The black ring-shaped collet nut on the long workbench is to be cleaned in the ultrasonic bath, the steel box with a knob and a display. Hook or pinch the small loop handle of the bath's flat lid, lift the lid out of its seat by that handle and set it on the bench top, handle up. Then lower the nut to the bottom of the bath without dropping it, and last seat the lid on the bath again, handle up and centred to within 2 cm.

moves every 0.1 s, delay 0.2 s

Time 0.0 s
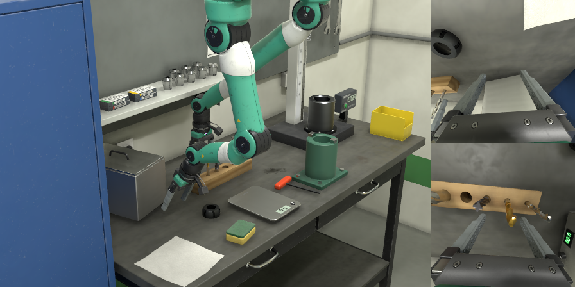C523 R485739771500600500432500427080e523635751 L462738694465588533432500427080e523657636

hold
R492500500500502504500e504505498
R480499501500506509500e510512496 L499499501
R466496503499511517500e521522492
R454490504499515525500e528529489 L498498502
R450481503497518530500 L498497502501500501500
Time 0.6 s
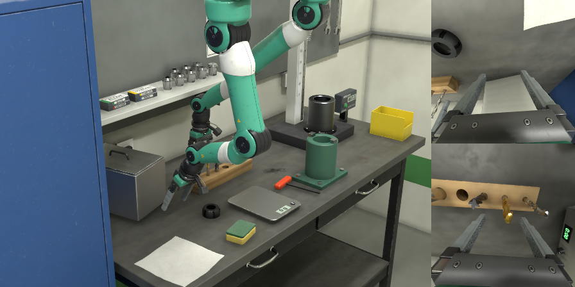C523 R480739771492600500429495430080e526638750 L462738694465588533432500427080e523657636

R452471500495519533500 L497496502
R459460496491519533500 L497496503
R468451492489519533500 L497495503501500501500
R477443488486518533500 L496494504501500502500
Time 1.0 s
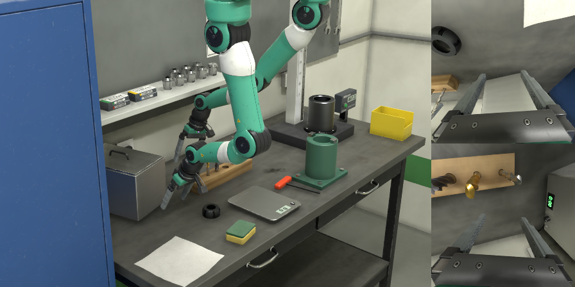C523 R463730772456590500423463449080e537648746 L461737695464587533432500427080e523657637

R486438485484517533500 L496494503502500502500
R495437483480516531500 L496494504502500502500
R503439481477515530500 L496493504502500502500
R511447478474514526500 L495493504
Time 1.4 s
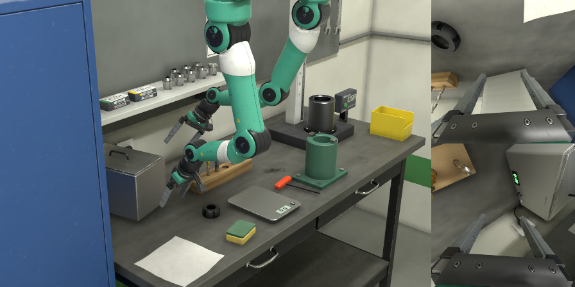C523 R459711767428570497433431473080e553657739 L459735696463586535432500427080e523657637

R517456475471513523500 L495492504502500502500
R521465473468513520500 L495492504
R523471473466512519500 L495492505502500502500
R522475476466514518500 L495492505502500502500
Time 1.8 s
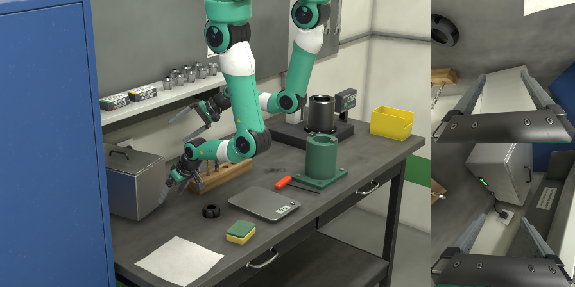C523 R463698760414550492449414502080e566660731 L458733697461585537432500427080e524657637

R520477480467515517500 L495492505502500503500
R516480486468518516500 L495491504
R512483492470521515494 L495492504501500502500
R508488498473524513500 L495492504502500502500
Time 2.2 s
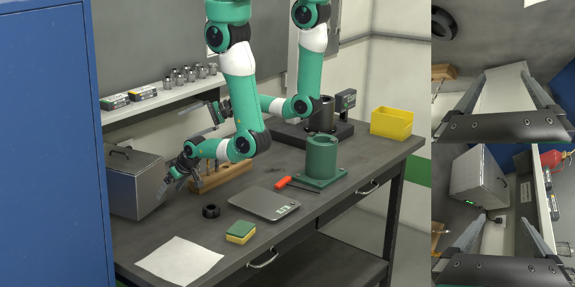C523 R469690753405530492470414540080e577661723 L456730699459583538432500427080e523657636

R504493502476526511487 L495492504
R501497504480527509500 L496492504502500502500
R499499505484526507494 L496493504
R497497505487526506500 L497494503501500502500
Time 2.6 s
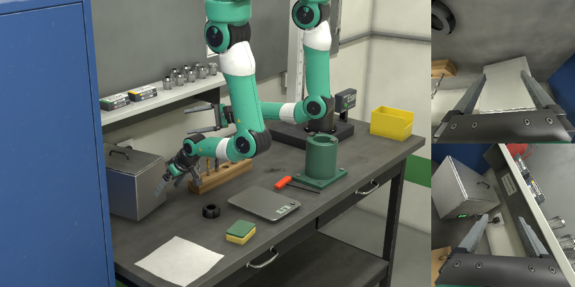C523 R471687753403516516499428569061e585660720 L455728700457581540432500427080e523657637

R496493506489526506493 L497494503
R495488507488527507500 L497495503501500501500
R495485509486529509494 L497495502501500501500
R496485510483530510500 L497496502
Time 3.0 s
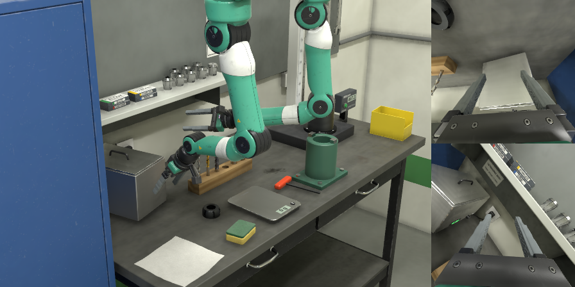C523 R469685755410513541525439575048e585660724 L454726701456580541432500427080e523657636

R497487509480530510494 L498497501501500501500
R498491509477529509500
R498495508474528508493 L500499501
R496499507472527507500
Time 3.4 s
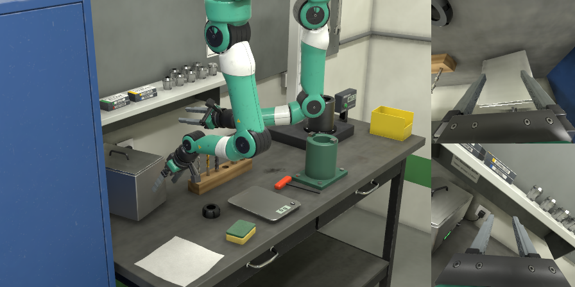C523 R468681758423515562552457574042e575661726 L453725701455580541432500427080e523657636

R494502505470525507500
R492503503471523506500 L500500500
R490503502472520506500
R491502501478514504500
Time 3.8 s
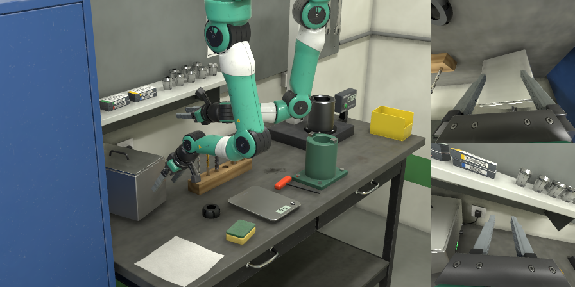C523 R467681760441531574574485565035e563660723 L453725702455579541432500427080e523657636

hold
R498500500494503501500
hold
hold
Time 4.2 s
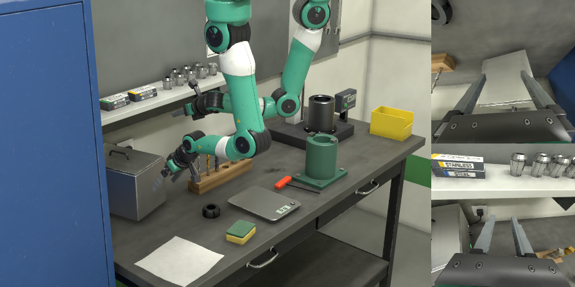C523 R465681760449543574582500557035e556659722 L453725702455579541432500427080e523657636

hold
R500503500 L500503500
R500510500e499509500 L500510500e500509500
R500519500e499518500 L500519500e500518500
R500528500e499526500 L500527500e500526500
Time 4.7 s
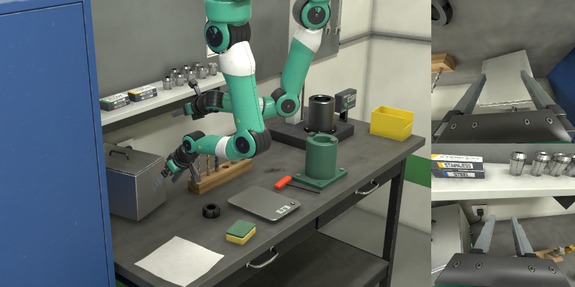C523 R464682760449543574582500557035e556659722 L453726701456579541432500427080e523658637

R500531500e499528500 L500531500e500529500
R500530500e500528500 L500530500e500529500
R500525500e499528500 L500525500e501528499
Re499521500 Le501520499
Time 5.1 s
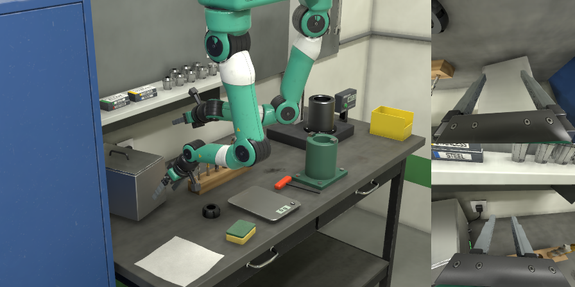C523 R464691760449543574582500557035e556667722 L453735702455579541432500427080e523666637

R500507500 L500507500
hold
hold
L500501500
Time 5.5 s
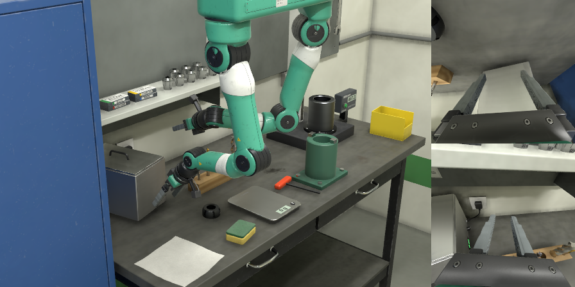C523 R464695760449543574582500557035e556673722 L453739702455579541432500427080e523671636

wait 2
B501500503
B505501513
B510503529
B515506545
B520508558
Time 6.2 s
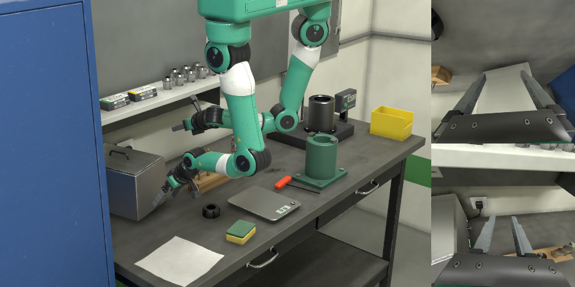C523 R462695759447543573581500559035e553673724 L452739700455579540434500425080e524671637

B523509567
B525509573
B525509574
B524509570
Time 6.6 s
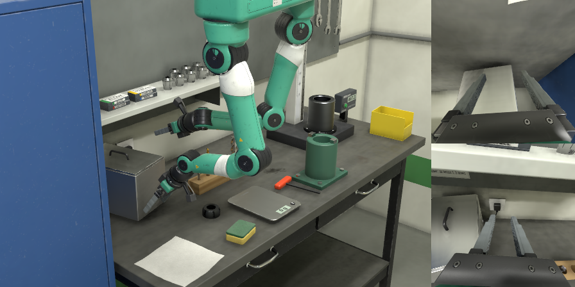C523 R443695747435543563570500572035e537673729 L443739688448579532447500415080e525671638

B521508563
B517506552
B513504538
B508503522
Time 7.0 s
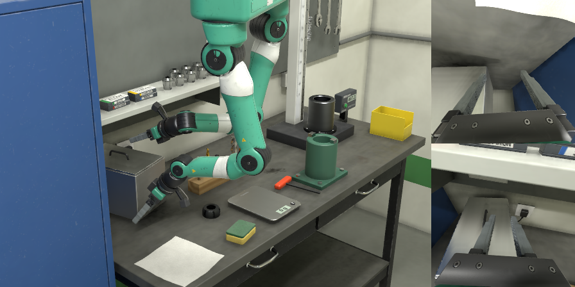C523 R422695729424543548553500585035e521673731 L435739671443579520466500406080e525671639

hold
hold
hold
hold
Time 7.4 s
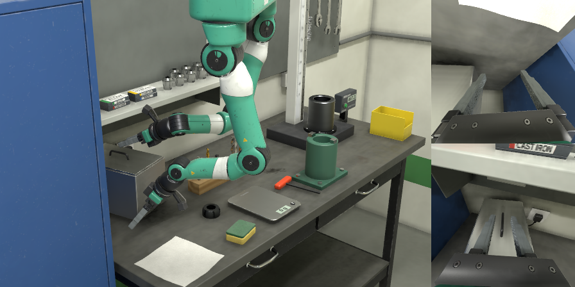C523 R419695725422543545549500587035e517673731 L434739668442579518470500405080e525671639

hold
R488504508
R477510514
R474520516
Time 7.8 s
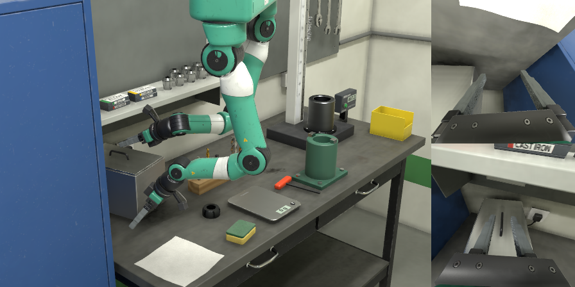C523 R418695726422543545549500587035e517673731 L434739668442579518470500405080e525671639

R481528512
R490529506
R496525503
R499516500
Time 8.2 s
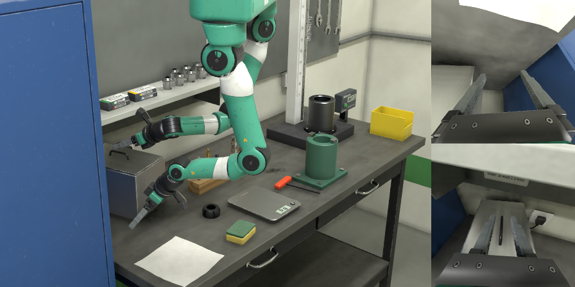C523 R411703730422543545550500587035e513671730 L434739668442579518470500405080e525671639

hold
hold
R500501500500500500465
hold
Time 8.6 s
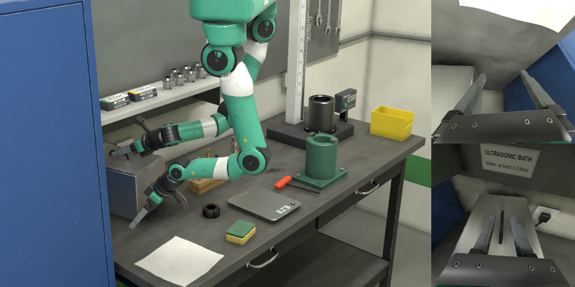C523 R411707730422543545550500587035e512671730 L434739668442579518470500405080e525671639

hold
hold
hold
hold
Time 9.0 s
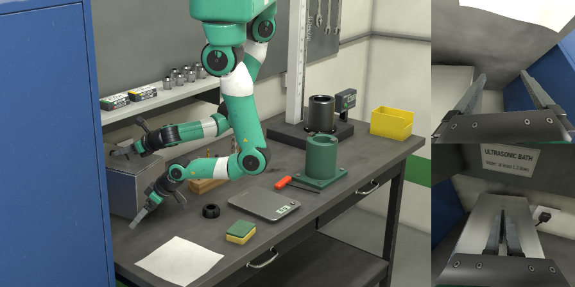C523 R411707730422543545550500587007e512671730 L434739668442579518470500405080e525671639

R500499500
R501495499
R503490498
R505484495
R507481493
R506484494
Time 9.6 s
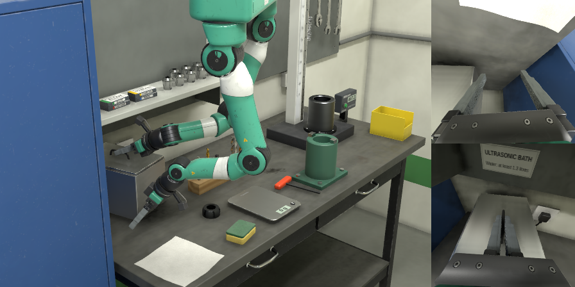C523 R412704730422543545550500587007e513672730 L434739668442579518470500405080e525671639

hold
hold
hold
hold
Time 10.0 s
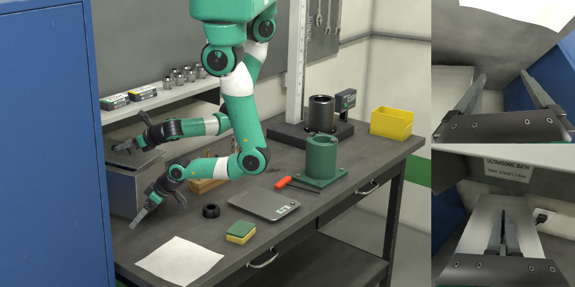C523 R413701728422543545550500587007e514672730 L434739668442579518470500405080e525671639

R500499500
B498496500
B494489500
B488480500
B484472499
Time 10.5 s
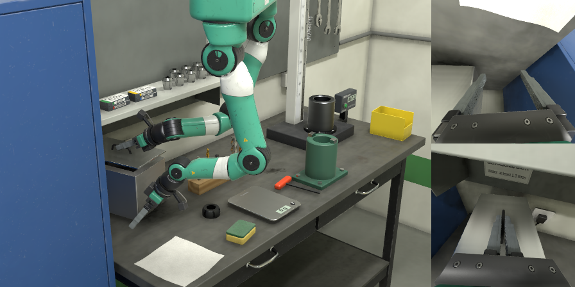C523 R414700729422543545550500587007e515672732 L435739669442579518470500405080e527671641

B480464499
B476457500
B473451500
B470446500
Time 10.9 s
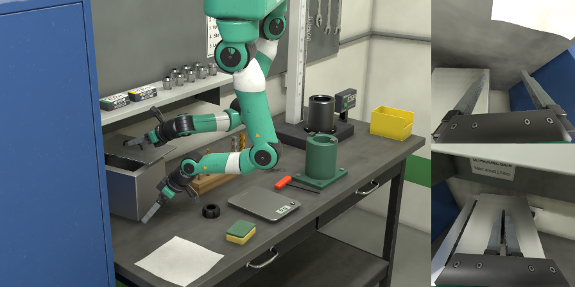C523 R426700740422543545550500587007e527672743 L447739680442579518470500405080e538671652

B468442499
B466439499
B465438499
B464437500
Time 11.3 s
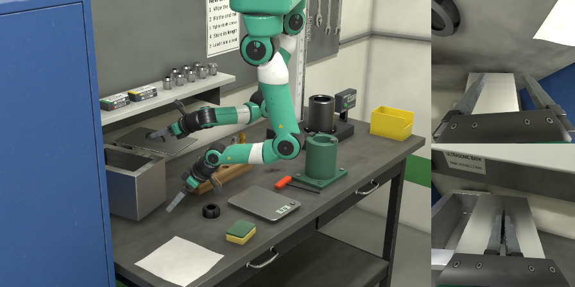C523 R446700759422543545550500587007e547672761 L467739699442579518470500405080e558671671

B464437500
B465438500
B467441499
B469445499
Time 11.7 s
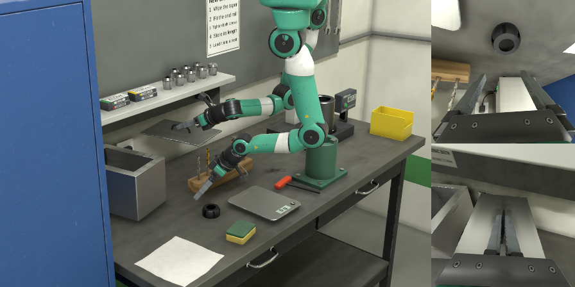C523 R468701780422543545550500587007e569672782 L489739720442580518470500405080e580671691

B472450499
B475455500
B479462500
B483469500
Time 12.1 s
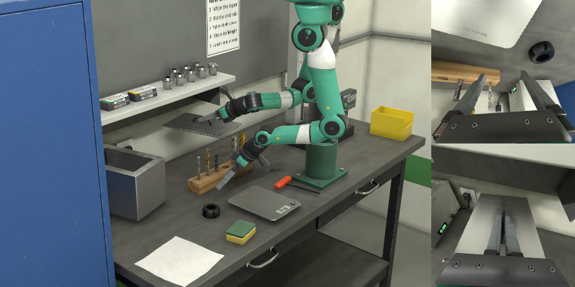C523 R486701797422543545550500587007e587672799 L507739737442579518469500405080e597671708

B487477500
B492485500
B496493500
hold
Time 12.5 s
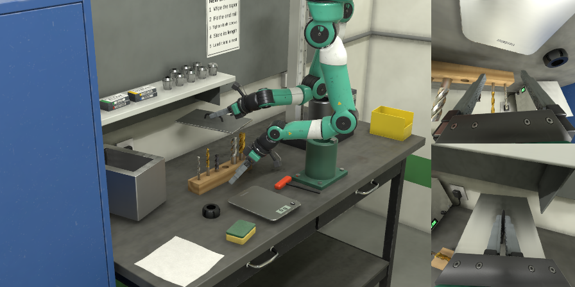C523 R495701805422543545550500587007e596672807 L515739745442579518470500405080e606671716

hold
hold
hold
hold
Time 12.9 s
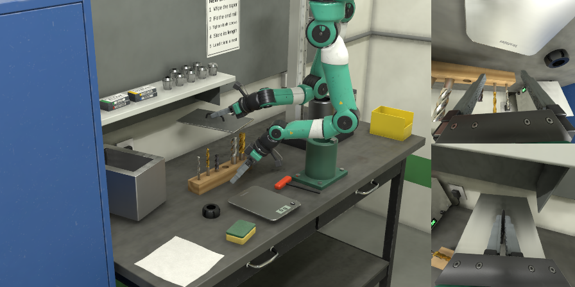C523 R495700805422543545550500587007e596672807 L515739745442579518469500405080e606671716

R511499513500496500500
R523499526500492500500
R537500541500489500500
R544501548501489501500
R547505551
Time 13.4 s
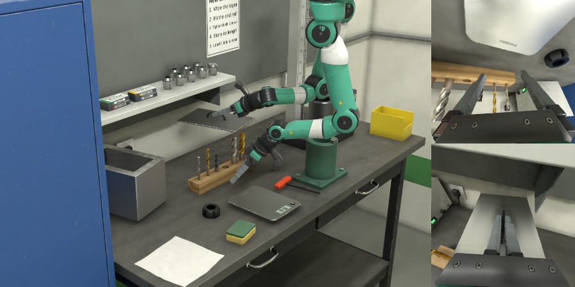C523 R499700810420544541545500589007e605674814 L515739745442579519469500405080e607671716

R547511552
R545522550500505500500
R542535546500511500500
R534549538500514500500
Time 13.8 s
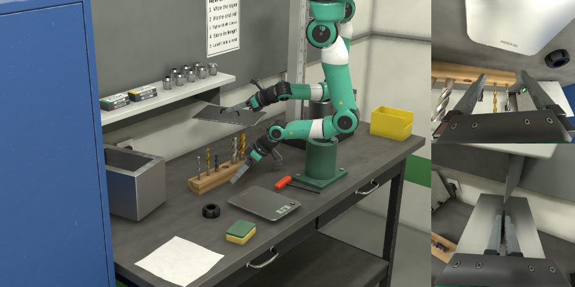C523 R514703826417543534538500593007e626674821 L515739745442579519469500405080e607671716

R526559530500513500500
R518566521500508500500
R512568513500502500500
R507565507500497499500
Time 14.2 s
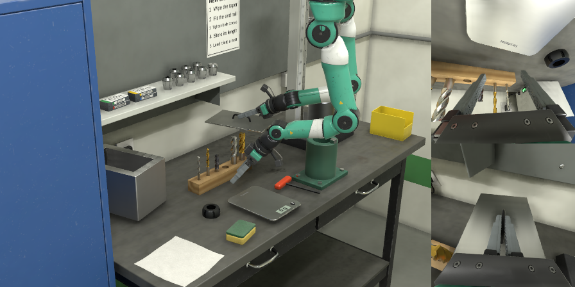C523 R524718838422543545550500587007e629673822 L515739745442579518469500405080e607671716

R504559504500495499500
R503551501499495499500
R502545500499495499500
R501536499
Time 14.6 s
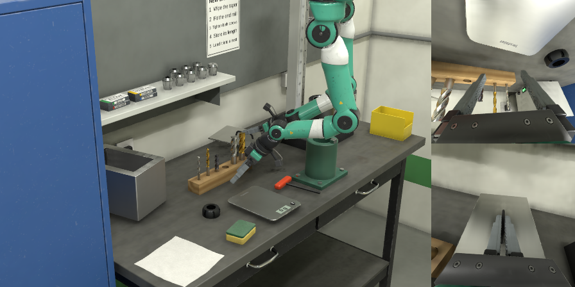C523 R527738841421542544548499588007e622675819 L515739745442579518470500405080e607671716

R500527500
R500518499
R500512500
hold
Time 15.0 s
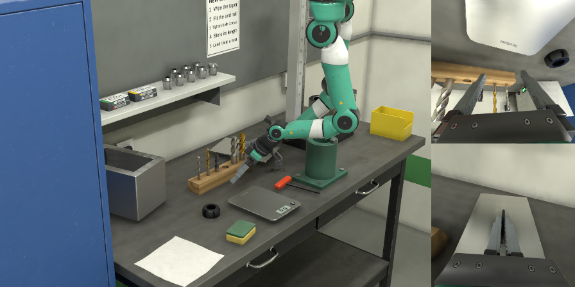C523 R527750841419543541545500589007e613675818 L515739745442579518470500405080e607671716

R500503500
hold
hold
hold
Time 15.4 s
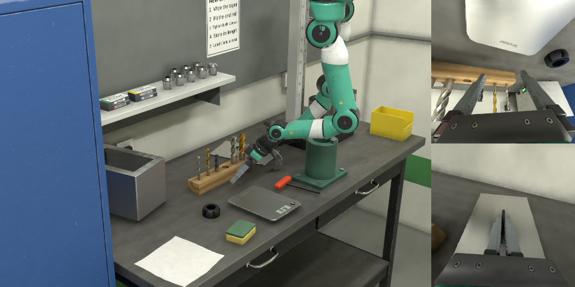C523 R527752841420543541545500589007e611675818 L515739745442579518470500405080e607671716

R501501500500500500527
hold
hold
R500500500
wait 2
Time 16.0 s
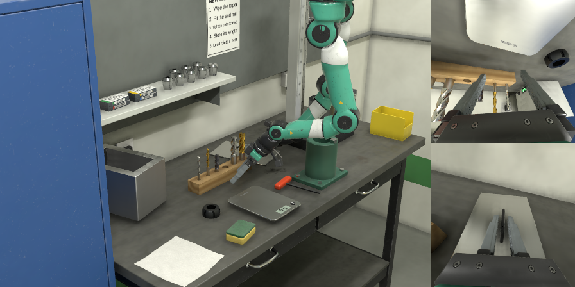C523 R527752841420543541545500589033e611675818 L515739745442579518469500405080e607671716

R500498500
R500491500
R501482500
R503474497500499499500
R506470492499499498515
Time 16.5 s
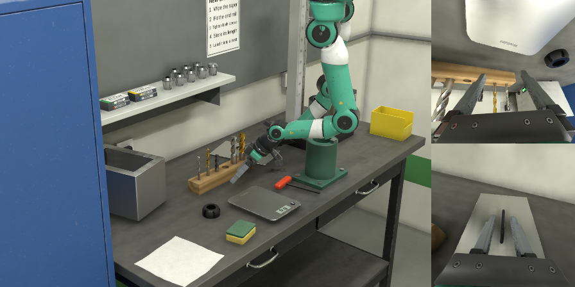C523 R527751841420543541545500589034e614675818 L515739745442579518469500405080e607671716

R511469484498498497500
R517470477498497496526
R524470468497496493500
R531470460496495491517
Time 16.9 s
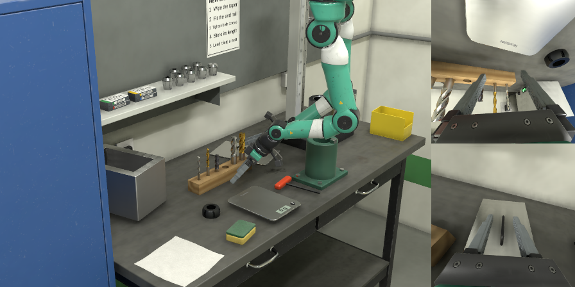C523 R529742838420546540545500589056e626674821 L515739745442579518469500405080e607671716

R536470453494494488500
R541473449494494485500
R543477446493495482500
R545482444492497480500
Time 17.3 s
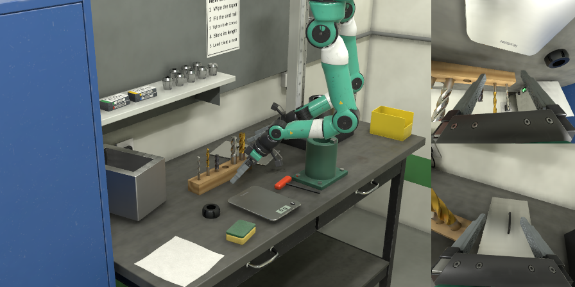C523 R539732826423555533540500592080e636671831 L515739745442579519469500405080e607671716

R547486443491500478500
R548489443491504478500
R545490447491507479500
R541490453493508482500
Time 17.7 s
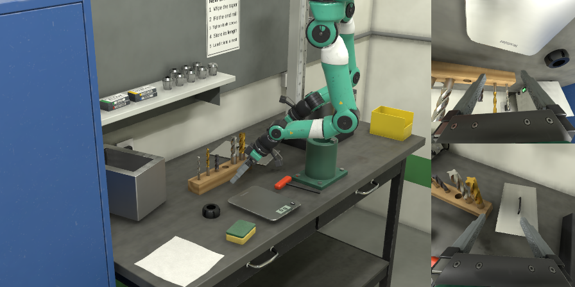C523 R555725806438575525538501592080e628671838 L515739745442579518470500405080e607671716

R529493468495507487500
hold
R506499494
hold
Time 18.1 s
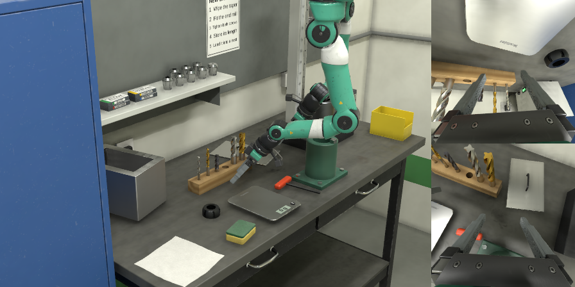C523 R565722794452585523544500590080e621673832 L515739745442579518470500405080e607671716

hold
hold
hold
hold
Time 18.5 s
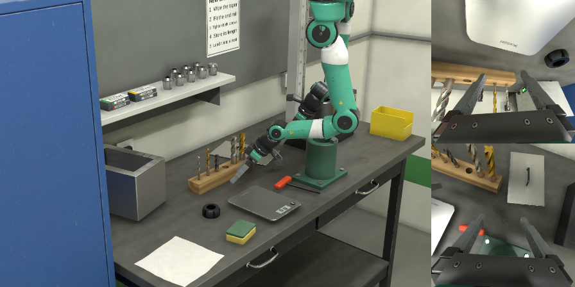C523 R566722793454585524545500589080e621674831 L515739745442579518469500405080e607671716

R498500500
hold
hold
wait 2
B501502500
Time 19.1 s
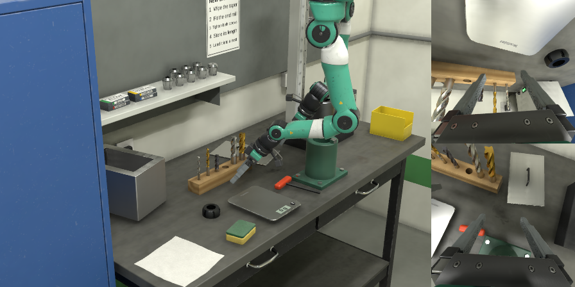C523 R565722793454585524545500589080e621674831 L515739745442579518469500405080e607671716

B504508500
B509516500
B514524500
B518532500
B521539500
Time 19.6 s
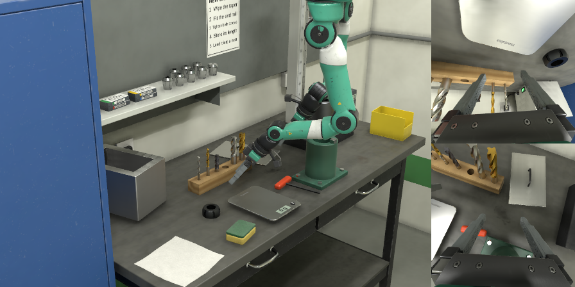C523 R561722789454585524545500589080e616674827 L511739741442579518470500405080e602671712

B525546500
B528551500
B531556500
B533559500
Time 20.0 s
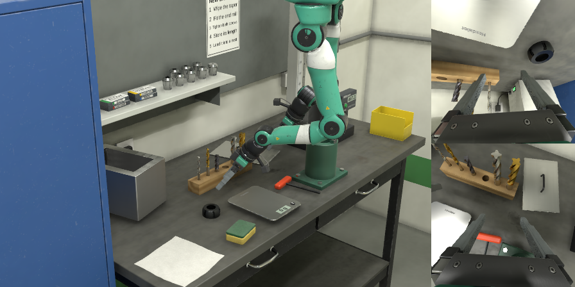C523 R548722777454585524545500589080e601674812 L498739729442579518470500405080e587671697

B535562500
B535563500
B535563500
B535562501
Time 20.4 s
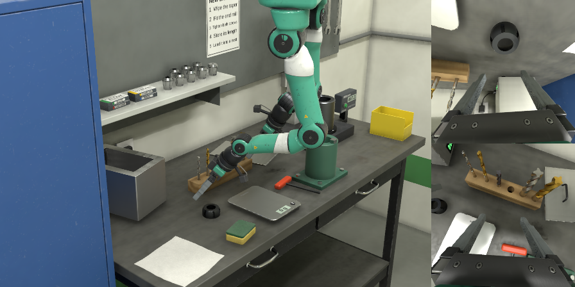C523 R527722757454585524545500589080e580674792 L477739709442579518470500405080e566671678

B534561501
B532558500
B529554500
B526548500
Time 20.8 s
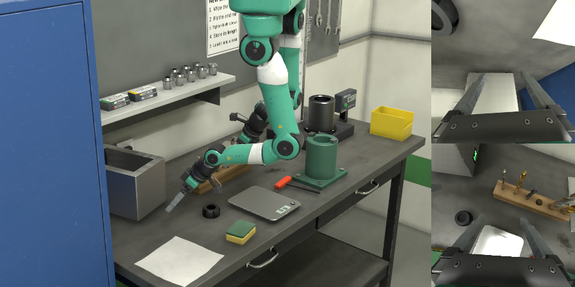C523 R505722737454585524545500589080e559674772 L456739689442579518470500405080e544671658

B523542500
B520535500
B516528500
B511520500
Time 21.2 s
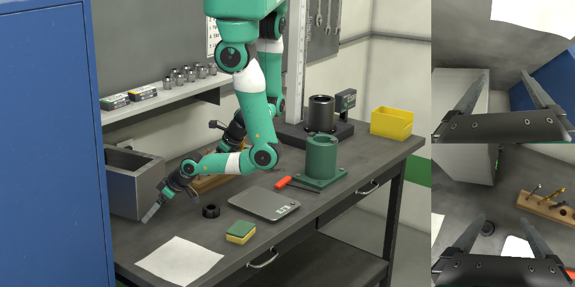C523 R489722721454585524545500589080e544674758 L440739673442579518470500405080e530671643

B506511500
hold
hold
hold
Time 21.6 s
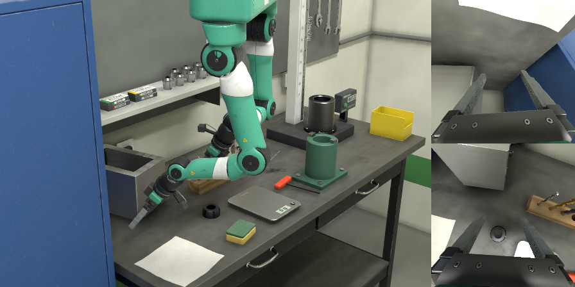C523 R483722715454585524545500589080e539674754 L433739668442579518470500405080e525671639

hold
hold
R510513492
R520528485
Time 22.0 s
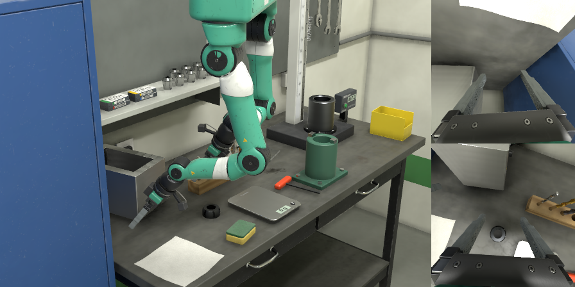C523 R484722716454585524545500589080e539674754 L434739668442579518470500405080e525671639

R525547480
R523558482
R515564489
R508562494
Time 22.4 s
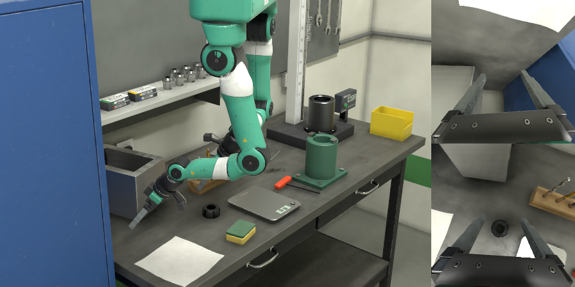C523 R490734711453585524545500589080e536674752 L434739668442579518470500405080e525671639

R504551498
R502537500
R501522500
hold
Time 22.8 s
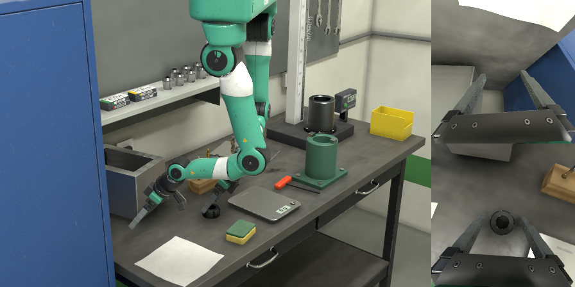C523 R492752709453585524545500589080e534675747 L434739668442579518470500405080e525671639

hold
R500501500499500500460
R500500500500500500460
R500500500500500500460
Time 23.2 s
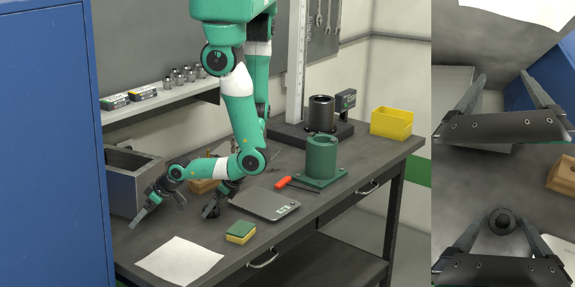C523 R492754709454585524545500589080e534675746 L434739668442579518470500405080e525671639

R500500500500500500460
R500500500500500500490
R500500500500500500490
R500499500500500499490
R500494500
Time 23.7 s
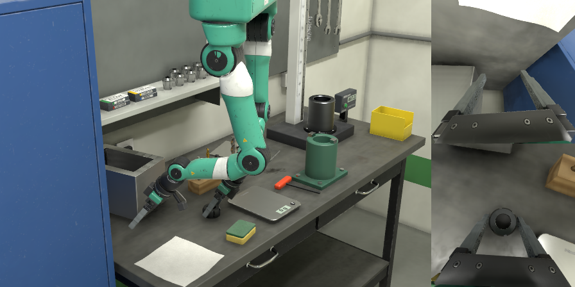C523 R492754709453585523545500589064e534675746 L434739668442579518470500405080e525671639

R500487500
R500478500
R500473500
R500477500
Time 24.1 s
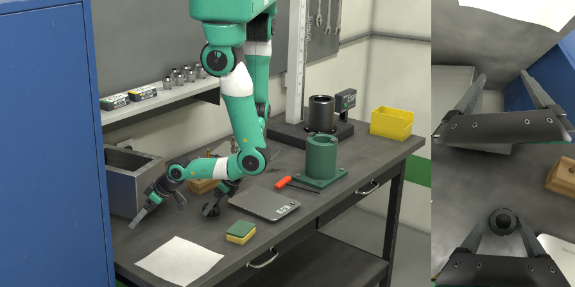C523 R492751709454586523545500589064e535675748 L434739668442579518470500405080e525671639

hold
R500494501
hold
hold
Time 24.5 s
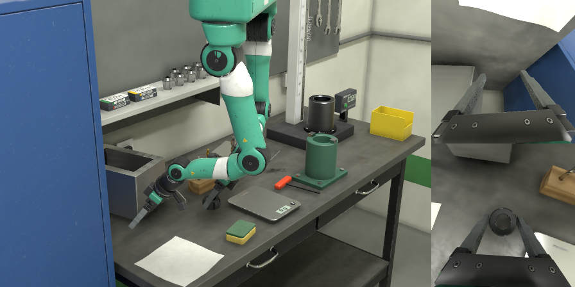C523 R492746709454586523545500589064e535674750 L434739668442579518470500405080e525671639

hold
hold
hold
R501499500
hold
hold
R501500500
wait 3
R495482501500500501500
R489464502501500502500
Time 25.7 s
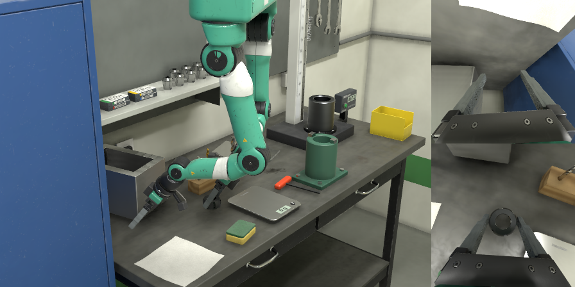C523 R492746709454586523545500589064e535674750 L434739668442579518470500405080e525671639

R479448504502500504500
R470442506503501505500
R462442508503501506500
R456444510503501506500
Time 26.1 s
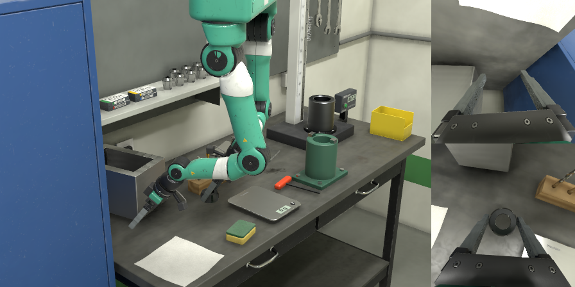C523 R488735710453585524545500589064e536674751 L434739668442579518470500405080e525671639

R451447511503501506500
R447450512503502506500
R444455513
R440459513502502504500
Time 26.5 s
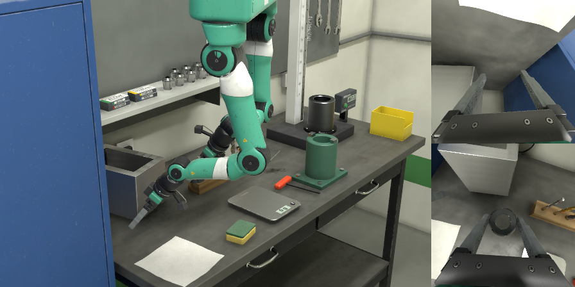C523 R472715714448581527546500589064e536675746 L434739668442579518470500405080e525671639

R437466514
R434472514
R433481515501501502500
R433489515501501503500
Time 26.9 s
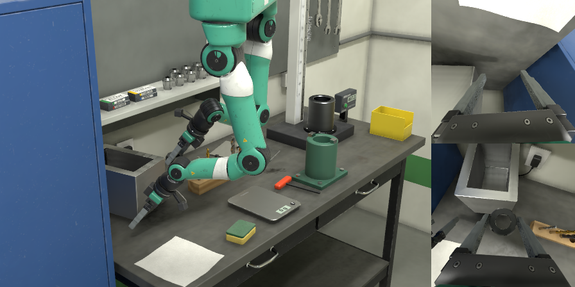C523 R456705717447579529548500588064e528675737 L434739668442579518470500405080e525671639

R437499514502501505500
R443507513503501506500
R450515511505500509500
R457522510506500511500
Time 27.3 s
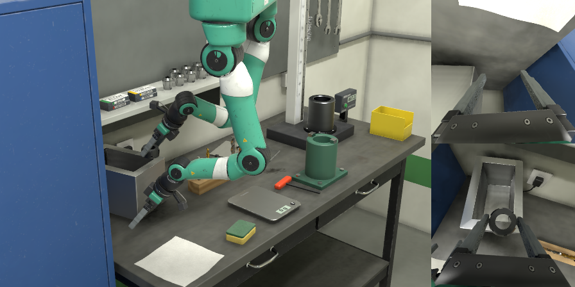C523 R433702723444577532549500587064e517673732 L434739668442579518470500405080e525671639

R464528509506500512500
R469532508506499512500
R474534507503499507500
R478533506500499502500
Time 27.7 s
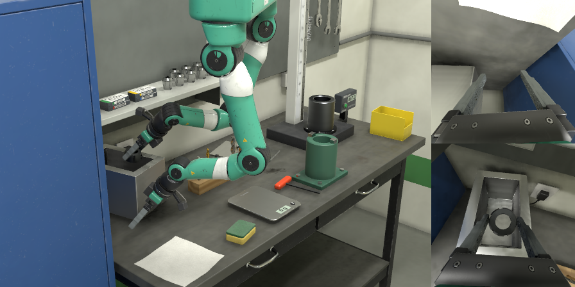C523 R421709726437569537550500587064e513672731 L434739668442579518470500405080e525671639

R483529505497500496500
R487524504494500491500
R491523503493500488500
R492524504492500487500
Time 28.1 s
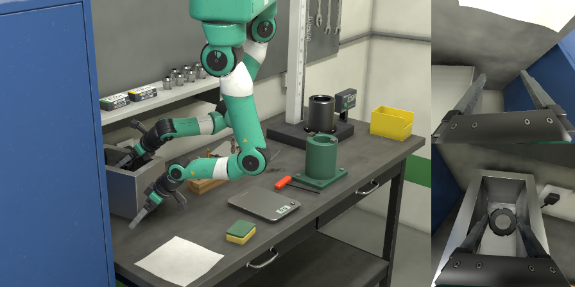C523 R414719729436567537550500587064e508670730 L434739668442579518470500405080e525671639

R491529504492500487500
R490532505493499488500
R491531504494500489500
R493528504495500492500
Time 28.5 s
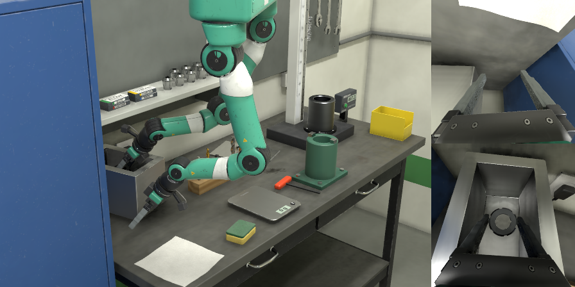C523 R411729730448580530550500587064e499666730 L434739668442579518470500405080e525671639

R495524502496500494500
R497520502
R498513501
R499507500
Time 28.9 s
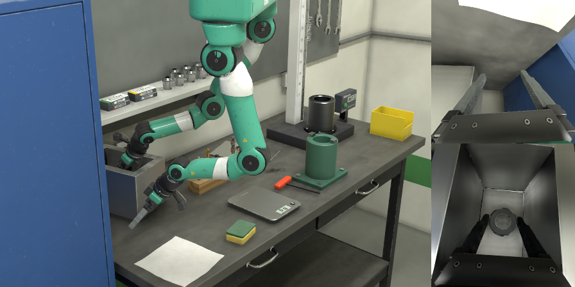C523 R409738732454585526550500587064e491661730 L434739668442579518470500405080e525671639

hold
hold
hold
hold
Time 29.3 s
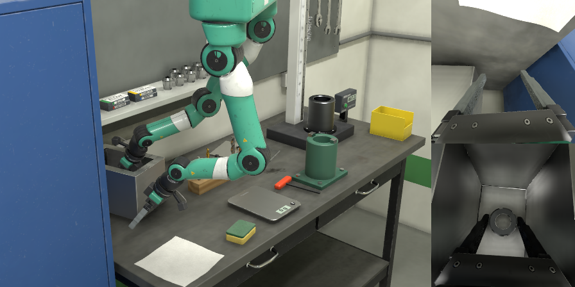C523 R409739732454585526549500587064e490660730 L434739668442579518470500405080e525671639

R500501500500500499510
R500501500500500499507
hold
R500501500500500500500
R500496500500500501500
R501489500501500503500
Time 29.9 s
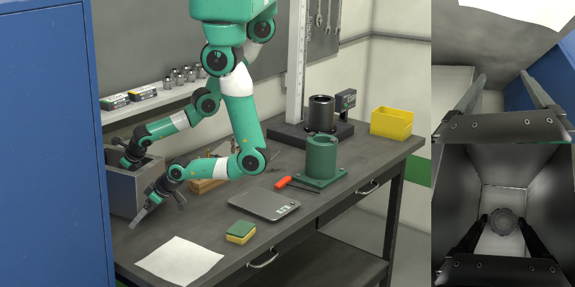C523 R408740732455586526549500587071e489660729 L434739668442579518470500405080e525671639

R500480500503500505500
R500474500504500507500
R500471500506500510494
R500470501507500513500
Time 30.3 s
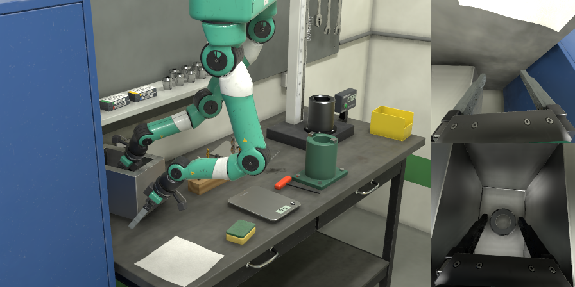C523 R409735732451583527549500587071e494663730 L434739668442579518470500405080e525671639

R501471500508500514463
R500472500509500515500
R500474500509500516500
R501477500509500516500
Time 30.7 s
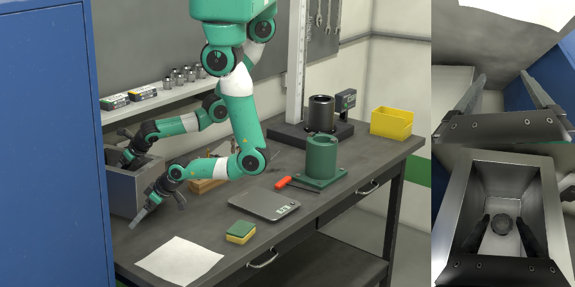C523 R409725732440573534549500587039e501667730 L434739668442579518470500405080e525671639

R502475499510500517500
R505470497510500517500
R510462494509500517500
R517455491508500514500
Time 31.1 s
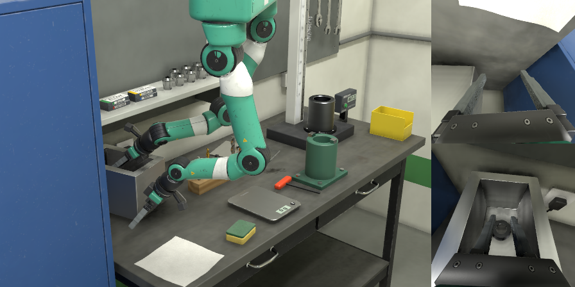C523 R409718732430559540549500587034e508670730 L434739668442579518470500405080e525671639

R518459491506500510500
R513473493
hold
R501496499
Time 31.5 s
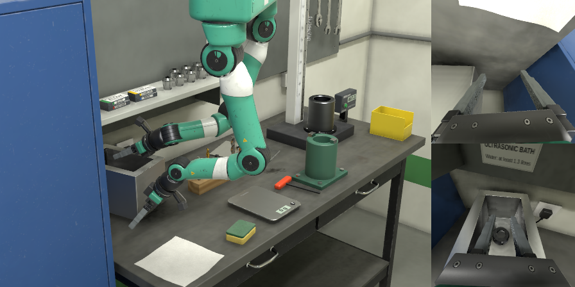C523 R414706729422545544549500587034e515672731 L434739668442579518470500405080e525671639

R500499500500501501500
hold
hold
R500500500500500500500
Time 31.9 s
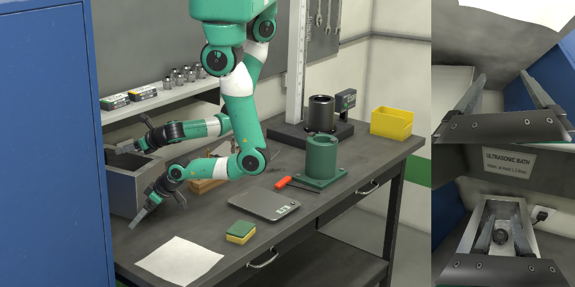C523 R415704728422544544549500587034e515672731 L434739668442579518470500405080e525671639

B500499500
B498496500
B494489500
B489480500
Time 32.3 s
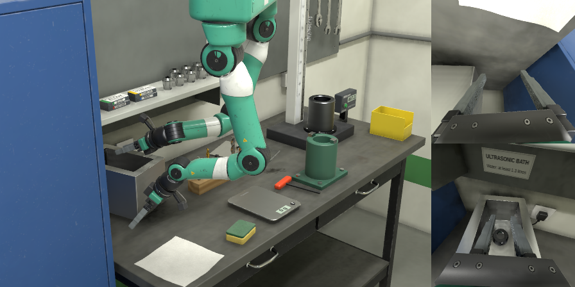C523 R415704729422543545550500587034e515672731 L434739669442579518470500405080e525671640

B484472500
B480464500
B477458500
B474452501
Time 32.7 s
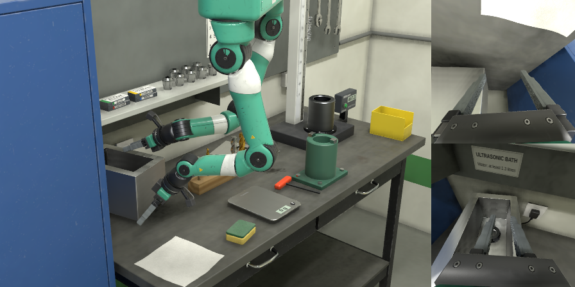C523 R425704739422544545550500587034e524672739 L445739678442579518470500405080e534671648

B471447501
B468442500
B466439500
B466437500
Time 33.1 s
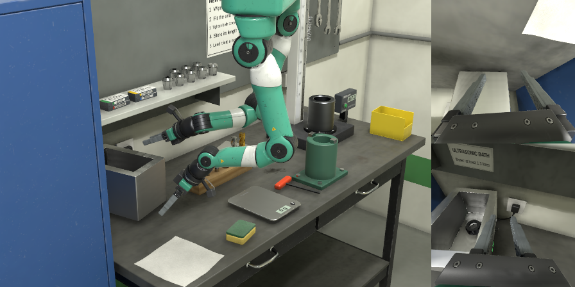C523 R444704757422544545550500587034e542672756 L463739696442579518470500405080e552671665

B465436501
B465437500
B466438500
B467440500
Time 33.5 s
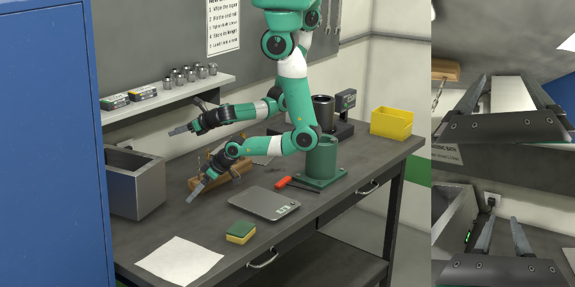C523 R463704775422544544549500587034e564672777 L483739714442579518470500405080e574671686

B469443501
B471448501
B475453500
B478460500
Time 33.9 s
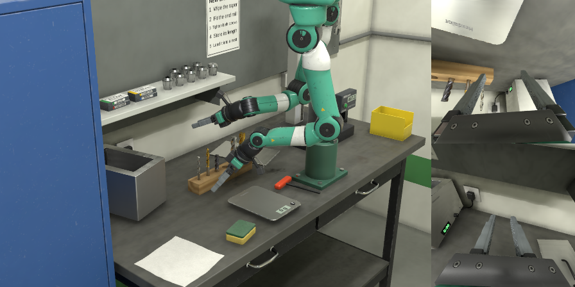C523 R483704793422544544549500587034e583672796 L502739733442579518470500405080e594671705

B482466500
B486474500
B490482500
B494491500
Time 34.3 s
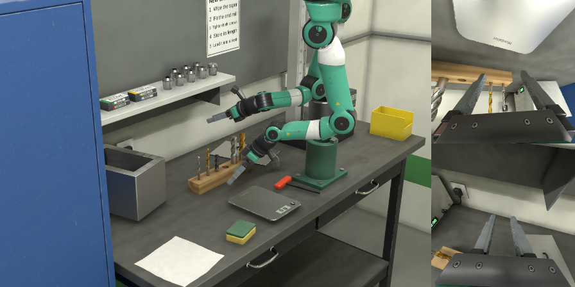C523 R495704805422544544549500587034e595672808 L514739745442579518470500405080e605671716

hold
hold
hold
hold
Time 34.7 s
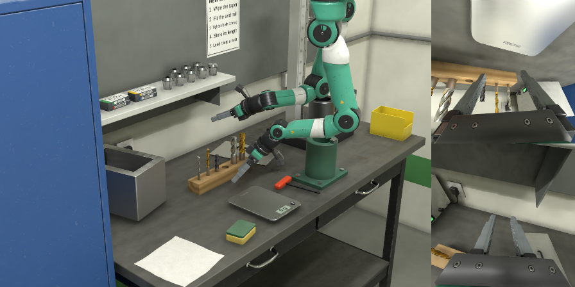C523 R497704807422544544549500587034e597672809 L516739746442579518470500405080e608671718

hold
R506510509500495500500
R513520519500490500500
R522531530500487500500
R527536535500487500500
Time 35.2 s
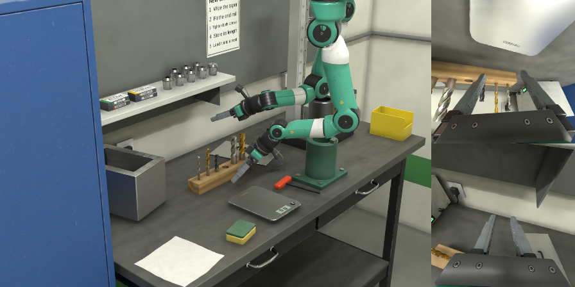C523 R497705808421544543547500588034e601673812 L516739746442579518470500405080e608671718

R531540537500491500500
R533542538
R535542538500499500500
R536543537500502500500
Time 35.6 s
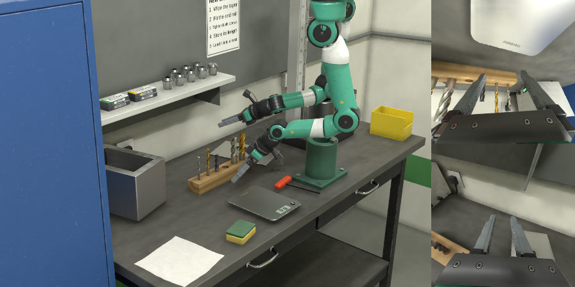C523 R507718820416544532535500594034e615675820 L516739747442579518470500405080e608671718

R537543537500505500500
R537542537500507500500
R535538535500508500500
R532533531500507500500
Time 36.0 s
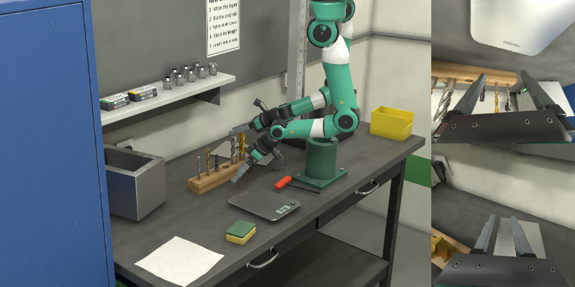C523 R517730831417544534538500593034e622675822 L516739746442579518470500405080e608671718

R522522521500505500500
hold
hold
hold
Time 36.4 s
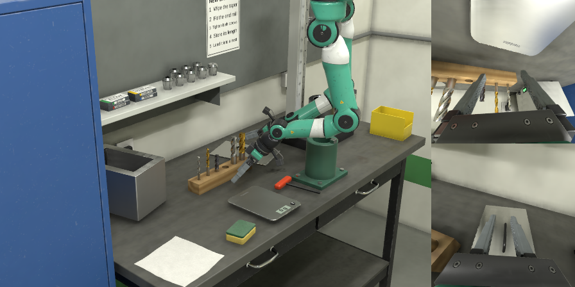C523 R527740840419543540544500590034e624674821 L516739746442579518470500405080e608671718

hold
R500500500
R501506501500501500500
R501515503
R501523503
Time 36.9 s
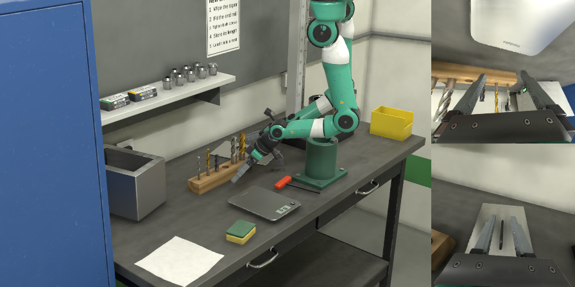C523 R527741841419544540545500589034e623674821 L516739746442579518470500405080e608671718

R501527502500501500500
R501526501
R500520500
R500513500
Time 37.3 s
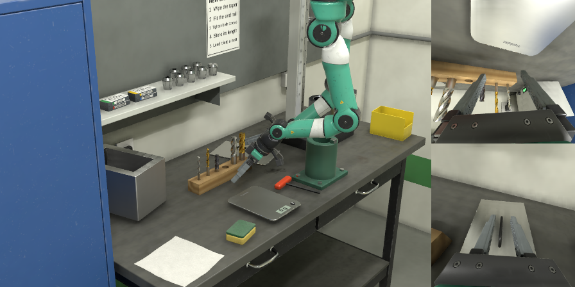C523 R528747841420543541546500589034e616675820 L516739746442579518470500405080e608671718

R500507500
hold
hold
R500501500500500500466
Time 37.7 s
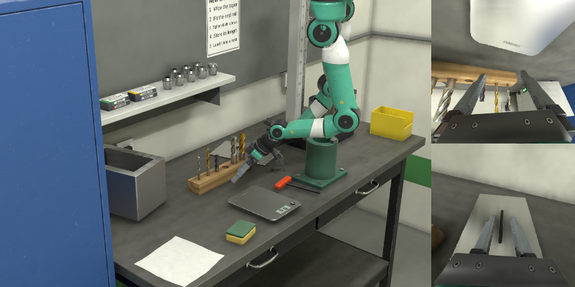C523 R528752841420543541546500589034e612675820 L516739746442579518470500405080e608671718

hold
hold
hold
hold
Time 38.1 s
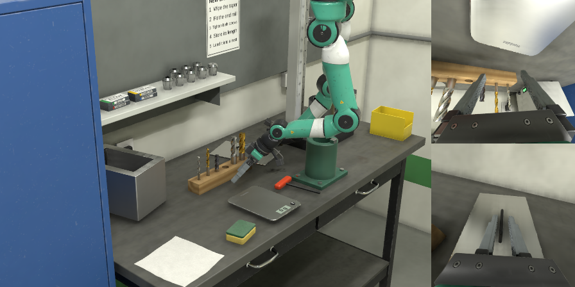C523 R528752841420543541546500589009e611675820 L516739746442579518470500405080e608671718

hold
R500498500
R500494500
R500486500
R500476500
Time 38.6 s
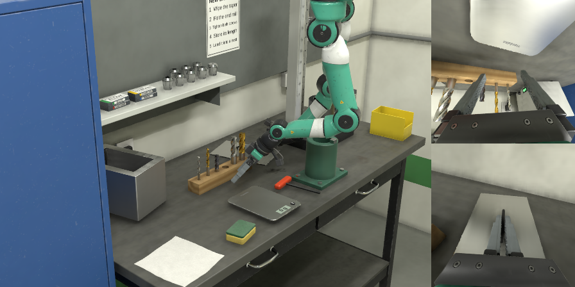C523 R528751841420543541546500589007e612675820 L516739746442579518470500405080e608671718

R499465499
R498456498500501500500
R497448496
R495442493501501501500
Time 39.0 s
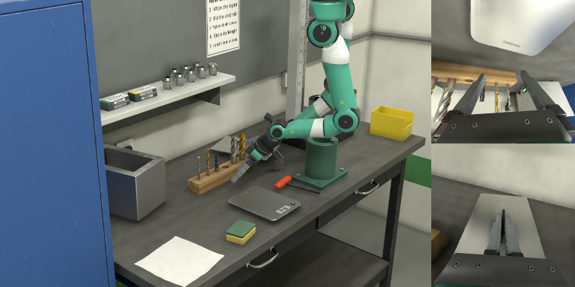C523 R527740841421544542547500588007e622675821 L516739746442579518470500405080e608671718

R493436490
R489431486
R483432480500498500500
R476435472500495500500
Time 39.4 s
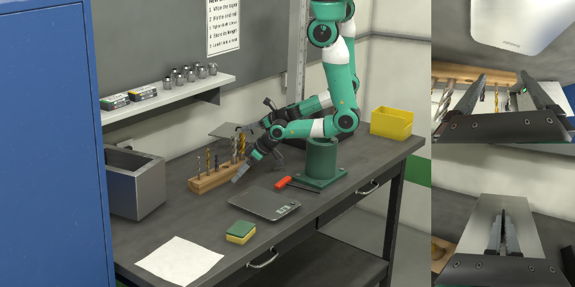C523 R526723839421544543548500588007e630673823 L516739746442579518470500405080e608671718

R467446463500493501500
R459460454500491501500
R453475448500493501500
R451486445500497500500
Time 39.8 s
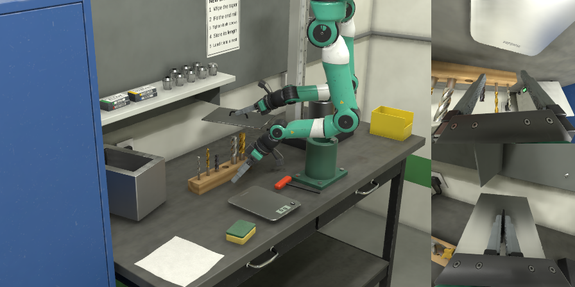C523 R515704826418544537541500591007e625674823 L516739746442579518470500405080e608671718

R452492446500503500500
R456494450500509500500
R467495460499510500500
R480495475
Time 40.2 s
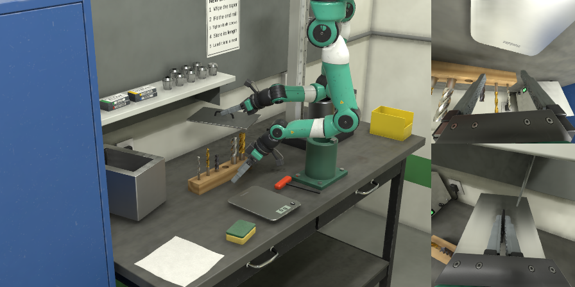C523 R499701810420543541545499589007e605674815 L516739746442579518470500405080e608671718

hold
R498499497500501500500
hold
hold
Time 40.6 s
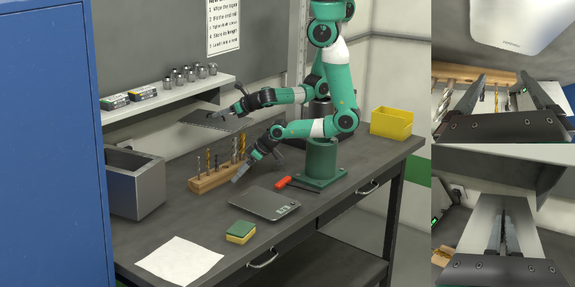C523 R496701806422544544549500587007e597672809 L516739746442579518470500405080e608671718

hold
B500501500
B502504500
B506511500
B511520500
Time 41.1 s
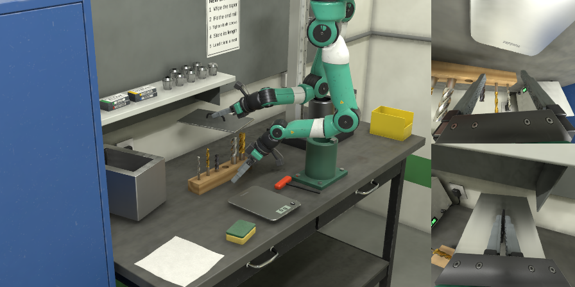C523 R496701805422544544549500587007e596672808 L516739746442579518470500405080e607671717

B516528500
R499499499 B520536499
B524542499
B527548499
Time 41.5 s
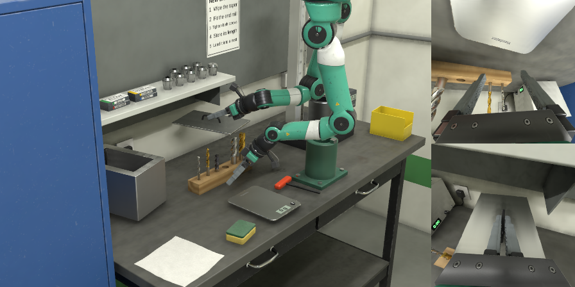C523 R487701797422544544549500587007e587672800 L507739738442579518470500405080e598671709

B529553500
B532558500
B534561500
B535563499
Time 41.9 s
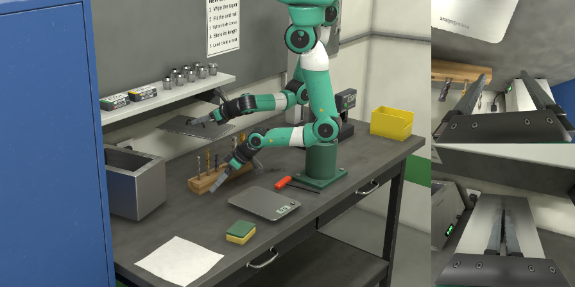C523 R472701782422544544549500587007e569672783 L492739723442579518470500405080e580671692

B535564499
B535563499
B535562499
B533560499
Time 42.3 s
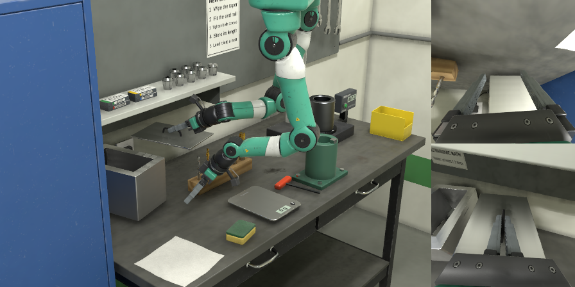C523 R447700759422544545550500587007e548672762 L467739700442579518470500405080e558671671

B531557500
B529552500
B526547500
B523540499
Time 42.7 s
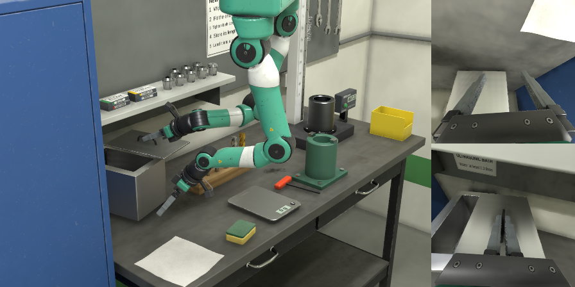C523 R430701743422544545550500587007e528672743 L450739683442579518469500405080e538671653

B519533499
B515526500
B510518500
B505510500
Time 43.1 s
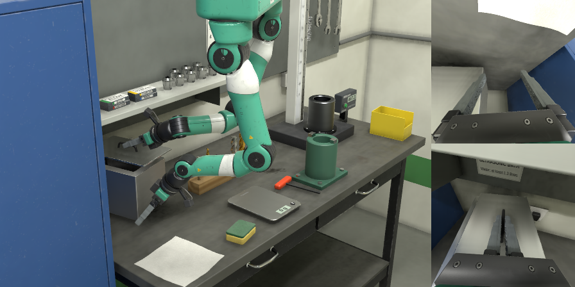C523 R416700731422544545550500587007e516672732 L436739671442579519469500405080e526671641

hold
hold
hold
hold
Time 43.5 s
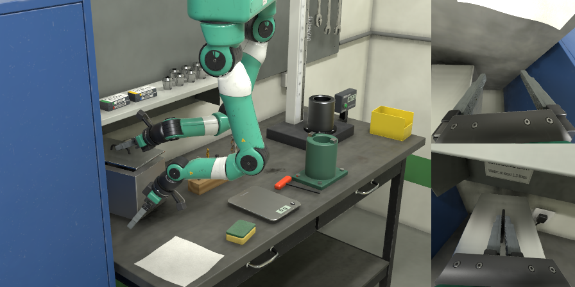C523 R413701727422544545550500587007e514672730 L433739668442579519469500405080e524671639

hold
R496508504
R493515507
R493519508
R495517505
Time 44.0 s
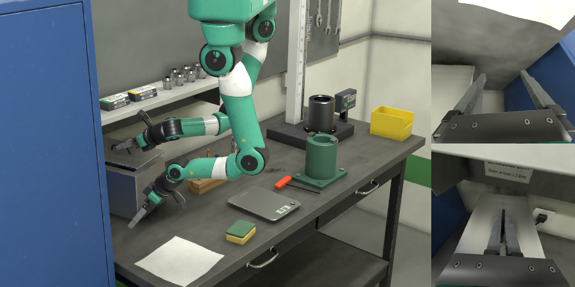C523 R413702728422544545550500587007e513672730 L433739668442579519469500405080e524671639

R498512503
R499506501
hold
hold
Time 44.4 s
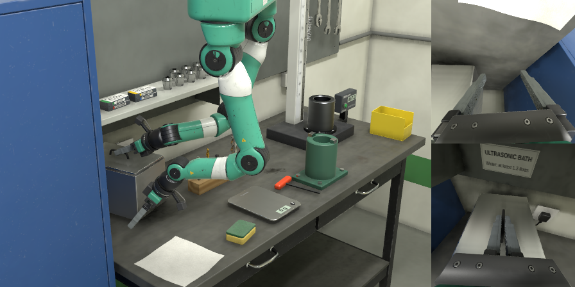C523 R411707730422543545550500587007e512671730 L433739668442579519469500405080e524671639

hold
R500501500500500500527
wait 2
R500501500
hold
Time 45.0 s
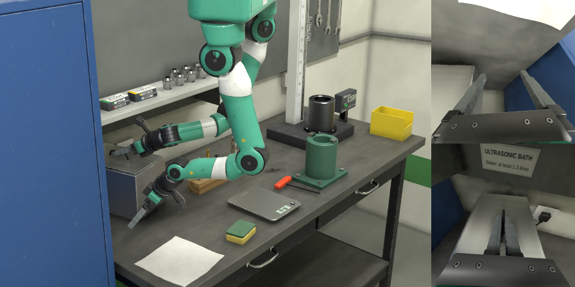C523 R411707730422544545550500587019e512671730 L433739668442579519469500405080e524671639

hold
R503494498
R508482496
R517472490500500500523
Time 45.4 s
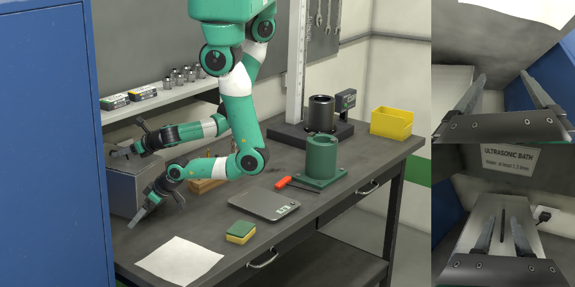C523 R411706730422544545550500587034e512671730 L433739668442579519469500405080e524671639

R528466485
R537467479500500500540
R542470477500500500540
R543475476500500500532
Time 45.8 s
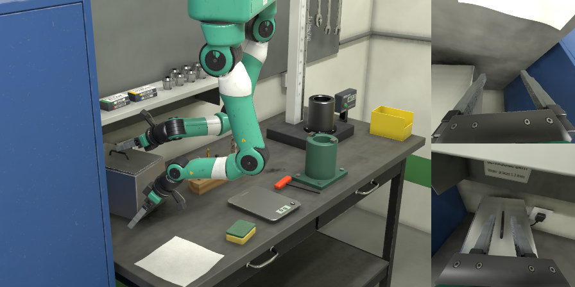C523 R418697726422544545550500587049e517673731 L433739668442579519469500405080e524671639

R541480477
R533486482
R521492489
hold
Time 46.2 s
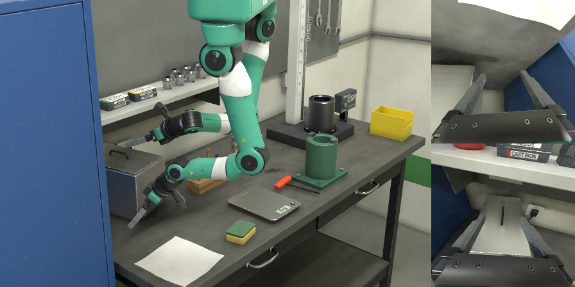C523 R432690718422544544549500587080e522674731 L433739668442579519469500405080e524671639

hold
hold
hold
hold
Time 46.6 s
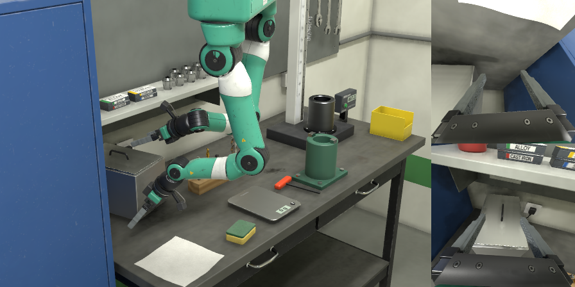C523 R434689717422544545550500587080e523674731 L433739668442579519469500405080e524671639

hold
hold
hold
hold
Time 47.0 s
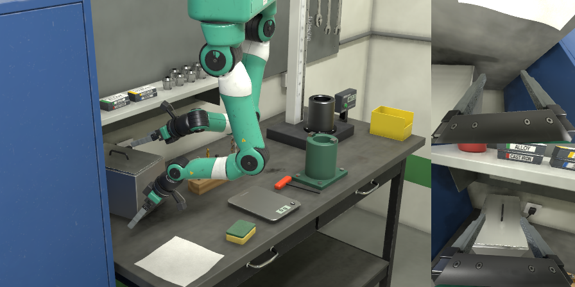C523 R434689717422544545550500587080e523674731 L433739668442579519469500405080e524671639

hold
hold
hold
hold
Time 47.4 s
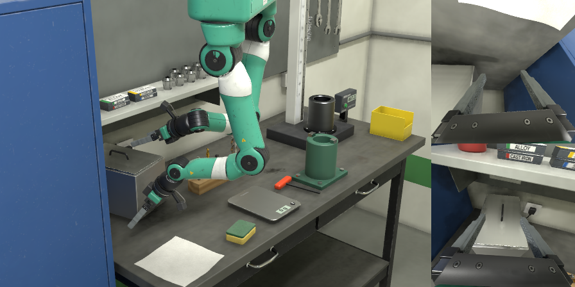C523 R434689717422544545550500587080e523674731 L433739668442579519469500405080e524671639

done
